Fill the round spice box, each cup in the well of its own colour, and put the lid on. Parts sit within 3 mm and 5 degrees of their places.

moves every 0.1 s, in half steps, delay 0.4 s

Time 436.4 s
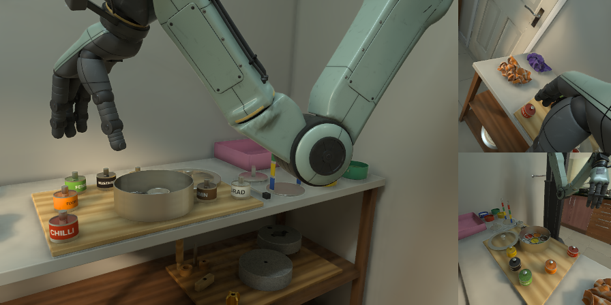C513 R445524381500600500418500557115t519487648i527625649m505626650r484626645e531528383

hold
R500504500
R500518500e500518500
R500534500e498536499
R500546500e500544500
R500550500e506544502
R500548500e506542502
R500540500e502540501
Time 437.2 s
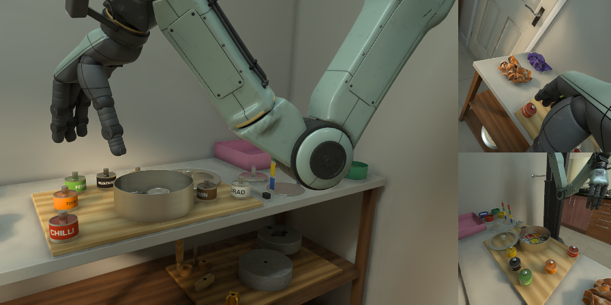C513 R445528381500600500418500557115t519487648i527625649m505626650r484626645e531532383

R500538500e500540500
R500538500e498540499
R500530500e494538498
R500514500e491524499
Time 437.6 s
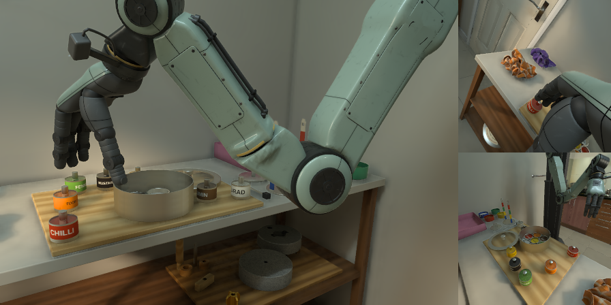C513 R445539381500600500418500557115t519487648i527625649m505626650r484626645e532541383

hold
hold
hold
hold
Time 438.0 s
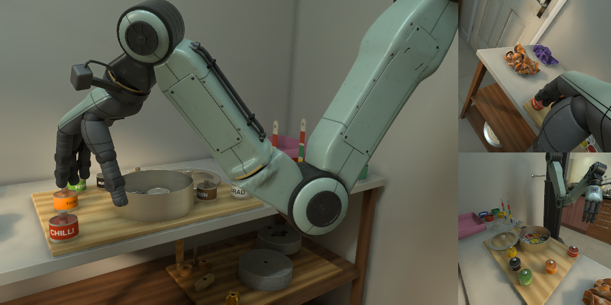C513 R445545381500600500418500557115t519487648i527625649m505626650r484626645e531549383

hold
hold
Ri501500500m501500500r500485501
Ri502500500m502500500r500454492
Ri503500500m502500500r502428461
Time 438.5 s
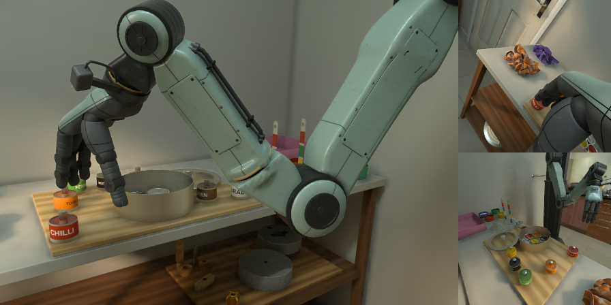C513 R445545381500600500418500557115t519487648i527625649m505626650r484626645e531549383

Rm502500500r503439441
Rr503469448
hold
Rr500499491
Rt500501500i500497501m500499500r500501494
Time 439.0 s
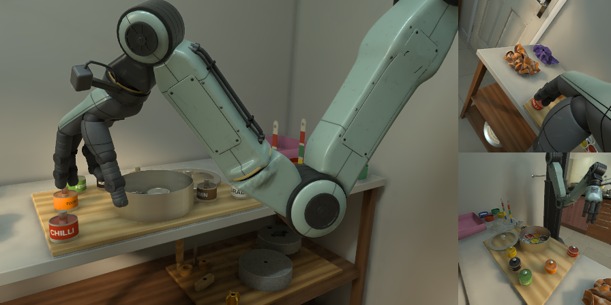C513 R445545381500600500418500557115t519487648i530625649m507626650r485554611e531549383

R494500513t500504501i500493501m500496500
R487502530t500507501i500490501m500492500
R477504552t500509501i500490500m500490500
R466504571502500501500t500511500i500490499m500489500
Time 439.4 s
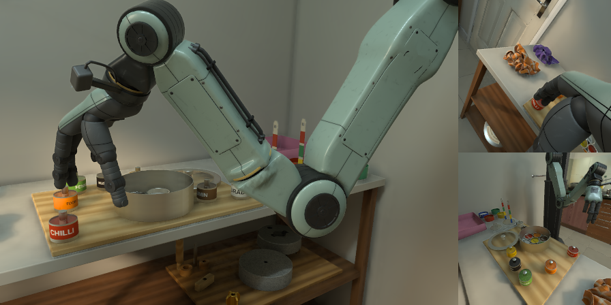C513 R445545381500600500418500557115t520488648i530624650m508625650r486548581e531549383

R459506584t500511500i500490500m500489500
R456506589501500503500t500511500i501490500m500489500
R454506592t500511500i501489500m500489500
R455506593t500511500i500489500m500489500
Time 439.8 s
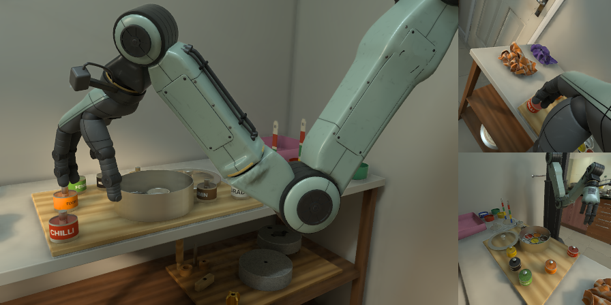C513 R440546392500600501418500557097t520497649i530611650m508615650r487549580e528548388

R455508593t500511500i500489500m500489500
R454508595502502504500t500510500i500489500m500489500
R454508595t500510500i500489500m500489500
R454510592t500509500i500489500m500489500
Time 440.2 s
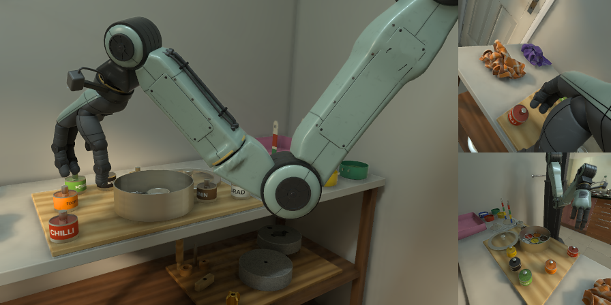C513 R430547412500600500418500557069t520511649i531598650m508601650r487549580e523545397

R454510592t500509500i500494500m500489500
R455510593t500510500i500495500m500495500
R455512593502500504500t500503500m500495500
R455514590t500504500
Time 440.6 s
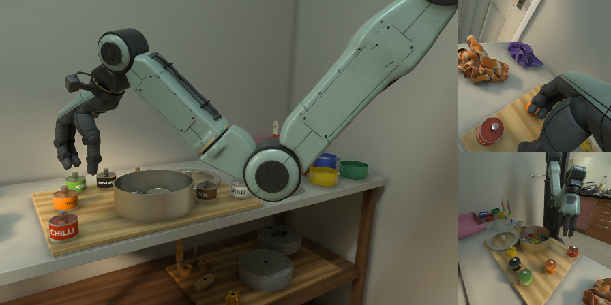C513 R420549433499600501418499558044t520523649i531584650m508587650r487549580e518541407

R455514590t500501500i500498500m500498500
R454514592502500504500t500507499i499496499m500497499r500500498
R454518592t500502500i500500499m501500500r500499500
R455522590i500501500
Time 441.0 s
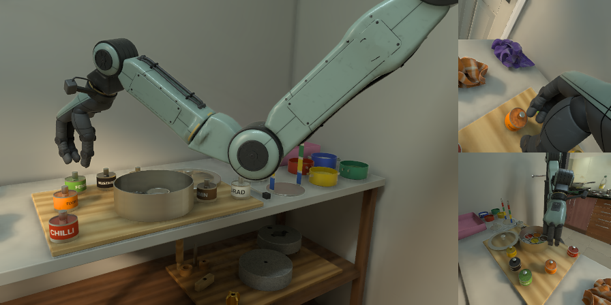C513 R408553456498600501418498558030t520530649i531580650m508580650r487549580e511534417

R459522584m500501500r500500501
R465522573502500504500
R469520559
R478516543
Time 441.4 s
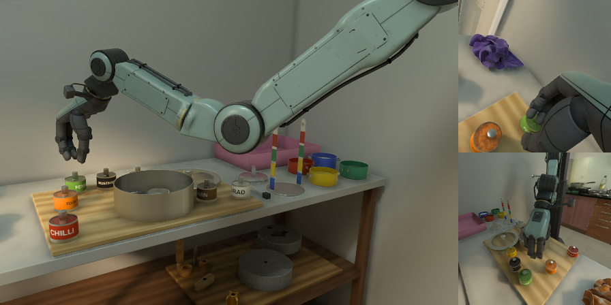C513 R400557474498600501418498557026t520534649i531578649m508579650r487548580e504523427

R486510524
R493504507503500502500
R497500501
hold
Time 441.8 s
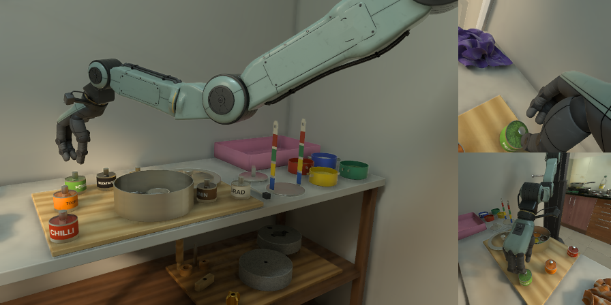C513 R393561488497600502418497557027t520533649i531579650m508579650r487548580e499511435

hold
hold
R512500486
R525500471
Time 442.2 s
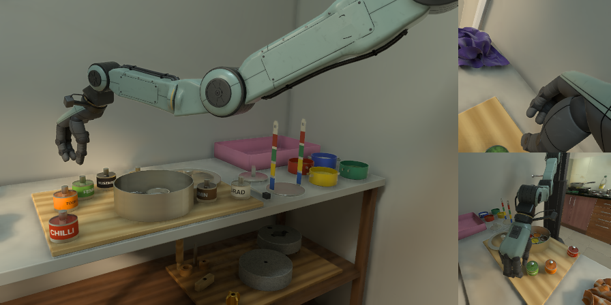C513 R392562489496600503418495557027t520533649i531579650m508579650r487548580e499510436

R538500458
R544498450
R538500456
R528500470
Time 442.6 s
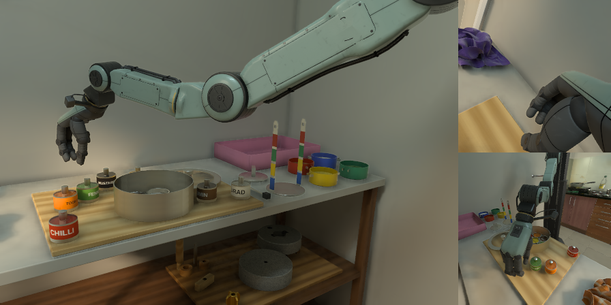C513 R395562486496600503418495557027t520533649i531579650m508579650r487548580e502516433

R513502485
R505502493
hold
hold
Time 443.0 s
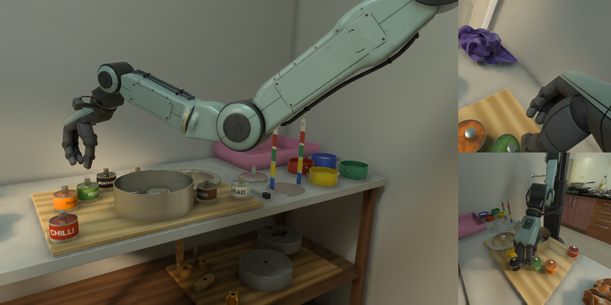C513 R403561477495600504418494557027t520533649i531579650m508579650r487548580e509527427

R507500493
R515500486
R517500482
R516500484
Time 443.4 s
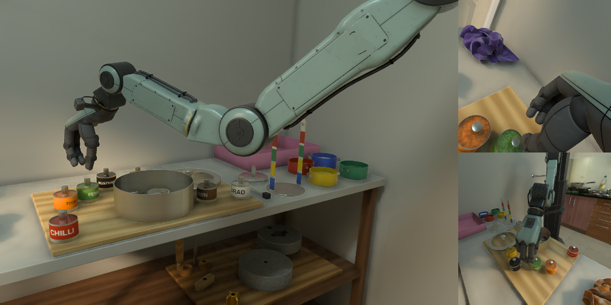C513 R404561476496600503418495557027t520533649i531579650m508579650r487548580e509528427

R508500491
R504502498
hold
hold
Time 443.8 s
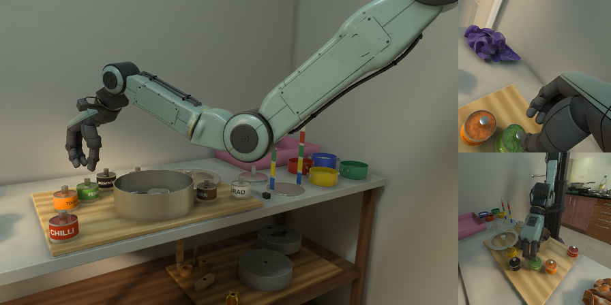C513 R407561473496600503418495557027t520533649i531579650m508579650r487548580e512531425

R500520500
R500540500
R500544500
R500534500t500503500i500498500m500499500
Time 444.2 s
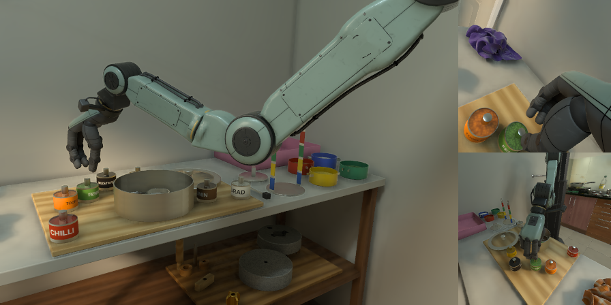C513 R407562473496600503418495557027t520533649i531579650m508579650r487548580e512532425

R500524500t500506500i500495500m500496500
R500514500i500495500
Rt500505500i500495500m500496500
Rt500505500i500495500m500496500
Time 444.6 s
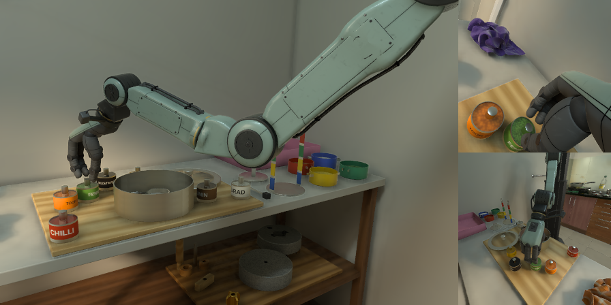C513 R407570473496600503418495557026t520533649i531579650m508579649r487548580e514533424

R500502500t500505500i500495500m500496500
Rt500505500i500494500m500496500
Rt500505500i500494500m500496500
Rt500500499i500500499m500496500
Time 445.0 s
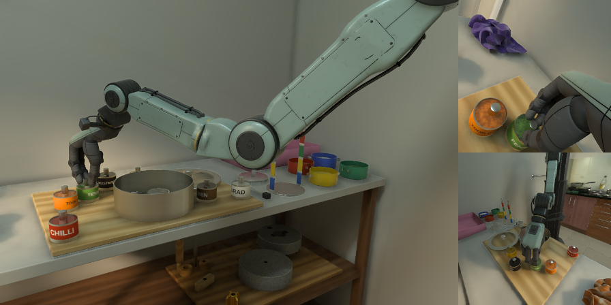C513 R407572473496600503418495557014t520540649i531573650m508574650r487548580e514534424

Rt500500499m500495500
Rt500506498i499496498m500499499
Rt501510498i499493499m500499499r500500497
Rr500500496
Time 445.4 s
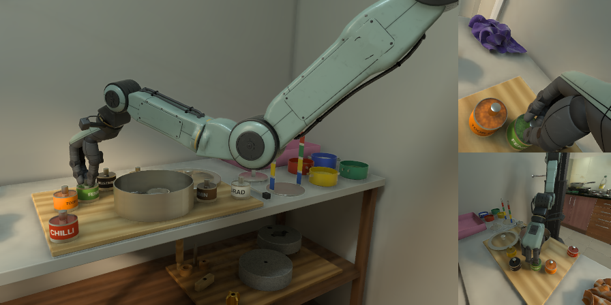C513 R407572473496600503418495557008t520543649i531569651m508570650r487548580e514534424

Rt501509498m500498499
Rm500497498r500500496
R500500500
R500488500500502500500t501509497i498494498r500500497
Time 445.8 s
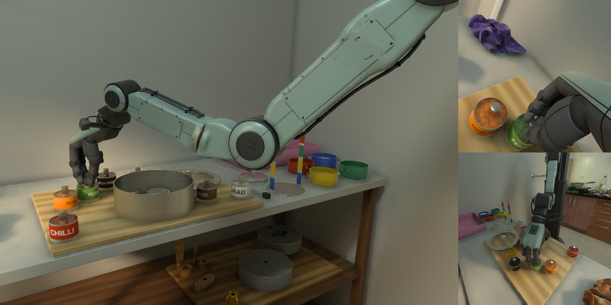C513 R407572473496600503418495557006t520544649i531568650m508570650r487549577e514534424

R500474500t501510497r500501497
R500450500500504500500i498493498m500496499r500501497
R503432499500506500500r500501497
R513420495500508500500t502510497m500496498r500501497
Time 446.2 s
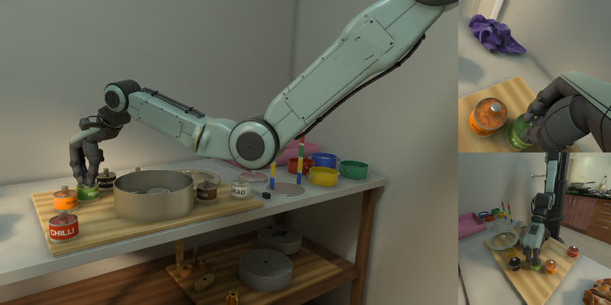C513 R407571473496600503419495558006t519544649i531568651m508570649r487549573e514534424

R527422485500508500500
R551442472500506500500t502511497r500501498
R573466461500506500500
R584486456499506497500
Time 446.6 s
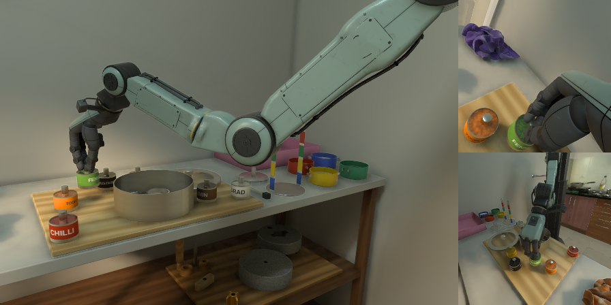C513 R409557472496600503421495561005t519544649i531568651m508570650r487550570e512532424

R584498458499506497500
R578508461499506497500
R567514466499506497500
R550514474498506499500
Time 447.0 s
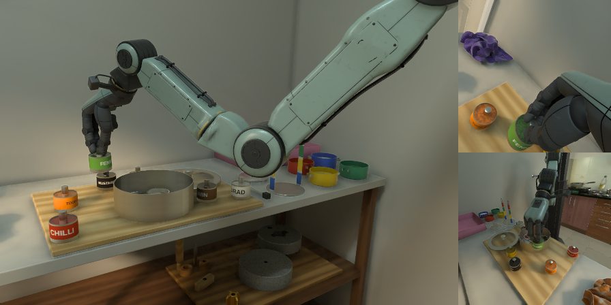C513 R423548464495600504425494565005t519544649i531568651m508570649r486551568e519539419

R534514482498504499500
R516510491499502497500
hold
R500500500
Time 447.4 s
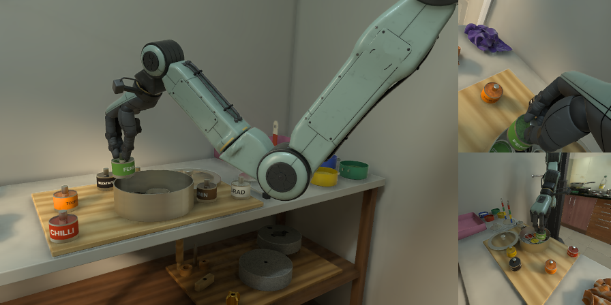C513 R438550457495600504428494569005t519544649i531568651m508570649r486551568e530547414

hold
R500502500
R501522498
R499544497
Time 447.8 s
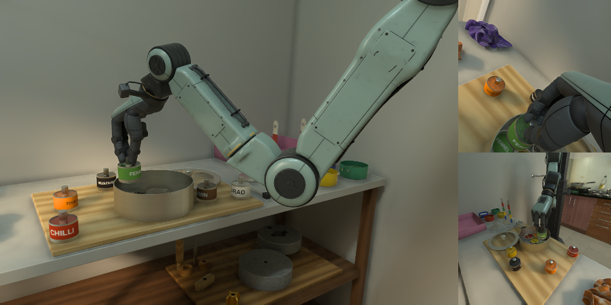C513 R440552456496600504428495570005t519544649i531568651m508570649r486551568e531548413

R498556499
R498554499
R501544498
R500532500
R500524500
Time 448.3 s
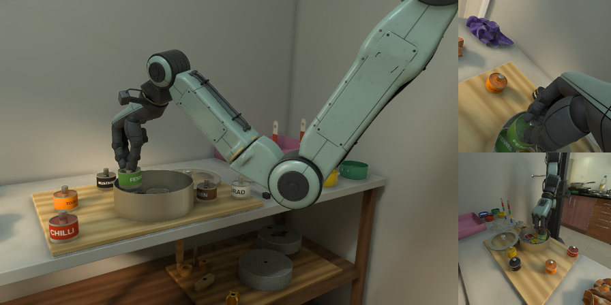C513 R440558456497600504428495570005t519544649i531568651m508570649r486551568e535550411

R500518500
R500514500
R500512500t502508498i499494498m500497499r500501500
R502508501t501503499i500498499m500499499r500501500
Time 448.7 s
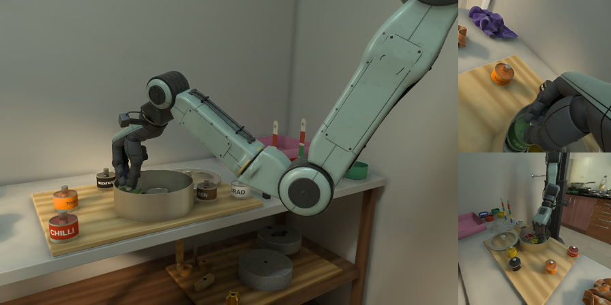C513 R439568456497600504428495570005t519544649i531568651m508570649r486551568e538552410

R503504499t500499500i500501500m500501500r500499500
Rr500499500
Rt500499500i499501500m500501500
Rt500498500i499501500m500501500
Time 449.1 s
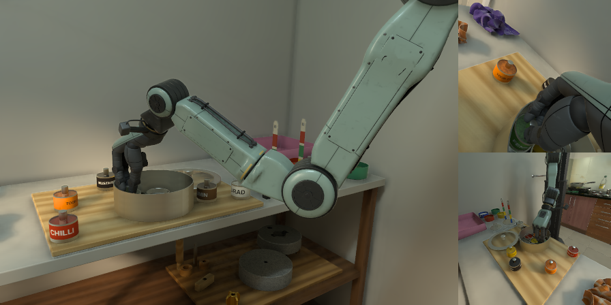C513 R439571456496600504428495570006t519544649i531568651m508570649r486551568e539553410

R500502500t500497500i500502500m500502500
Ri500501500
Rt500493500i500505499m500505499r500500501
Rt500492500m500505500r500499506
Rt500492500m500503500
R500500500t500493501i500501500m500500501r500499507
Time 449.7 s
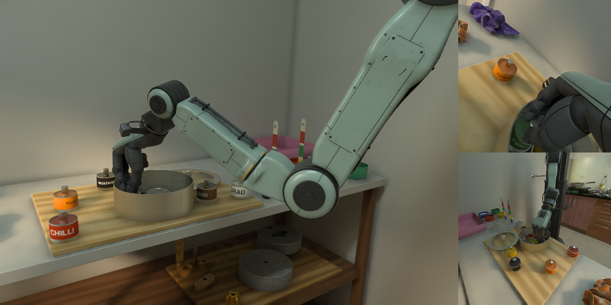C513 R440571456496600504428495570011t519542648i531572651m508573650r487551568e539553410

R500486500500502500500t500497501m500500501r500499507
R498468503t500496501i500503500m500502501r500499506
R487452515500504500500t500499500m500502500
R476448535500508500500
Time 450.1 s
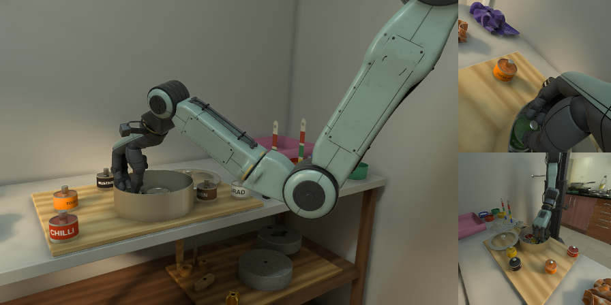C513 R440571456496600504428495570022t519535648i531576650m508577649r487549574e539553410

R461462556500508500500
R450480573500508500500
R446492579500508500500
R444498581500508500500
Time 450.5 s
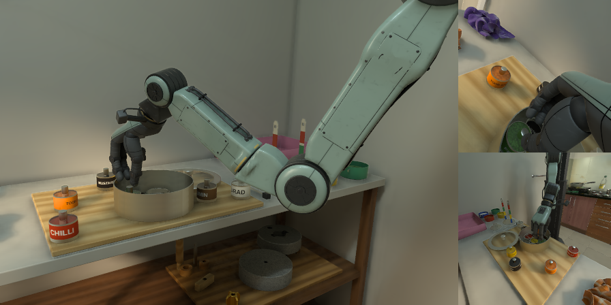C513 R437562459496600504431495572027t519532649i531579650m508579650r487548580e533549413

R444502581502508501500
R446504579501508503500
R450506573501508503500
R456508564502508501500
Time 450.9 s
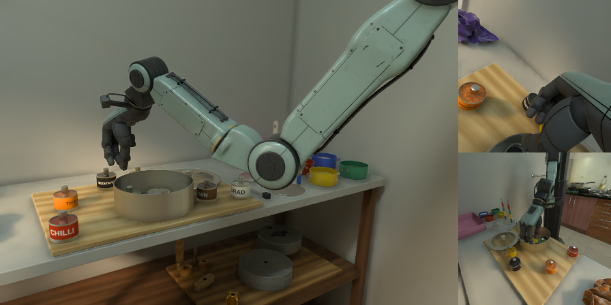C513 R425559476498600503436496576027t519533649i531579650m508579650r487548580e521539422

R467508548503506502500
R478508531502506504500
R490506515
R497500505502500501500
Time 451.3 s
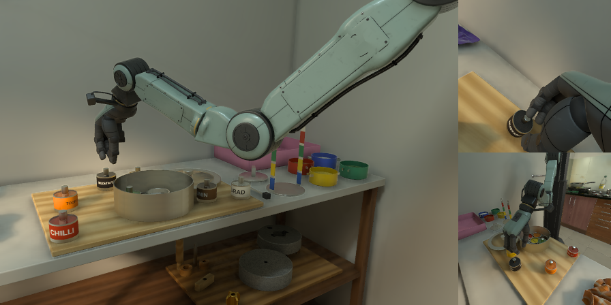C513 R414561493498600503440497580027t519533649i531579650m508579650r487548580e511527431

hold
hold
R498522499
R498542499
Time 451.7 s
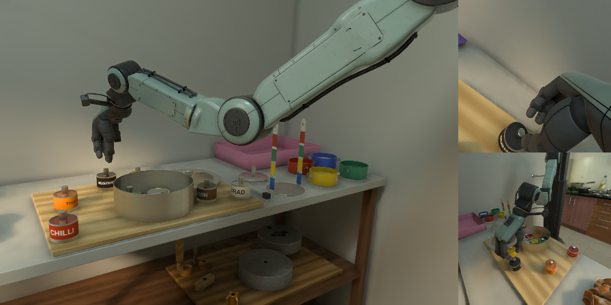C513 R411561497497600504442495582027t519533649i531579650m508579650r487548580e508524433

R500544500
R500534500t501503500i500498500m500498500
R500522500t500506500i500494500m500495500
R500514500t500506500m500495500
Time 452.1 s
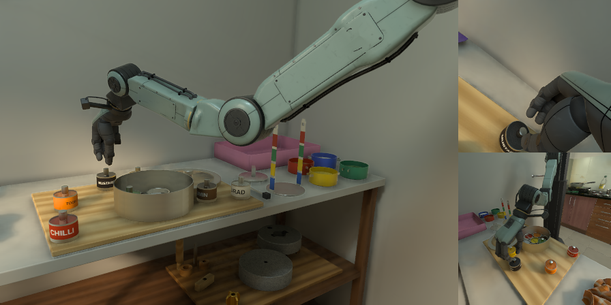C513 R411566497497600504442495582027t519533649i531579650m508579650r487548580e509525433

Rt500505500i500494500m500495500
Rt500505500i500494500m500495500
R500502500t500505500i500494500m500495500
Rt500505500i500494500m500495500
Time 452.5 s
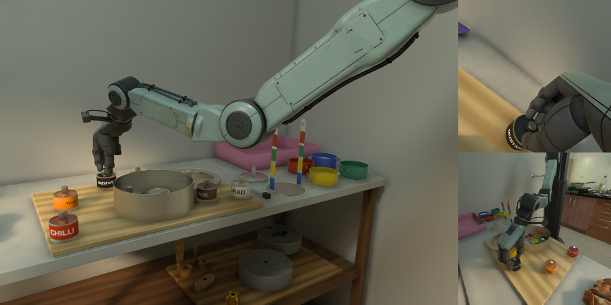C513 R411572497497600504442495582018t519537649i531574650m508575650r487548580e509525433

Rt500501500i500498500m500495500
Rm500494499
Rt501505499i499496499m500499499
Rt501510497i499494498m500498498r500500497
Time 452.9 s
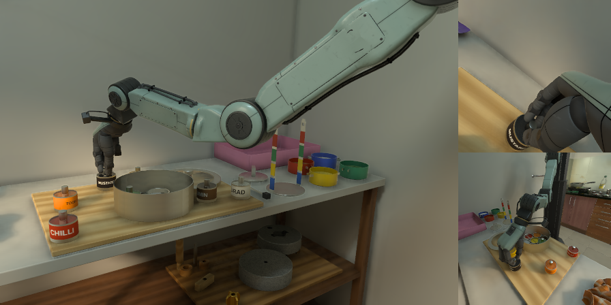C513 R411572497497600504442495582008t519541649i531568651m508569650r487548580e509526433

Rt501514496i499493498m499497498r500500496
Rm499496498
Rt501511497r500500496
hold
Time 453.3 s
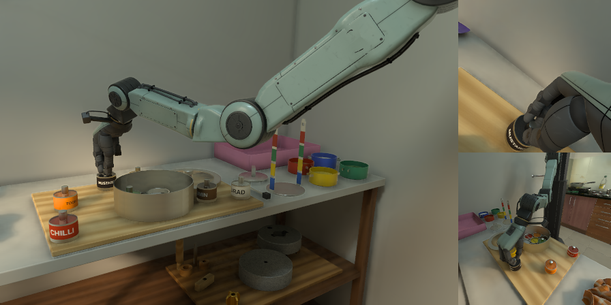C513 R411572497497600504442495582007t519541649i531568651m508568650r487548579e509526433

R500500500r500500497
R500488500500504500500r500501497
R500474500500510500500
R500450500500518500500i498493497r500501497
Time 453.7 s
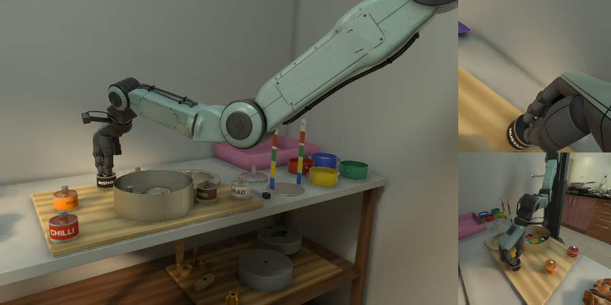C513 R411572497497600504442495582005t519543649i532567651m508568650r487549574e510526433

R501430498500528500500
R510420490500532500500r500501497
R523422477501530498500
R544442457501530498500
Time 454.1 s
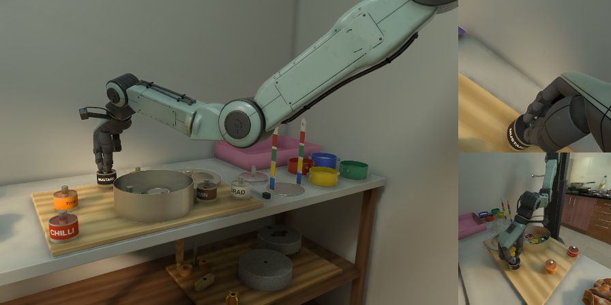C513 R411564497497600504451495587005t519543649i532567650m508568650r487550570e508524432

R563466444501532498500r500501499
R569486436499532497500
R569498436499532497500
R564508442499530497500
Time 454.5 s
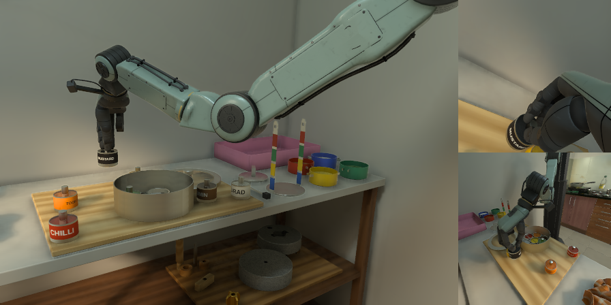C513 R417550492498600505471495595005t519543649i532567650m508568650r487550568e505523428

R555512448497530498500
R542514461497526498500
R527514475499520497500
R513508487
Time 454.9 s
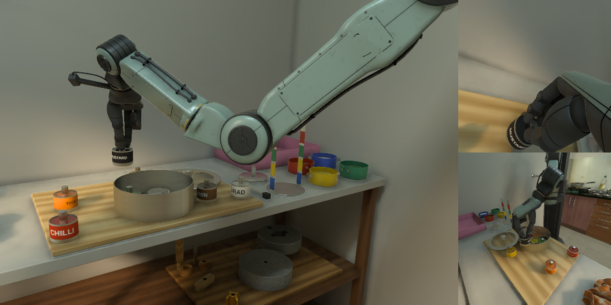C513 R432549478499600506494494600005t519543649i532567650m508568650r487551568e511533419

R505502496
hold
hold
R501522498
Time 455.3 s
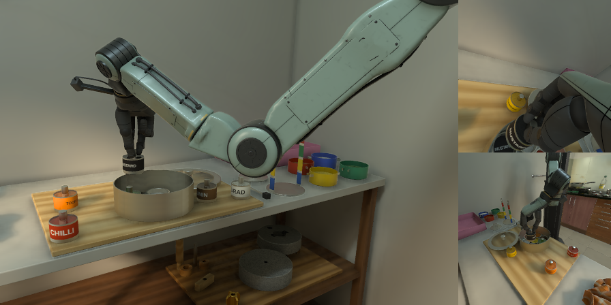C513 R438552472500600505509495599005t519543649i532567650m508568650r487551568e513535416

R501546498
R503558499
R500554500
R500544500
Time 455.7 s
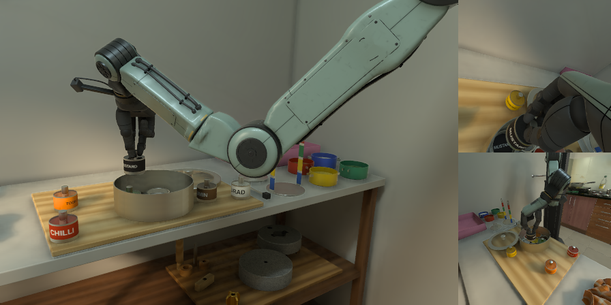C513 R438555472500600505509495599005t519543649i532567650m508568650r487551568e513536416

R500532500500500500500
R500522500
R500518500
R503516499
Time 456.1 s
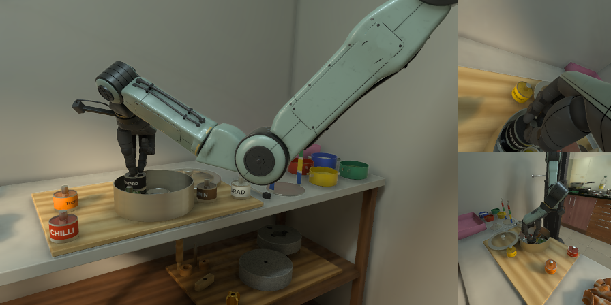C513 R438565472501600505509495599005t519543649i532567650m508568650r487551568e517539415

R503512499t502508498i498495499m500497499
R500506500t500503499i499498499m500499499
R500504500t500499500i500500499m500501500
R500502500i500500499
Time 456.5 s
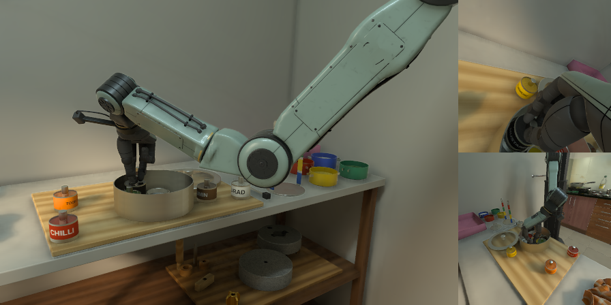C513 R439570472501600505509495599005t519543649i532567650m508568650r487551568e518540414

Rt500499500i500501500m500501500
Rt500499500i500501500m500501500
Rt500497500i500502500m500502500
hold
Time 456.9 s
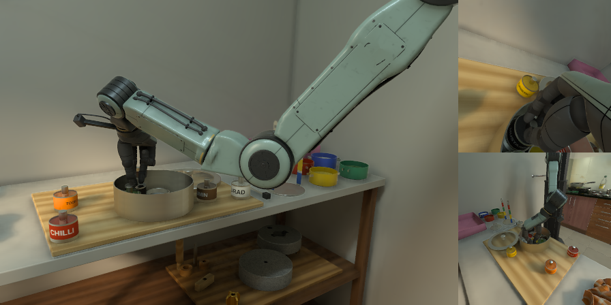C513 R439571472500600505509495599007t519542649i532569650m507569650r487551568e519540414

Rt500494500i500505500m500505500r500499502
Rt501493500i500505500r500498506
Rt501493500i499504500r500499506
Rt501494500r500499507
Rm501501500r500499506
R500498500t500497501r500499505
R500484500500496500500t500499501r500499504
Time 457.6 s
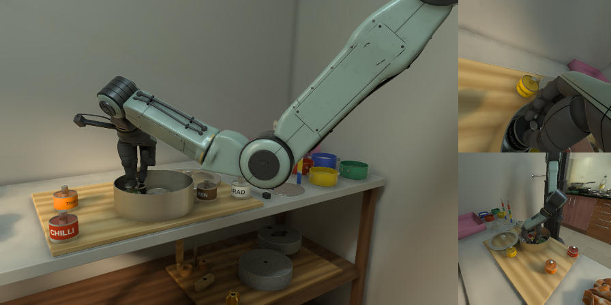C513 R439571472501600505509495599018t519537648i532574650m508574650r487550571e518540414

R496466499500492500500t500502500i500499500m500499500r500500502
R477452491500484500500t500502500i500501500m499500500
R455448481500476500500t500501500i500503500m500502500
R432464472500472500500t500499500i500504500m500504500
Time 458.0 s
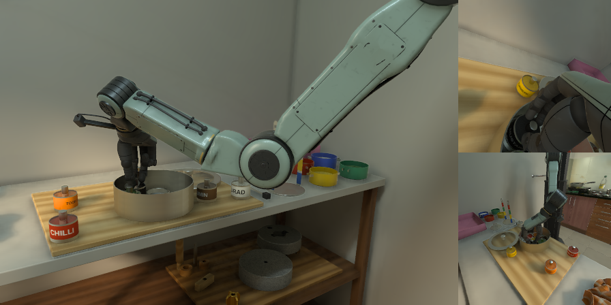C513 R439570472501600505508495600023t520533649i531575650m508575650r487549578e519540414

R415482466500472500500
R407494463500472500500i500502500
R407500463502472501500
R413506464501472503500
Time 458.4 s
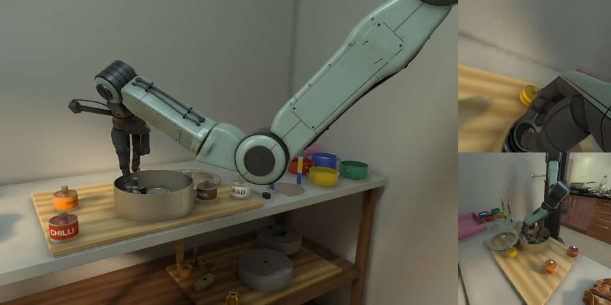C513 R431560469500600505494495600023t520534649i531576650m508576650r487549580e513536414

R424510470499474502500
R443510478499478502500
R463510484501482503500
R481508492
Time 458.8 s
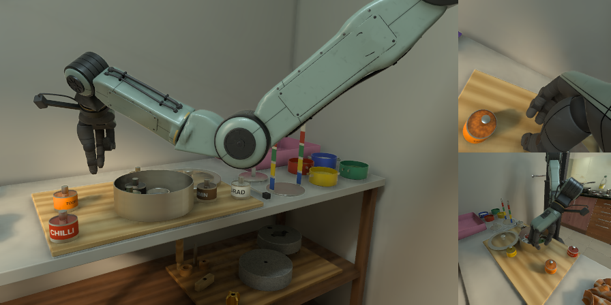C513 R411559461500600505472495596026t520533649i531579650m508579650r487549580e503527412

hold
R500500500499500502500
R502500501
R502504501
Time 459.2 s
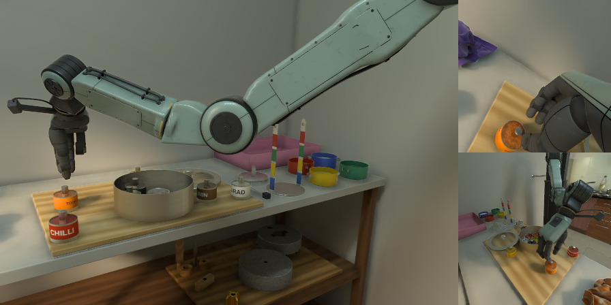C513 R400562456499600505458495591026t520533649i531579650m508579650r487549580e500523411

R502520501
R500538500
R500542500
R500534500t500502500i500498500m500498500
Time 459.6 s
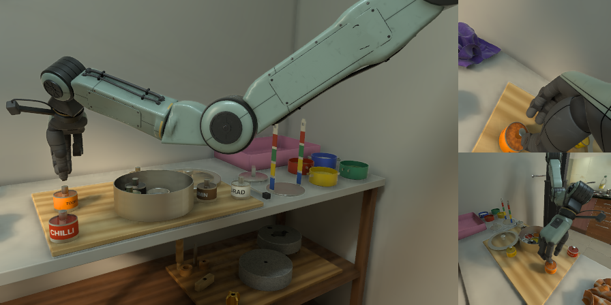C513 R399562456498600504458495591026t520533649i531579650m508579650r487549580e500523411

R502524501t500505500i500495500m500495500
R502514501i500495500m500495500
Rt500504500i500495500m500495500
R500502500t500504500i500495500m500495500
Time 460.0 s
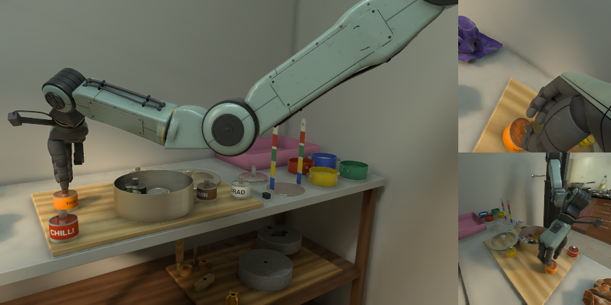C513 R399569456498600504458495591026t520534649i531579650m508579650r487549580e501524411

Rt500504500i500495500m500495500
Rt500504500i500494500m500495500
Rt500505500i500494500m500495500
Rt500505500i500499500m500495500
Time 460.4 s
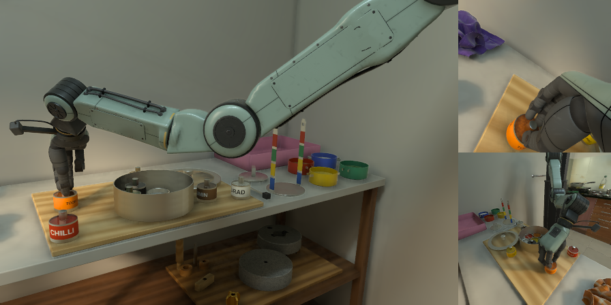C513 R400572456498600504458495591016t520538649i531573650m508573650r487549580e501525411

Rt500503499i499498499m500499499
Rt500507498i499496498m500498498r500500498
Rt501510496i499494497m499496497r500500496
Ri499494498
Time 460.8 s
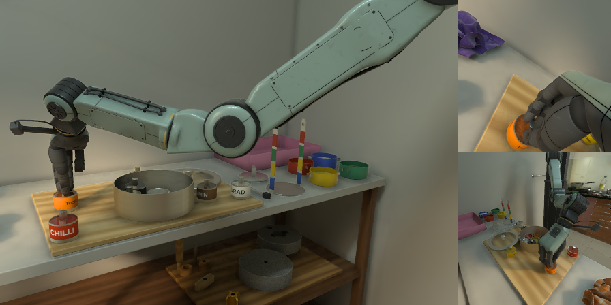C513 R399572456498600504458495591008t520541649i531568651m508568650r487549580e501525411

Rt501510497i499493498m500495498r500500496
R500500500r500500497
R500498500r500500497
R500486500r500501497
R500468500
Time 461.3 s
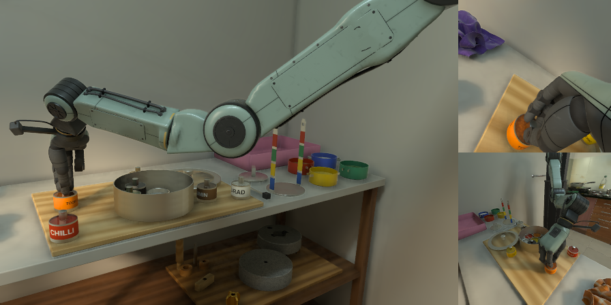C513 R399572456498600504458495591005t520543648i531568650m508567649r487549576e501525411

R500440500500502500500r500501497
R504420501500504500500
R526418501500506500500r500501497
R553426500
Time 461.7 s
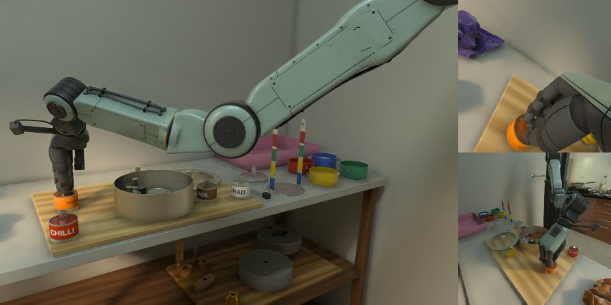C513 R400570456498600504458495591005t520542648i531568650m508567649r487549572e501525411

R577452502500504500500
R590478503501506498500r500501498
R598494502
R603500503499504497500
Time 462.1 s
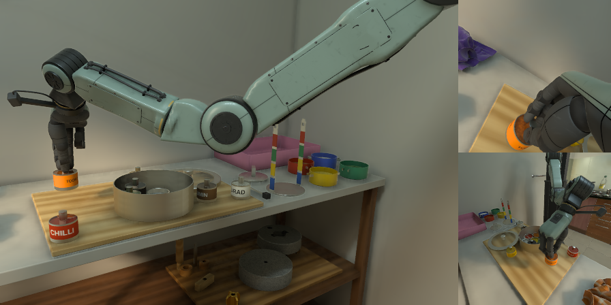C513 R403553456498600505461495592005t520542648i531568650m508567649r487550569e502526411

R607502503498506499500
R607504503
R607506503499504497500
R604506504501506496500
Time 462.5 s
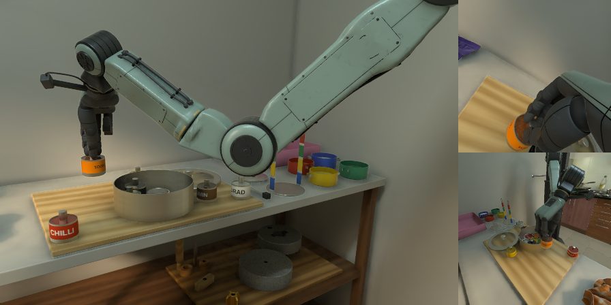C513 R424548457497600505464494593005t520542648i531568650m508567649r487551567e515538411

R600508503499506497500
R593510503499504497500
R574512502499504497500
R549510502499504497500
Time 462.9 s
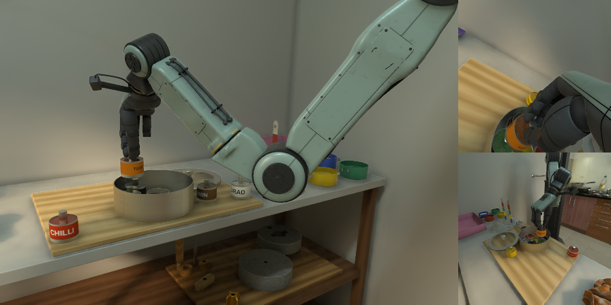C513 R447549457497600505467494594005t520542648i531568650m508567649r487551567e530548409

R526506501
hold
R500502500
hold
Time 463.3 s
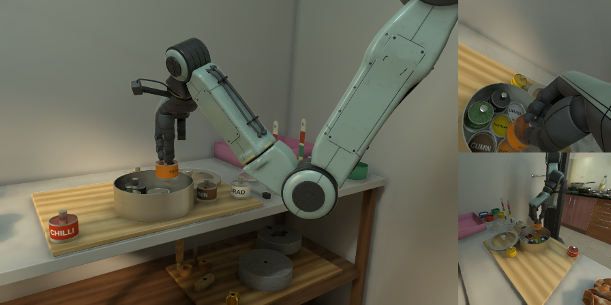C513 R465551458497600505470494595005t520542648i531568650m508567649r487551567e541554408

hold
R500518500
R500542500t502511497
R502554501
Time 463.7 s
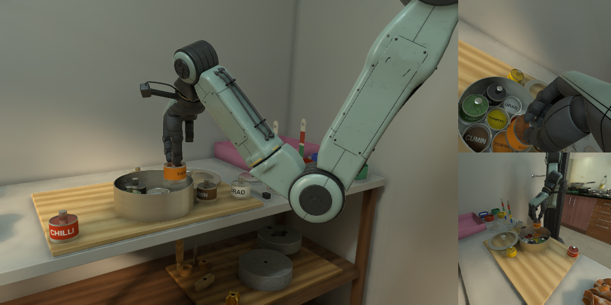C513 R467552458499600505471495595005t520542648i531568650m508567649r487551567e542554408

R502554501
R500546500
R500536500
R500526500
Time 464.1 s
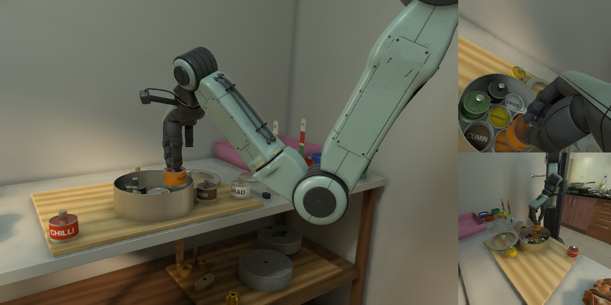C513 R467558458499600505471495595005t520543648i532568650m508567649r487551567e546555406

R500520500
R500514500
R500512500t501509497i498494498m500497499
R500508500t501504499i499497499m500499499
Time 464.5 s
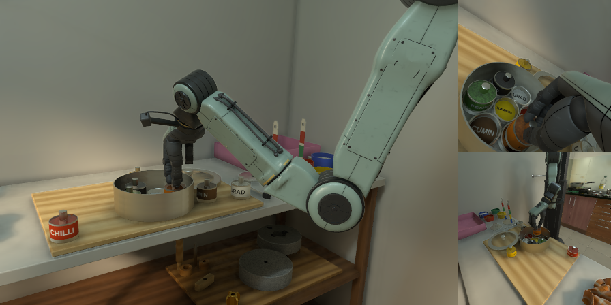C513 R467567458499600505471495595005t520543649i532568650m508567649r487551567e551557405

R500504500t500499500i500501500m500501500
hold
Rt500499500i500501500m500501500
Rt500499500i500501500m500501500
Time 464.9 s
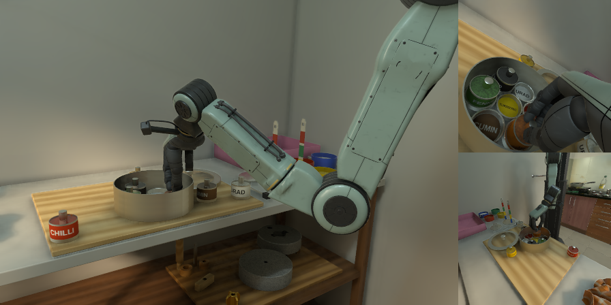C513 R467571458499600505471495595005t520543648i531568650m509567650r487551567e552557404

Rt500498500i500501500m500502500
Rm500501500
Rt500495500i500504500m500504500
Rt500493500i500505499m500505500r500498505
Rt500492500i499504499m500505500r500498506
Rt500493501i499502500r500499506
Rt500495501r500499507
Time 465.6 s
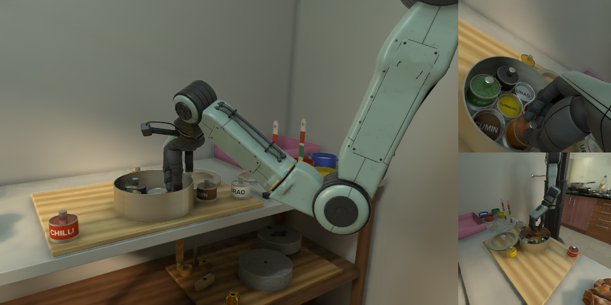C513 R467571458499600505471495595011t520541648i532571650m509570650r487551567e552557404

Rt500500501r500499507
Rt500504500i500499500m500499500
Rt500508499i500497499m499497499r500500499
Rt500501500i500500499m499500500r500500501
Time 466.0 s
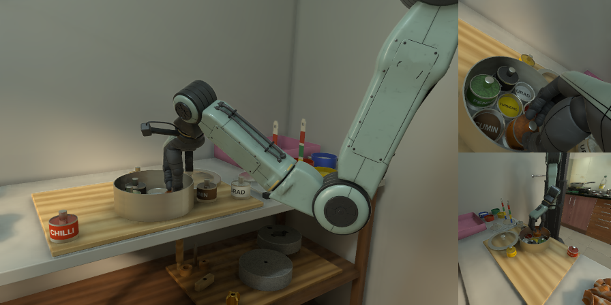C513 R467571458499600505471495595022t520534648i531575650m509575650r487549574e552557404

R500502500i500501500m500501500
R500488500500498500500
R502472501500494500500t500497501i500502501m500503501
R511454512500484500500t500495500i500504500m500505500
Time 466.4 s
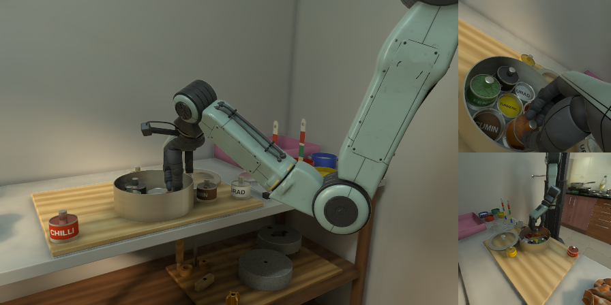C513 R467571458499600505471495595015t520539648i531573649m508573649r487549577e552557404

R525446527500476500500t500496500m500504500
R540458547500474500500
R555478565500472500500
R560496568500472500500
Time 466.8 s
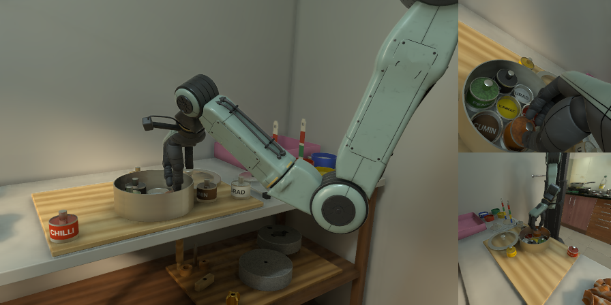C513 R468565459498600505465495593022t520536649i531576650m508577650r487549580e551557405

R556506560500472500500
R542512546500476500500
R527512531502484501500
R515508517502492501500
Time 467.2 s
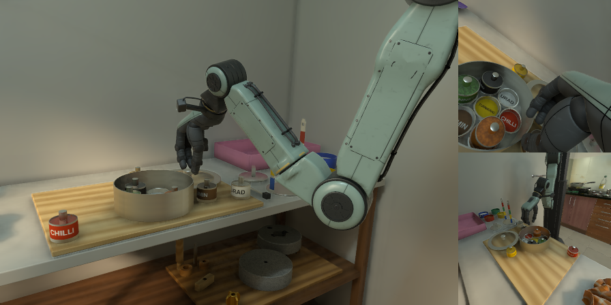C513 R479559472497600504445495584026t519533648i531579650m508579650r487549580e557558410

hold
hold
R499522497
R500542500
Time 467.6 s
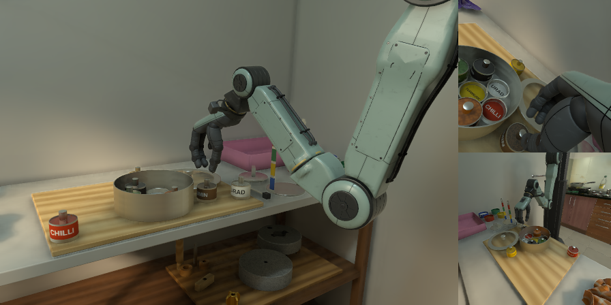C513 R486561479496600504434495575026t519533648i531579650m508579650r487549580e561559411

R500542500
R500532500500500500500t500502500i500499500m500498500
R500524500t500505500i500495500m500495500
R500514500
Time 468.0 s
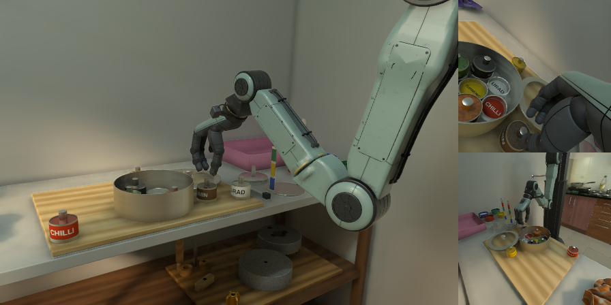C513 R486566479497600504435495575027t519533648i531579650m508579650r487549580e564559409

Rt500504500i500495500m500495500
Rt500504500i500495500m500495500
R500502500i500495500m500495500
Rt500504500i500495500m500495500
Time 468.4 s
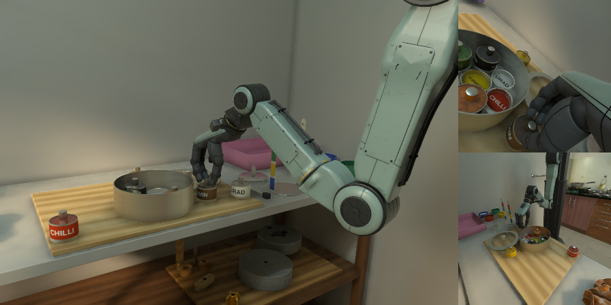C513 R486572479497600504434495575019t520537649i531575650m508575650r487549580e566560407

Rt500504500i500495500m500495500
Rt500504500i500500499m500495500
Rt500501499i499498499m500499499
Rt500505498i499497498m500498498r500500499
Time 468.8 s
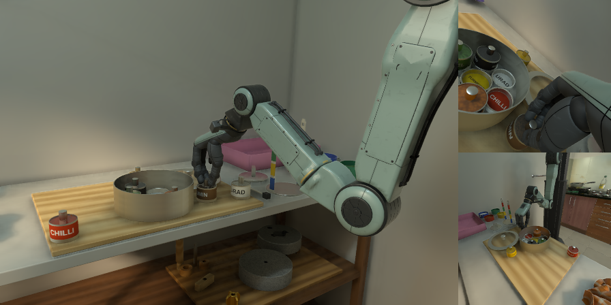C513 R486572479497600504434495575010t520540649i531570650m508570650r487549580e566560407

Rt501508497i499494499m500497498r500500496
Ri499495499
Rr500500496
Rr500500497
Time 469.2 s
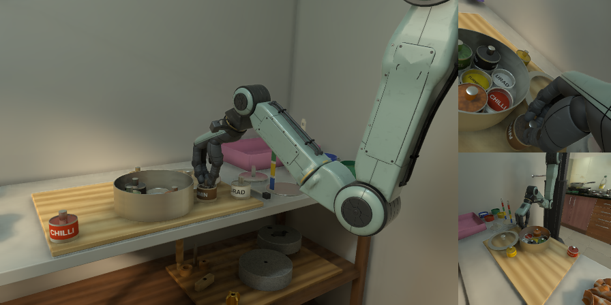C513 R486572479497600504435495575008t520541648i531569650m508568650r487549580e566560407

R500498500t501508498r500500497
R500486500500496500500i499495498r500500497
R500468500500494500500m499496498r500501497
R500442500500490500500r500501497
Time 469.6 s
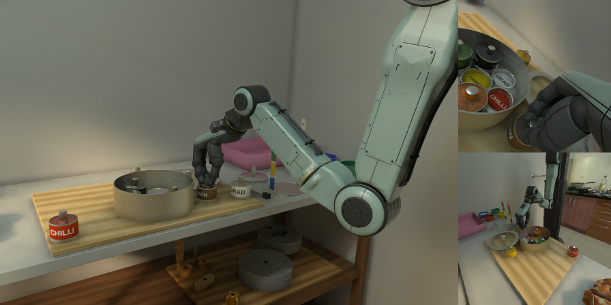C513 R486572479497600504435495575006t520542648i531569650m508567650r487549575e566560407

R497422498500486500500t501509497r500501497
R480418484500484500500
R461426466500482500500m500498499r500501498
R443450446498482499500
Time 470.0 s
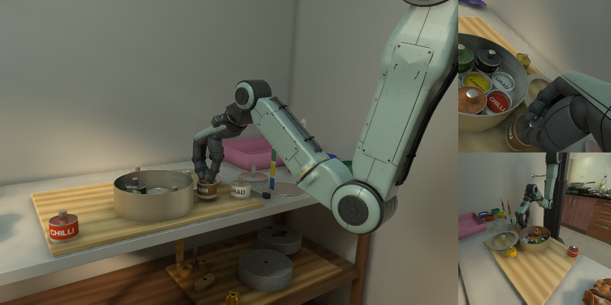C513 R486563479496600504430495571006t520543648i531569650m508567649r487550570e563559410

R432474434498484499500
R425492429500484500500t500508498m500497499r500501499
R424500431500482500500
R430506435500482500500
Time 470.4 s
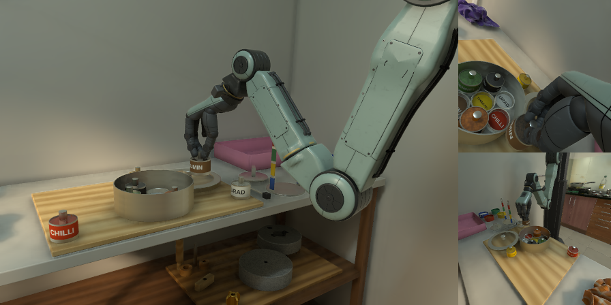C513 R478550472496600503422495563005t520543648i531569650m507567649r487550568e553556417

R438510443499484502500
R453512456499486502500
R470510470499490502500
R486506485
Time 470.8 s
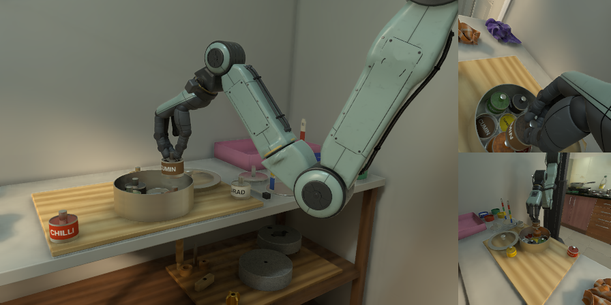C513 R462549456497600503415495552005t519543648i531569650m508567649r487551567e545554414

R497502498499498502500
hold
hold
R500524500
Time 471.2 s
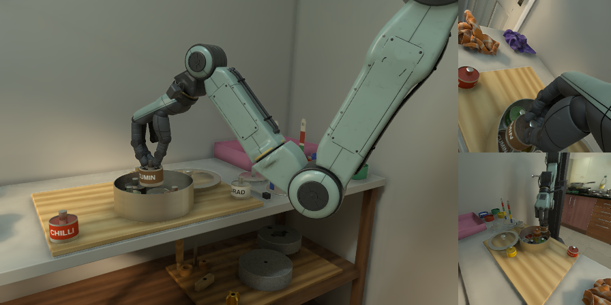C513 R454552449496600503411495545005t519543648i531569650m508567649r487551567e543554412

R499548502
R501556503
R502554501
R500544500
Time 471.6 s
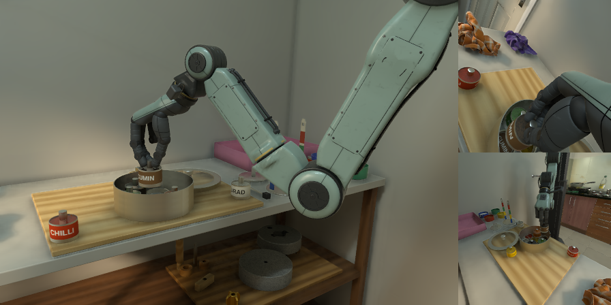C513 R454554449496600502411495545005t519543648i531569650m508567649r487551567e544554411

R500532500
R500524500
R501520498
R500514500
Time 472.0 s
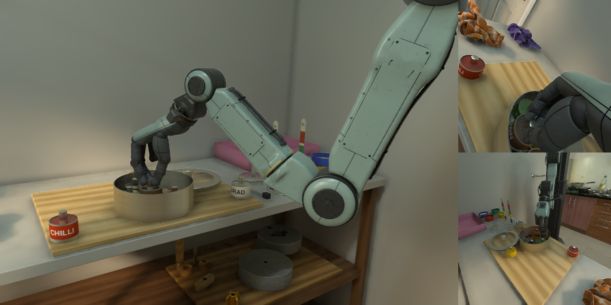C513 R454566449496600502411495545005t519543648i531569650m508567649r487551567e551557409

R500512500t501506498i499496499m500498499
R500508500t500502500i500499500m500499500
Rt500499500i500501500m500501500
hold
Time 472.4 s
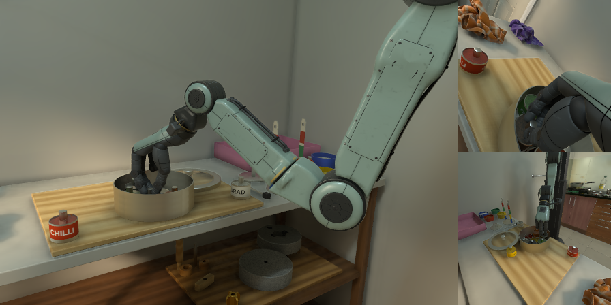C513 R454570449496600502411495545005t519543648i531569650m508567649r487551567e553557407

R500504500t500499500i500501500m500501500
Rm500501500
hold
Rt500498500i500501500m500501500
Rt500495500i500504500m500505500
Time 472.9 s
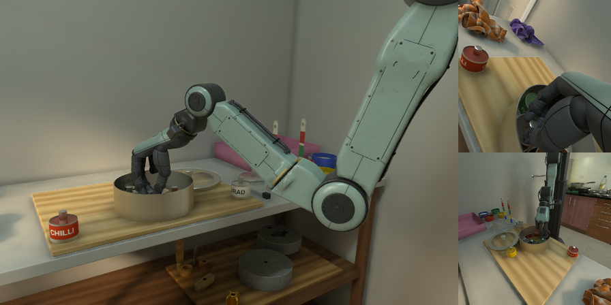C513 R454571449496600502411495545009t519542648i531571650m507569650r487551567e553557407

Rt500494500i500505499
Rt500493500i500503500
R500500500m500501500
R500486500t500495501m500499500
R498468499t500494501i500502500m500504500r500499503
R486452488t500497501i500504500m500506500r500499506
R471448475t500499500r500499507
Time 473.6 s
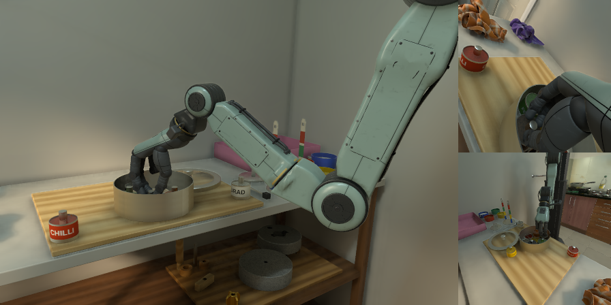C513 R454571449496600502411495545018t519537648i531575650m507573650r487551567e553557407

R448462459500498500500r500499507
R431480448m501501500r500499506
R424492441r500498505
R425498439r500499503
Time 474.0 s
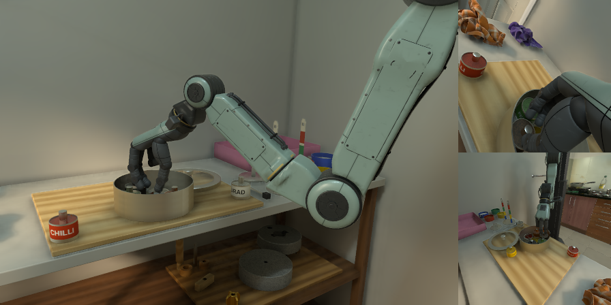C513 R452563448495600502411495545026t519532649i531577650m508577650r487550571e547556409

R425502439
R426504442
R433506446499498502500
R440508454
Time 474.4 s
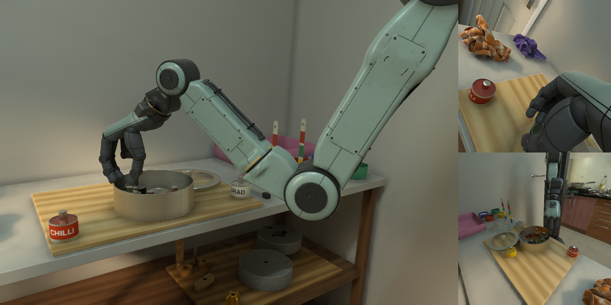C513 R437559436496600502410495544027t519533648i531579650m508579650r487549579e535551407

R456510465
R473508476
R486504488
hold
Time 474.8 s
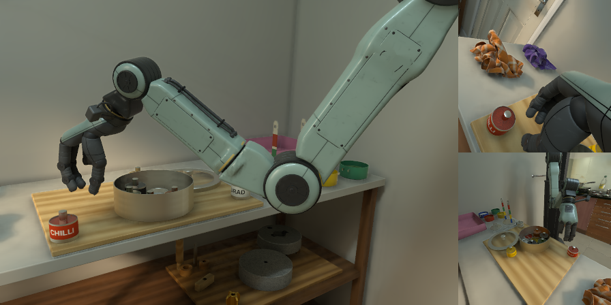C513 R421560423496600502410496544027t519533648i531579650m508579650r487548580e525546403

hold
hold
hold
R502520501
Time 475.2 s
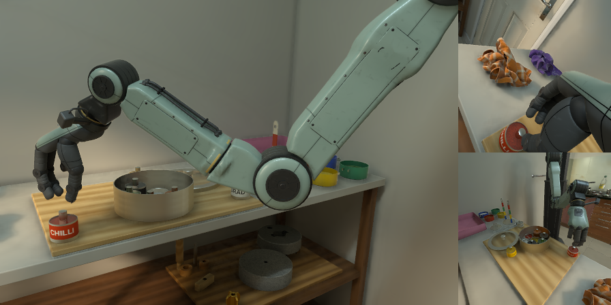C513 R415562419496600502410495544027t519533648i531579650m508579650r487548580e523545401

R502540501
R499542502
R499534502t500501500i500498500m500499500
R500524500t500504500i500494500m500495500
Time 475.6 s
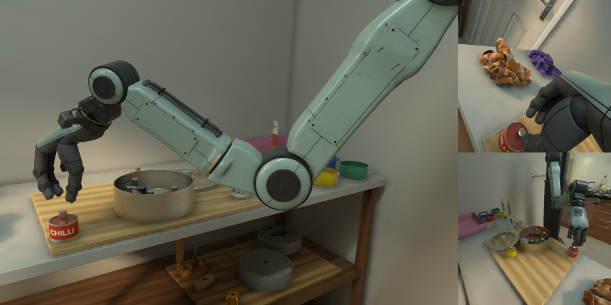C513 R415562419495600502410495544027t519533648i531579650m508579650r487548580e524546401

R501514498
Rt500504500i500494499m500495500
Rt500503500i500494499m500495500
Rt500503500i500495500m500495500
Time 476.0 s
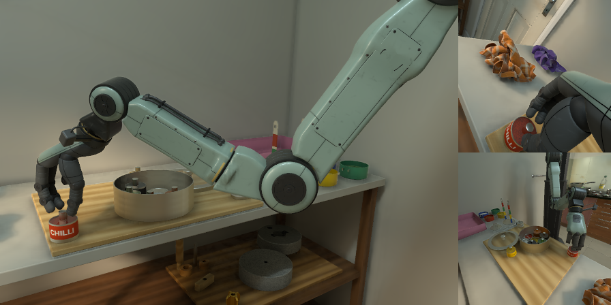C513 R415571419496600502410495544026t519533648i531578650m508579650r487548580e527547401

Rt500503500m500495500
Rt500504500i499502500m500495500
Rm500501500
Rt500504500
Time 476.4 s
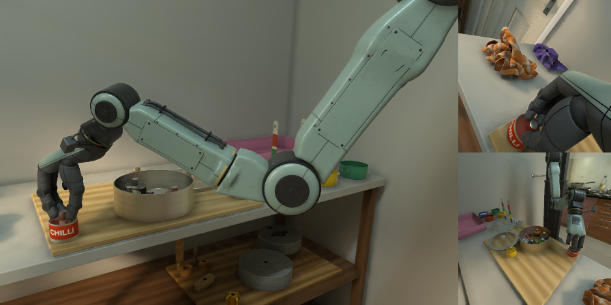C513 R415572419495600502410495544014t519538648i531570650m508572650r487548580e527547401

Rt500501500i500498500m499498499
Rt501504498i500495499m499494498r500500498
Rt501505498i500494499r500500496
Ri500496499
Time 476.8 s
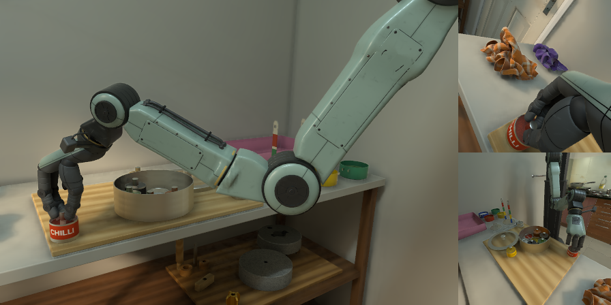C513 R415572419495600502410495544010t519541648i530571650m509570650r487548580e527547401

Rt500506499m500498500r500500496
R500498500r500500497
R500486500r500500497
R499470502r500501497
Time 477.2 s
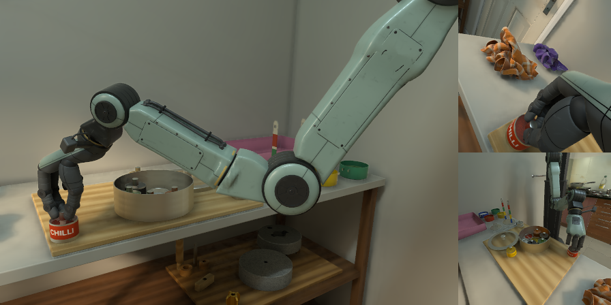C513 R415572419495600502410495544007t520542648i531568650m508567649r487549577e527547401

R500446500500498500500
R503426502t500506498i499497499m500497498r500501497
R515418517t500507498m500496498r500501497
R531424533t500508497i499496499
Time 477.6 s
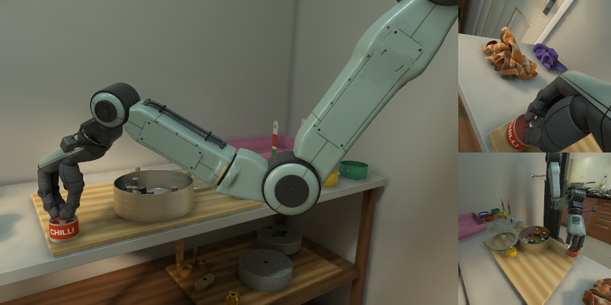C513 R415570419495600502410495544006t520542648i531568650m508568650r487549573e526547401

R549448553r500501498
R562472569r500501498
R568490574
R570498575501498498500
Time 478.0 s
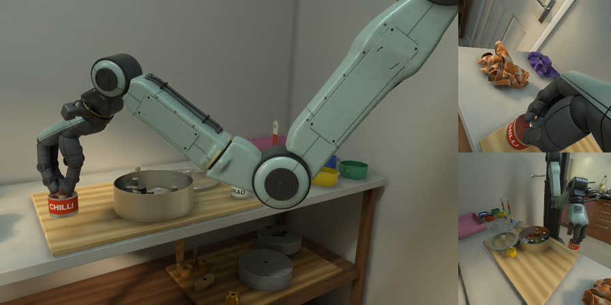C513 R418554422495600502410495543006t520542648i531568650m508567650r487550569e522544403

R570502575
R568502574
R568502574
R567502575
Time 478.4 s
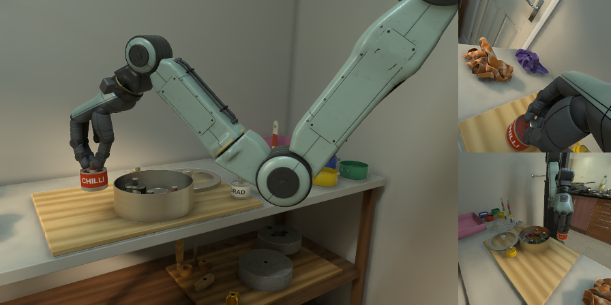C513 R433548438495600502409494542006t519543648i531568650m508567650r487551567e529548410

R568506574
R567506573
R563506567i499495498
R556508560500498500500
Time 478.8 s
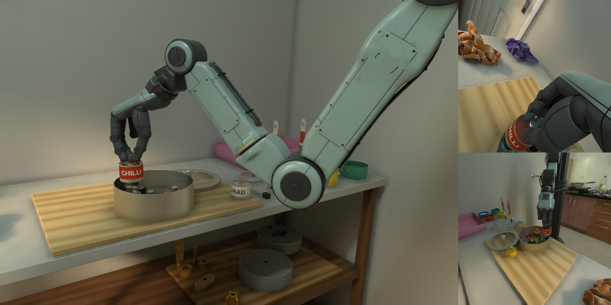C513 R447549453495600502409494542006t519543648i531568650m508567650r487551567e538551416

R542508546
R527506531
R514504515
hold
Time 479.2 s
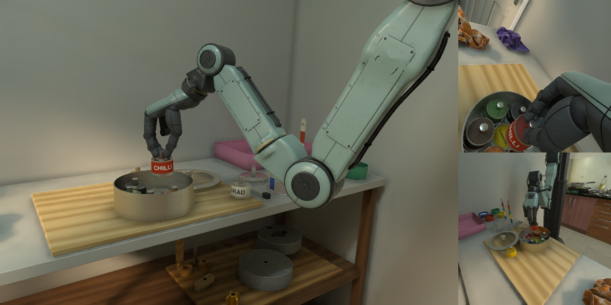C513 R461550468495600502409494542006t519543648i531568650m508567650r487551567e546552421

hold
R498498499501500498500
hold
R500504500
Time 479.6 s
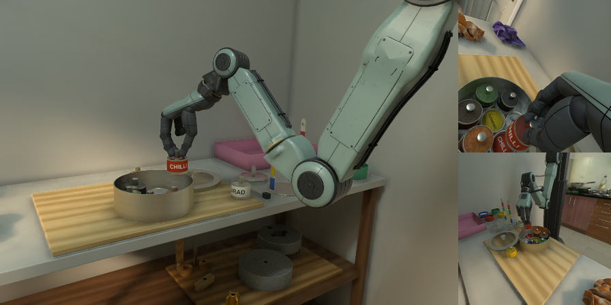C513 R467552474495600502409494541006t519543648i531568649m508567650r487551567e548553422

R499524502
R497544501
R498554499
R500554500
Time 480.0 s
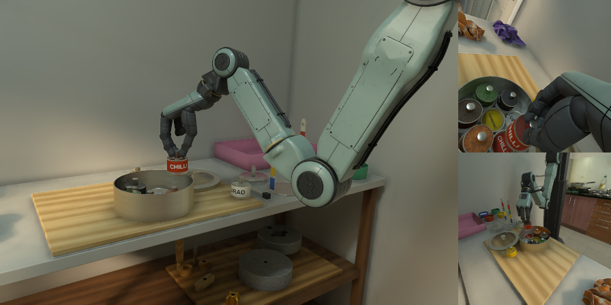C513 R467552474495600502409495541006t519543648i531568649m508567650r487551567e547553422

R500544500
R500534500
R500524500
R501518498
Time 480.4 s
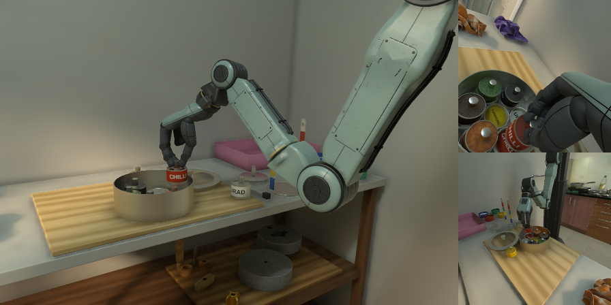C513 R466562474496600502409495541006t519543648i531568649m508567650r487551567e552555418

R501514498
R500512500t501506499i499496499m500497499
R500508500t500502500i500499500m500499500
Rt500499500i500501500m500501500
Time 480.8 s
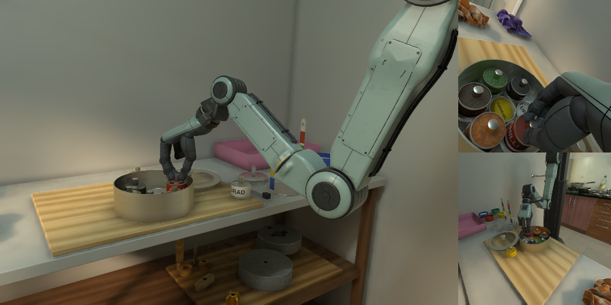C513 R466569474496600502409495541006t519543648i531568649m508567650r487551567e555556416

R500504500
hold
hold
hold
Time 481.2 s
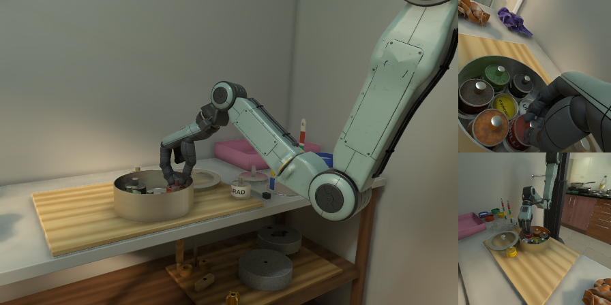C513 R466571474495600502409495541006t519542648i531568650m508567650r487551567e555557416

Rt500496500i500503500m500504500
Rt500495500i500504500m500505500
Rt500494500i500505500m500505500
R500502500i500502500m500501500
R500492500
R500474500t500497501i500499500
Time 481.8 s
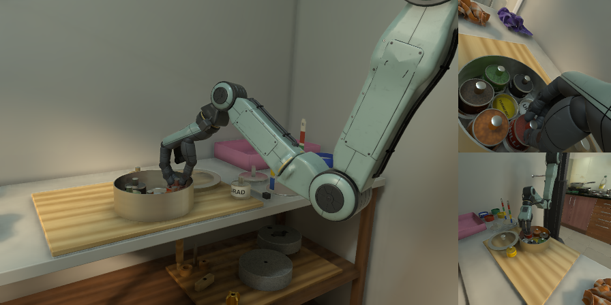C513 R466571474495600502409495541012t519540647i531571650m508571650r487551567e555557416

R514454505t500495501i500505500m500506500r500498505
R541446511t500497501m500507500r500497508
R567454519498498499500t500499500r500497508
R587474526r500499507
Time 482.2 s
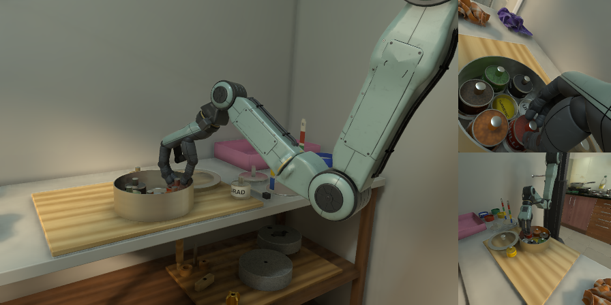C513 R466569474495600503409495541018t519536648i531573650m508572650r487551567e554556416

R601492530498498499500r500500505
R606502529
R600506527500498500500
R593510527r500500501
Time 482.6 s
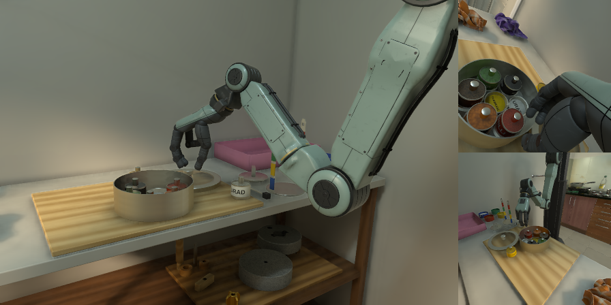C513 R480559478495600502409495540026t519533648i531578650m508579650r487548576e557556419

R577512522
R555512516499498497500
R532510510
hold
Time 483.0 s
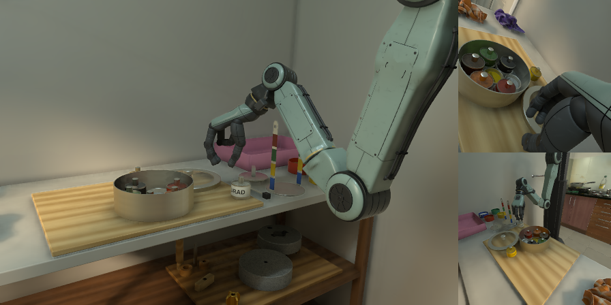C513 R502560484494600502408494539026t519534648i531579650m508579650r487548579e567558417

R504502501
hold
R500500500
R500510500
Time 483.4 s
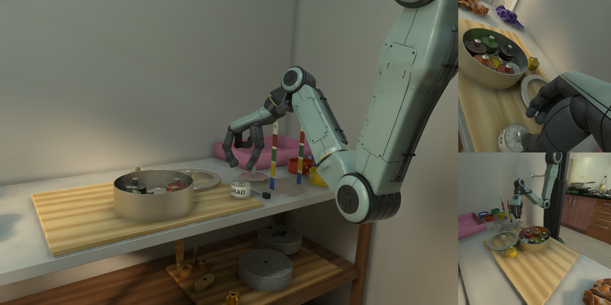C513 R510562487495600502408495538026t519534648i531579650m508579650r487548580e569559416

R500530500
R501540498
R501538498
R500530500t500502500i499498500m500497500
R500518500t500503500i499496500m500496500
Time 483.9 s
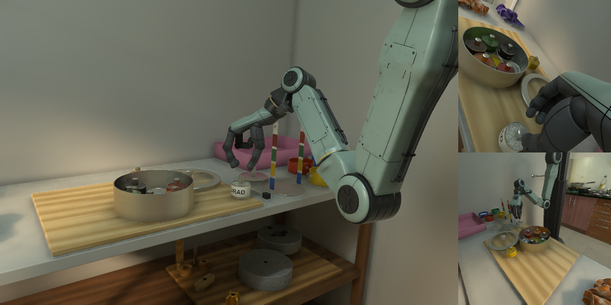C513 R510564487495600502408495538026t519534648i531579650m508579650r487548580e570559414

R500508500m500496500
R500504500t500503500i500496500m500495500
Ri500496500m500495500
Rt500502500i500496500m500495500
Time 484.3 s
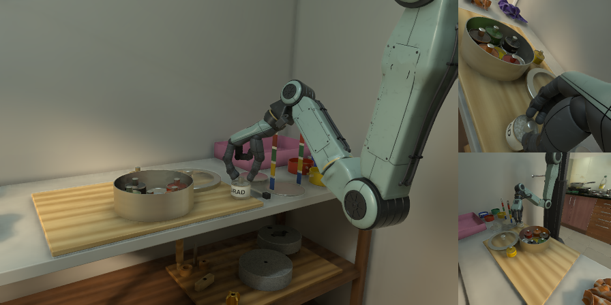C513 R510571486495600502408495538024t519534648i531578650m508578650r487548580e572560411

Rt500503501i500496500m500495500
Ri500501500m500495500
Rt500504500i500501500m500498500
Rt500506500m500501500
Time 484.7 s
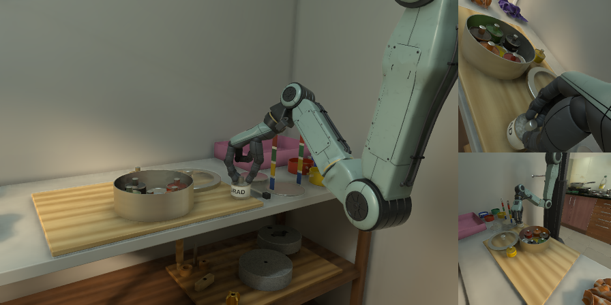C513 R510572486495600502408495538016t519537648i530573650m508572650r487548580e572560410

Rt500506500
hold
Rt500501500m500499500
Rt500504498i500498499m500497498r500500499
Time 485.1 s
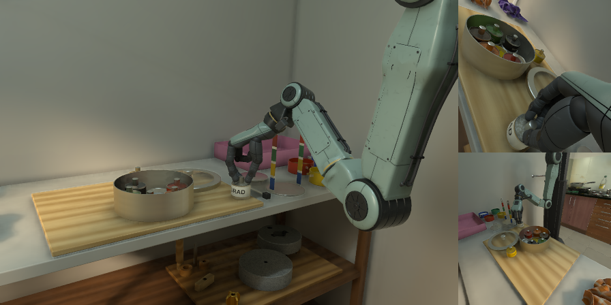C513 R510572486495600502408495538011t519540649i531572650m508568650r487548580e572560411

Rt501508497i499496499m500495498r500500497
R498494499t501510496i499495498m500494497r500500496
R500478500500498500500i499495499m500495498
R500454500500494500500r500500496
R499428502500490500500m500497499
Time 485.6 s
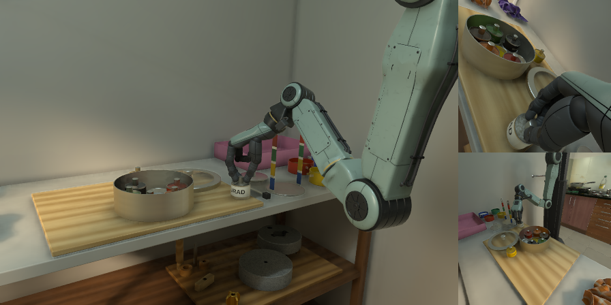C513 R510572486495600502408495538007t519544648i531572650m508569649r487548579e572560410

R483416500500488500500t501508498r500500497
R456420497500488500500r500501497
R429440495500488500500
R406466491498488499500r500501497
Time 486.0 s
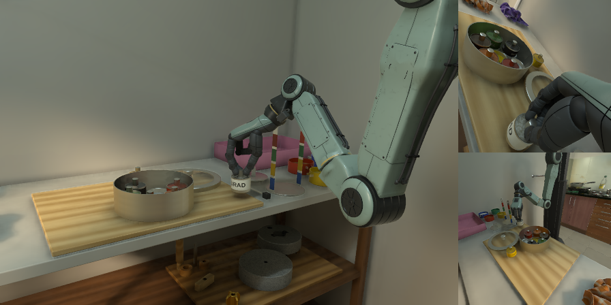C513 R510562486495600502406495534005t520545648i531572650m508568649r487548574e569559417

R396486489498488499500
R395496491499486502500i499494498r500501498
R395500491501486503500
R395504491501488503500
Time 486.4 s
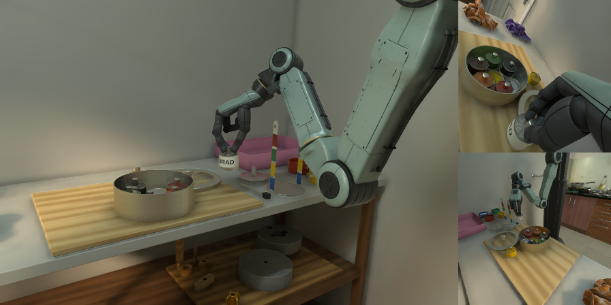C513 R495549485496600501403496525005t520545648i531572650m508568649r487549571e559554429

R398506490501488503500r500502499
R404508492501488503500
R420510493501490503500
R443510495501492503500
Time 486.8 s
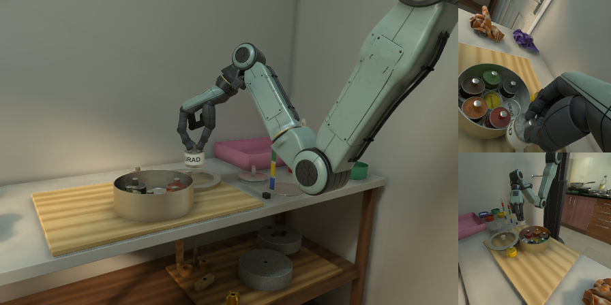C513 R472549483496600500401496515005t520545648i531572650m508568649r487550569e547549433

R468508497502494501500
hold
R500500500501500503500
hold
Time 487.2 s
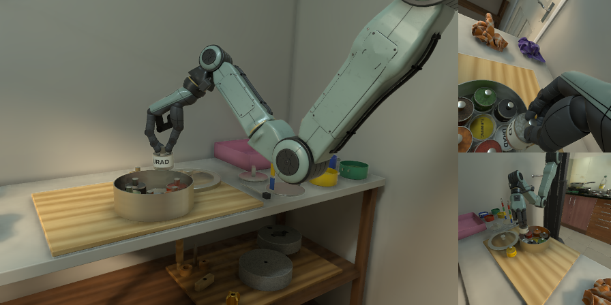C513 R454551481496600500400496507005t520545648i531572650m508568649r487552568e537544435

hold
R499524502
R499548502
R500556500
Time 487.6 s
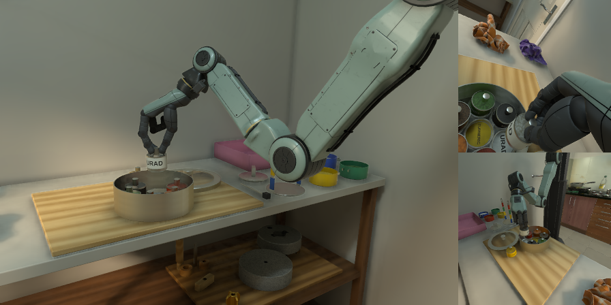C513 R452552481495600500400495506005t520545648i531572650m508568649r487552568e537544435

R503554499
R503544499
R500532500
R498522499
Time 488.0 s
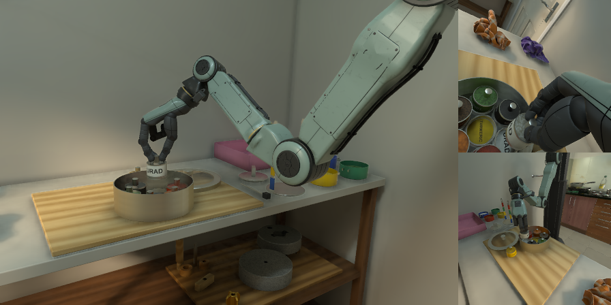C513 R452560482495600500400495506005t520545648i531572650m508568649r487552568e540546433

R500518500
R500516500
R500512500t500506498i499496498m500498499
R501508498t500502500i500499500m500499500
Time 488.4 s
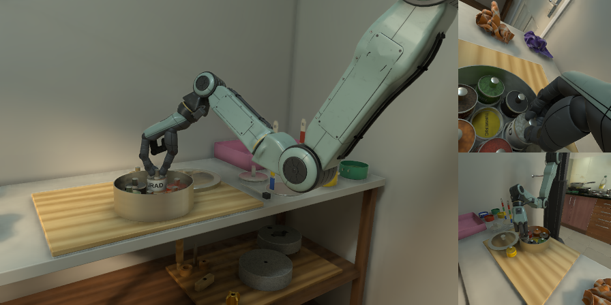C513 R452568482495600500400495506005t520545648i531572650m508568649r487552568e542548431

Rt500499500i500501500m500501500
R500502500
Rt500499500i500501500m500501500
hold
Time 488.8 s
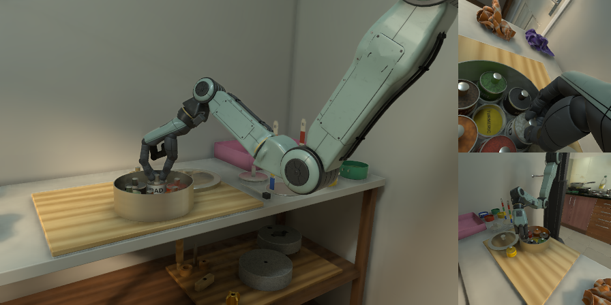C513 R452571482495600500400495506006t520545648i531572650m508568649r487552568e543549430

hold
Rt500497500i500503500m500504500
Rt500495500i500504500m500505500
Rt500494500m500505500
Rt500494500i500501500m500502500
Ri500498500
Rm500499500
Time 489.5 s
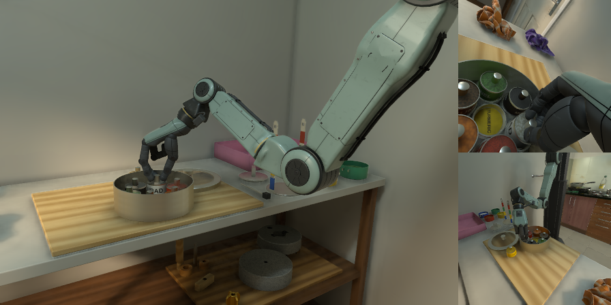C513 R452571482495600500400495506012t520543648i531576650m508572649r487552568e543549430

R500492500
R500476500500504500500
R493458507500508500500t500495501i500504500m500505500r500498505
R480446522500512500500t500496501r500499506
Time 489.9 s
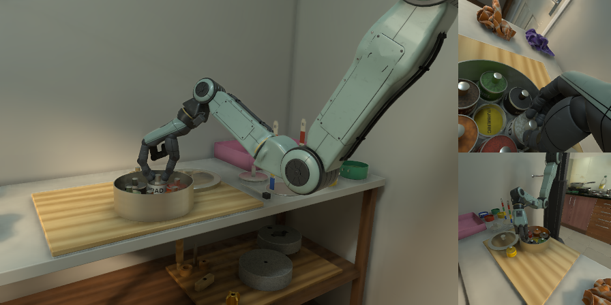C513 R452571482495600500400495506017t520538648i531576650m508574649r487552568e543549430

R464452541500514500500m500505500r500499506
R446474560500516500500t500499500r500499506
R439492567500516500500r500498505
R441502564502516501500r500498505
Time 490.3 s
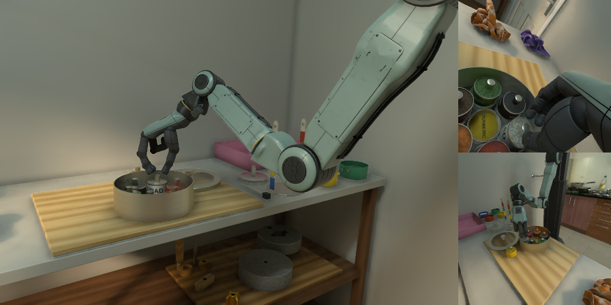C513 R449561485495600500401495513025t519534649i531578650m508578649r487550573e539546433

R453508550502514501500
R469512535502512501500
R482510519503508502500
R493506507
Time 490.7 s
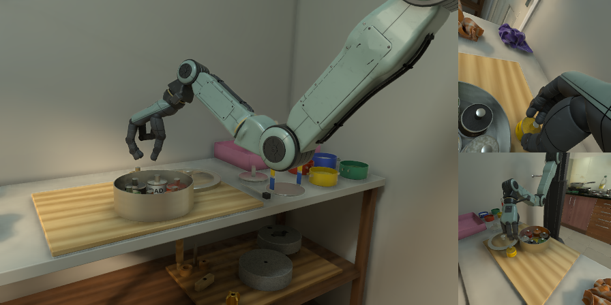C513 R438560498496600500403496523027t519533649i531579650m508579650r487549578e529537441

R499502502
hold
R500500500500500500500
hold
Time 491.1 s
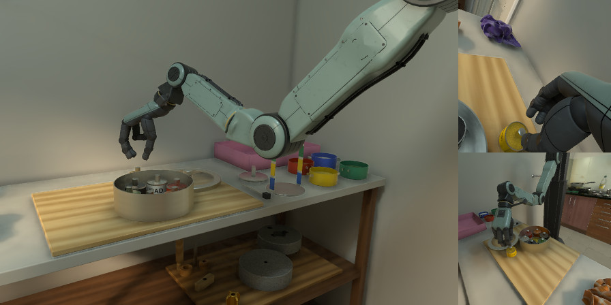C513 R433562503495600501404495529026t519533649i531579650m508579650r487548580e526534443

R501510498
R501530498
R498542499
R498538499
R500528500t500503500i500496500m500497500
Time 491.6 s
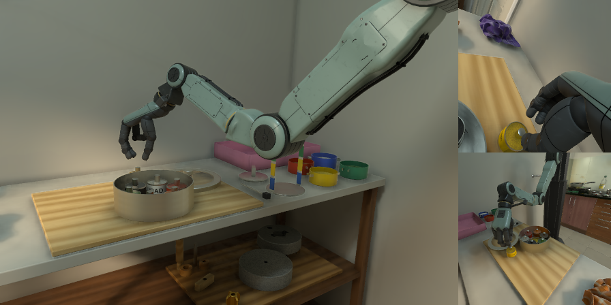C513 R433564503495600502404495529026t519533649i531579650m508579650r487548580e527534443

R500518500t500505500i500495500m500496500
R502510501i500495500m500496500
Rt500504500i500495500m500496500
Rt500504500i500495500m500496500
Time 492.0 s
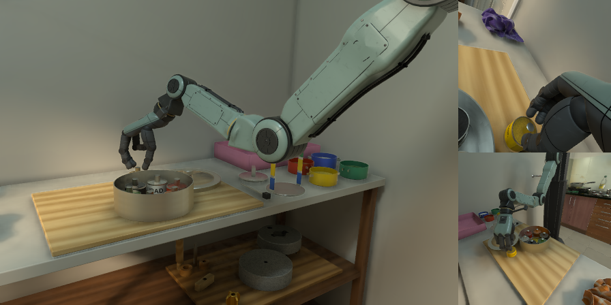C513 R433571503495600501404495529026t519534649i531579650m508579650r487548580e528536442

Rt500504500i500495500m500496500
Rt500504500i500494500m500495500
Rt500505500i500499500m500495500
Rt500505500m500495500
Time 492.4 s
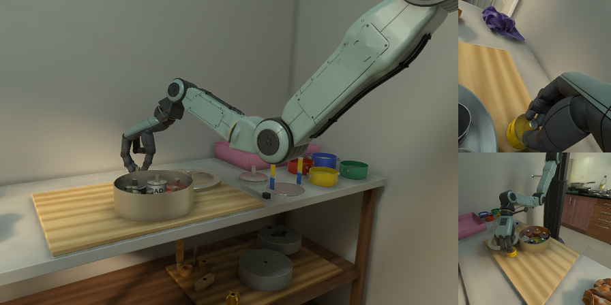C513 R433572503495600502404495529014t520539649i531572650m508573650r487548580e528536441

Rt500502499i499497499m500500499
Rt500505498i499494498m500499498r500500499
R498502499t500508497i499492498m500497498r500500496
Rt500507498i499494498m500497499
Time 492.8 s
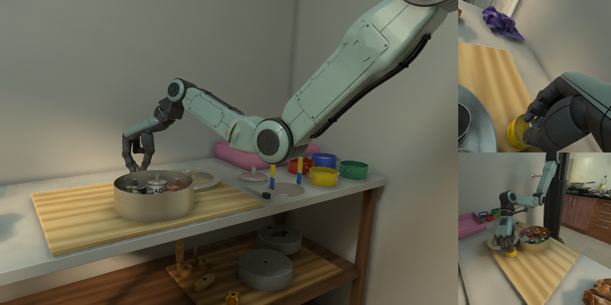C513 R433572503495600502404495529008t520542649i531569650m508569650r487548580e528536441

Rr500500496
Ri499496499r500500497
R500492500t501507498r500500497
R500480500r500500497
R500456500r500501497
R500434500
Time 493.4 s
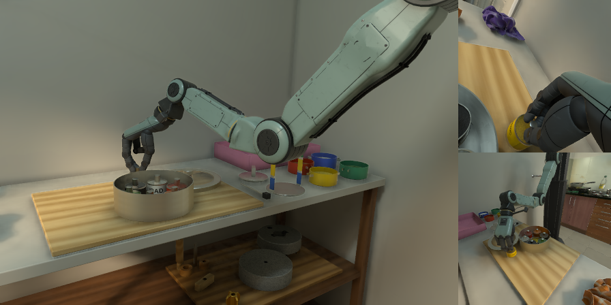C513 R433572503495600502404495529006t519543649i531567650m508569649r487548575e528536441

R505420489500502500500r500501497
R517418468t502508498i499495498
R530434446t502509497m500497498r500501498
R541462426i498494498m500496498r500501498
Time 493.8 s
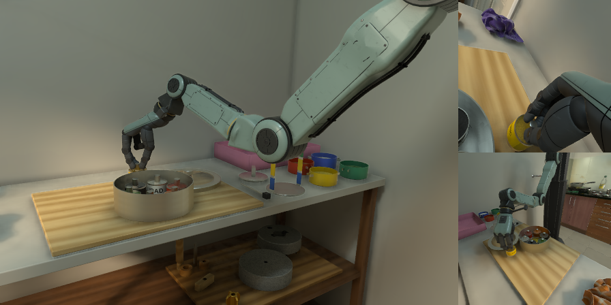C513 R433565503495600502404495529006t519543648i531567650m508569649r487549571e527534443

R547486414r500502499
R549498407r500502499
R547506411498502499500
R544512419
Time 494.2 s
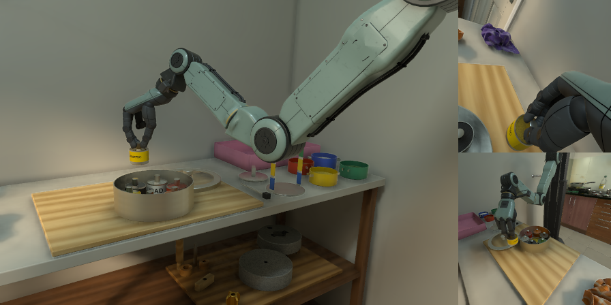C513 R438549494495600502405494530005t520543648i532567650m508569649r487550569e529538438

R536514433
R525514454
R514512473
R505506489
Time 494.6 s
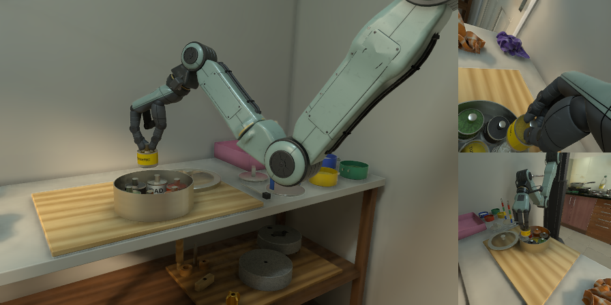C513 R450549472494600503405494531006t519543648i531567650m508568649r487552568e537548426

hold
R500498500498500499500
hold
hold
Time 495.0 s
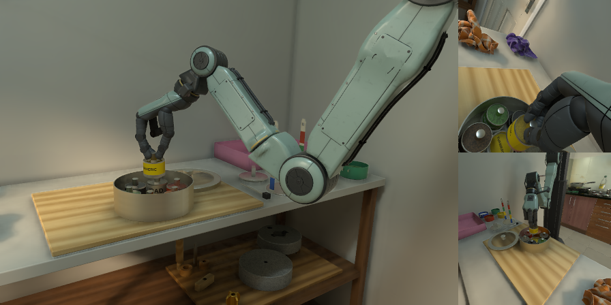C513 R453552465495600502405494531006t520543648i531567650m508568649r487552568e541551422

R499524497
R499548494
R499558497
R500554500
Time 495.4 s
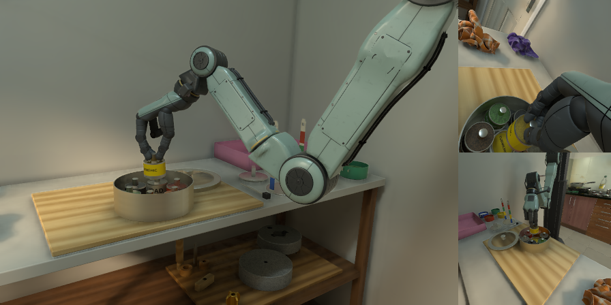C513 R453552465495600501405495531006t520543648i531567650m508568649r487552568e541550422

R500544500
R501532498
R501524498
R500520500
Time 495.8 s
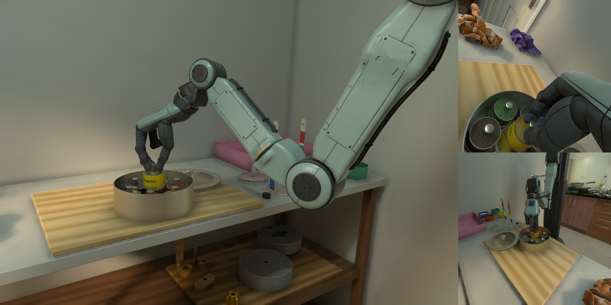C513 R453562465496600501405495531006t520543648i531567650m508568649r487552567e546553418

R500514500
R502512501t501507498i499496498m500498499
R502508501t500502500i500499500m500499500
R500504500t500499500i500501500m500501500
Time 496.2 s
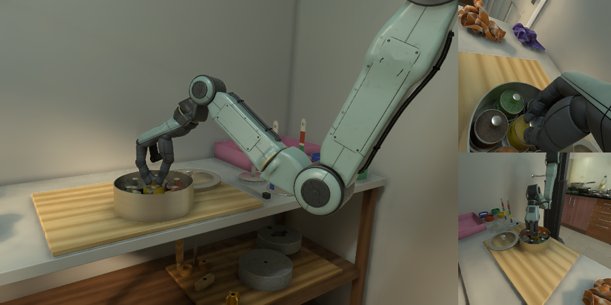C513 R453569465495600501405495531006t520543648i531567650m508568649r487552567e548554416

hold
Rt500499500i500501500m500501500
Rt500499500m500501500
hold
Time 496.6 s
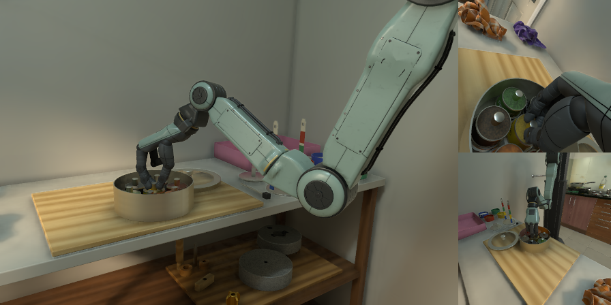C513 R453571465495600501405495531006t519543648i531568650m508569649r487552567e549555416

Rt500498500i500501500m500501500
Rt500494500i499505500m500504500
hold
Rt501494500i500503500
R501500498t501495501m500500499
R501484498t501495501m500499500
R502466504t500495500i500503499m500502500r500499503
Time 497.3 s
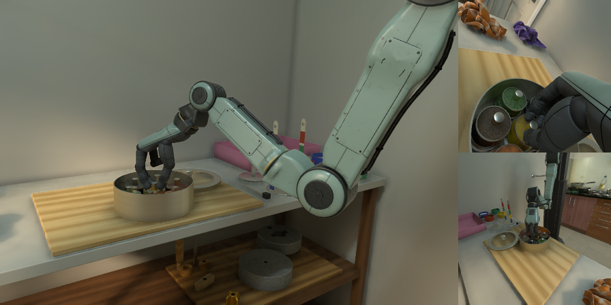C513 R453571465495600501405495531015t519539648i530573650m508573649r487552567e549555416

R507450525t500495500i500507500m500506501r500498506
R515446549500502500500t500493500i500510500m500510501r500499506
R522464574t500492500i500512500m500512500r500499507
R527484591500502500500t500493500m500510500r500499506
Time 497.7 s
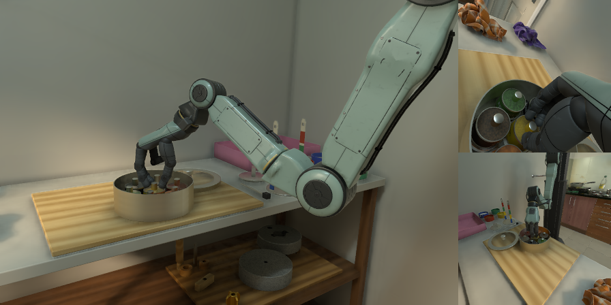C513 R453567465495600501405495531021t520534648i531574650m508574649r487552568e548554417

R529494600r500498505
R530498601500502500500i500502500
R531504599
R531506596r500500501
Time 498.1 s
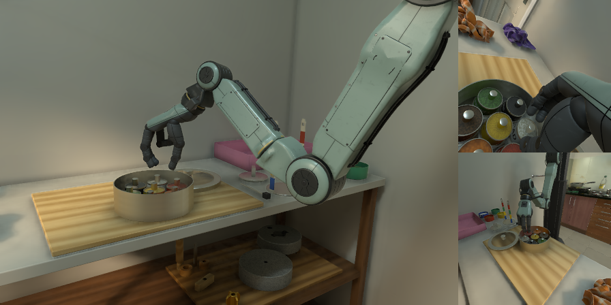C513 R458559480495600501406495532042t520525648i531586650m508586649r487550577e544551426

R527508591503502499500
R525510583
R520510562
R512508540500502500500
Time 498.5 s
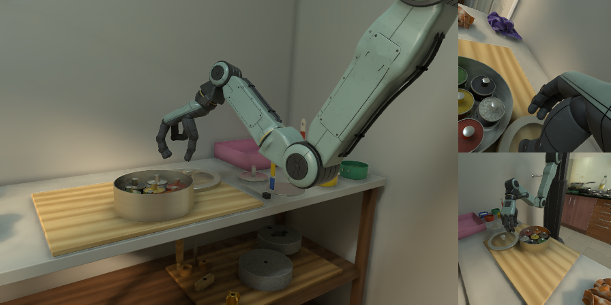C513 R465560502495600501406495533046t520523648i531588650m508589649r487548579e544546438

R505506518
hold
hold
hold
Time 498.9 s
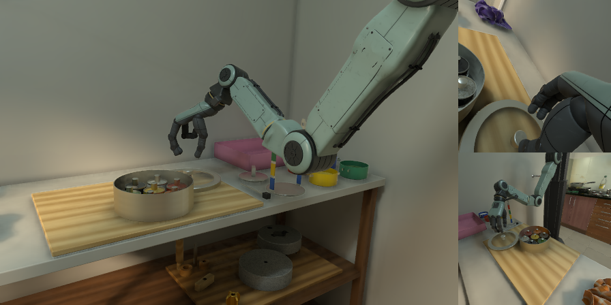C513 R469562517495600501406495534046t520523648i531588650m508589649r487549580e545542445

R501520498
R501540498
R499548497
R499546497
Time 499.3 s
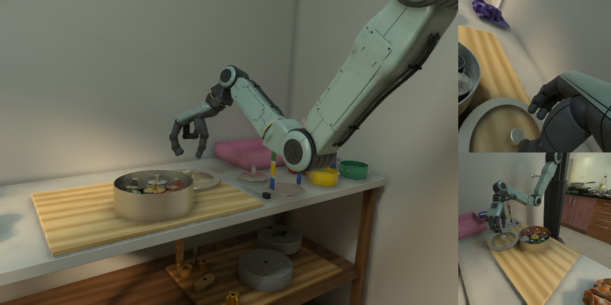C513 R469562517495600501406495534046t520523648i531588650m508589649r487549580e545542446

R501542498
R500532500t500501500i500498500m500499500
R500522500t500504500i500495500m500496500
R500514500
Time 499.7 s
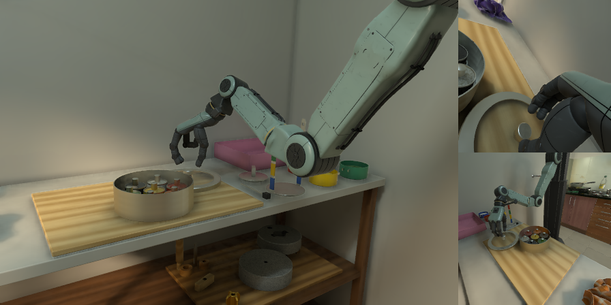C513 R469572517496600501406495534046t520523648i531588650m508589649r487549580e547544443

Rt500504500i500495500m500496500
R500502500t500503500i500495500m500496500
Rt500503500i500495500m500496500
Rt499503500i500495500m500496500
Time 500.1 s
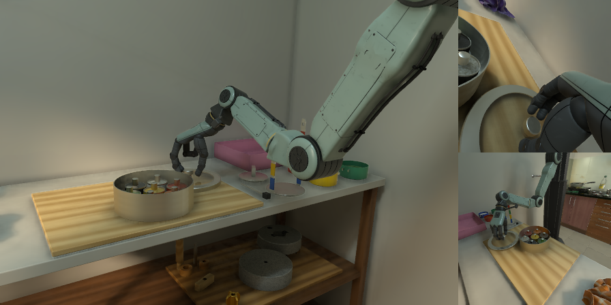C513 R469578517495600501406495534040t520526648i531584650m508586649r487549580e548545442

Rt499503500i500495500m500496500
Rt500503500i500499500m500496500
Rt500504500i500501500m500496500
Rt500504500m500496500
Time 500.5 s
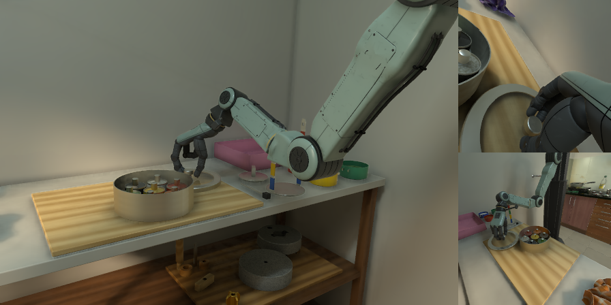C513 R469578517495600501406495534031t520529648i531579650m508581649r487549580e548545441

Rt500501500m500501500
Rt501507499i499495499m500497499r500500499
Rt501515496i499491498m499493497r500500496
Rt502522494i498488497m499489496
R500498500t501517495i499492497m499491496r500500496
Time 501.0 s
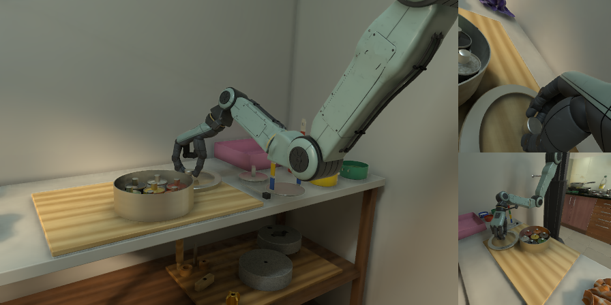C513 R469578517495600501406495534025t520533649i531577650m508578650r487549579e548545441

R500484500t501514496i499492498m500492497r500500497
R500466500r500500497
R500444500r500500497
R498424496t501516496m500492497r500501497
R493416478500502500500t502518495i498491498m500491497r500501497
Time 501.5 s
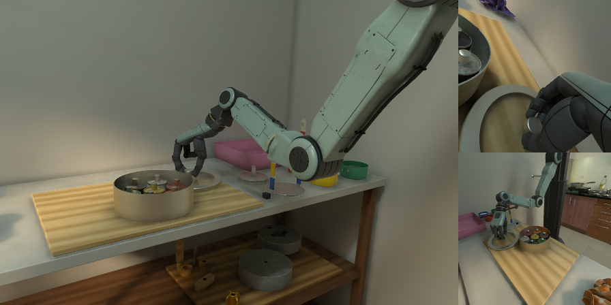C513 R469577517495600501406495534022t519535648i531575649m508577649r487549575e548545442

R488424458t502521494i498490497m500490496r500501497
R479450432m499489496r500501497
R470476409
R470494399r500501498
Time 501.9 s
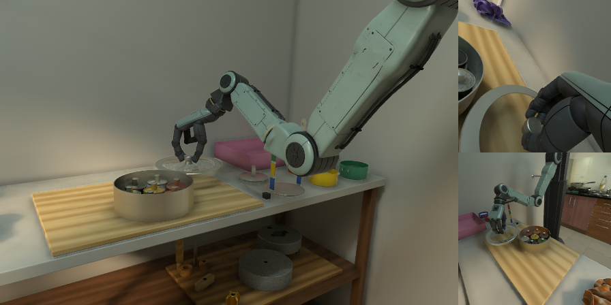C513 R469561515495600502406495535022t519534648i531575650m508577649r487550571e545543444

R470500399
R469504401
R469504404
R473506409
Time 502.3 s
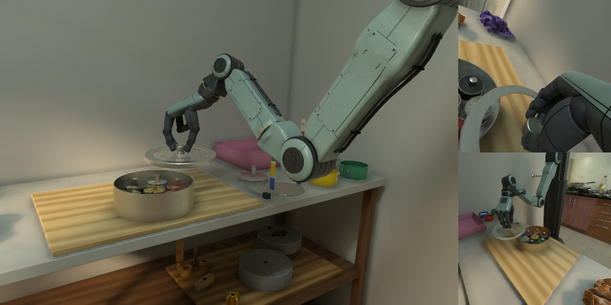C513 R463554497495600502407495535022t519534648i530575650m507576649r487551568e543546436

R475510417
R480510438
R488508460500502500500
R494504481
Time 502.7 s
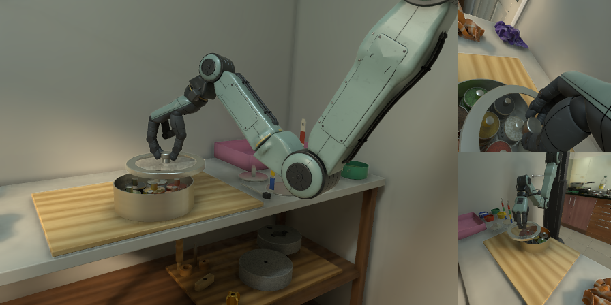C513 R456555475495600502407495535022t519534648i530575650m507576649r487551567e543551424

hold
hold
hold
R498512499
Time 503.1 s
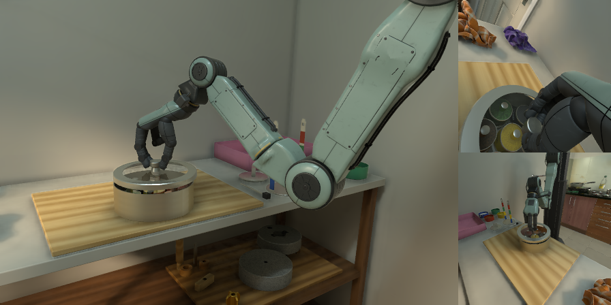C513 R453557465495600502407495536022t519534648i530575650m507576649r487551567e543552419

R497522498
R498522499
R500516500
R500514500
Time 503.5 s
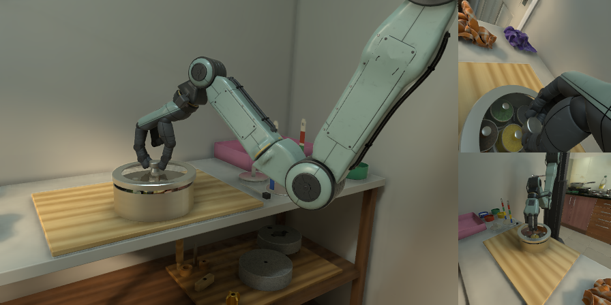C513 R453558465495600502407495536022t519534648i530575650m507576649r487551567e544552419

R500512500t501522493r500501500
R500508500
R501508498t501516495i499492497m500492497
R500506500t500505499i500497499m500497499r500499500
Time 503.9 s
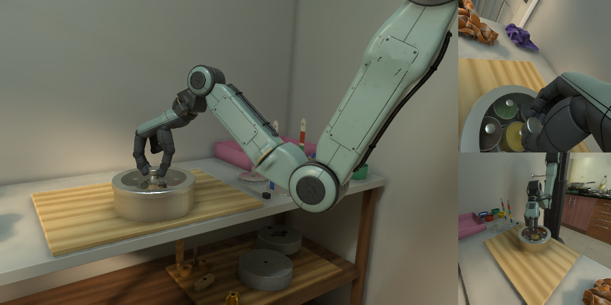C513 R453563465496600502407495536022t519534648i530575650m507576649r487551567e545553417

R500504500t500499500i500501500m500501500r500499500
hold
Rt500499500m500501500
R501502498i500501500m500501500
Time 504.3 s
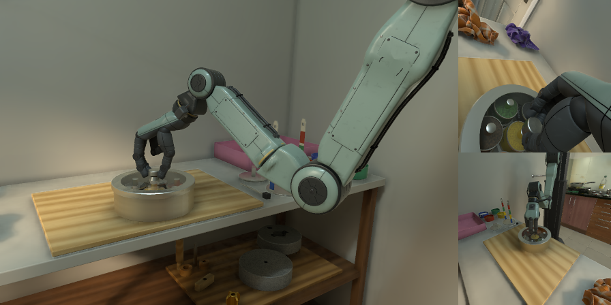C513 R452563465495600502407495536023t519533648i531575650m507576649r487551567e546553417

hold
Rt501500500i500501500
Rt501497500i500503500m500503500
Rt501493500i500508500m500507500r500499504
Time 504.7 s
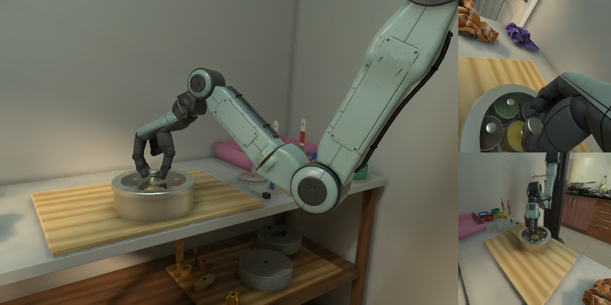C513 R453564465495600502407495536027t519532648i531577650m507579650r487551567e546554417

Rt500494500i500507500r500499506
Rt500498500r500500508
Rm501501500r500499507
Rr500499506
R500492500t500497500i500504500m501503500r500498504
R500476500t500494500i500507500m500506500
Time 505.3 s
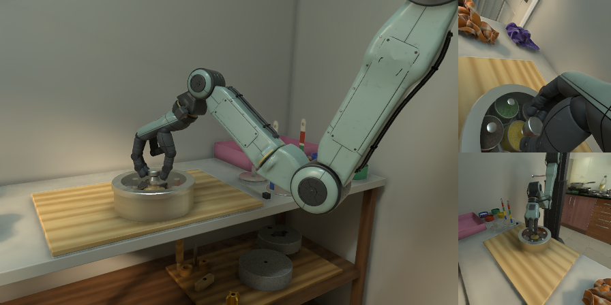C513 R453564465495600502407495536039t520526648i531584650m507585650r487550572e546554417

R502458501t500492500i500508500m500507500
R506438499
R517424492t500497500
R535420488m500501500
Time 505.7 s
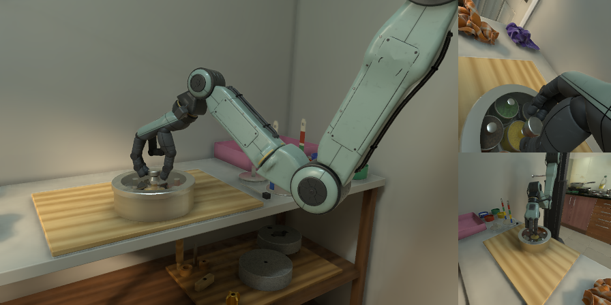C513 R453562465495600502407495536042t520526648i531586650m508587650r487548579e545553418

R549428482
R555442480
R552458480
R540474484
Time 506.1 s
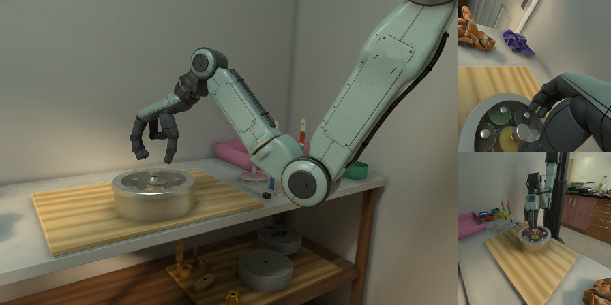C513 R455548464495600502407494536054t519519648i531593650m508593650r487548579e540550421

R524486490
R511494495
hold
hold
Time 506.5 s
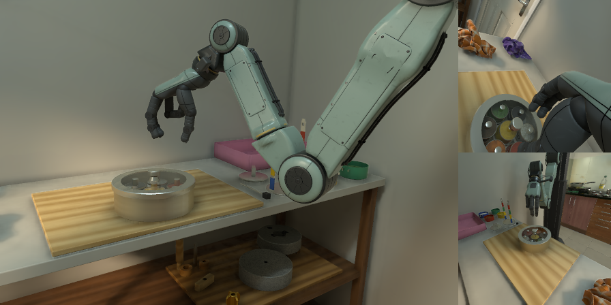C513 R467536459494600503407494536055t519519648i531593650m508593650r487548579e541550423

hold
hold
hold
hold
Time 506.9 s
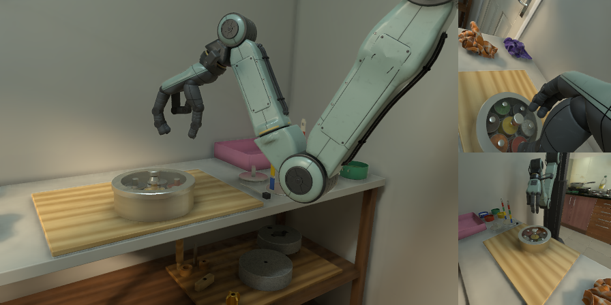C513 R469535458495600502407495536055t519519648i531593650m508593650r487548579e540550423

hold
hold
hold
hold
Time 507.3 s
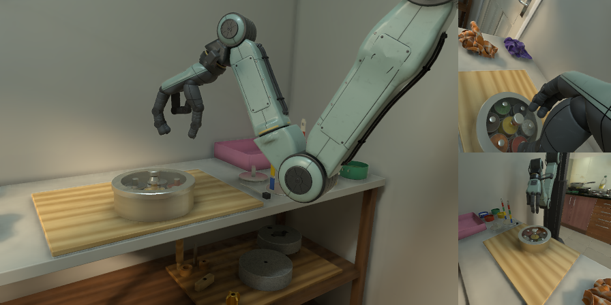C513 R469535458495600502407495536055t519519648i531593650m508593650r487548579e540550423

hold
hold
hold
hold
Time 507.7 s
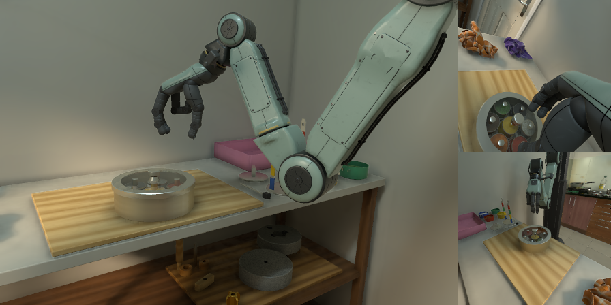C513 R469535458495600502407495536055t519519648i531593650m508593650r487548579e540550423

done
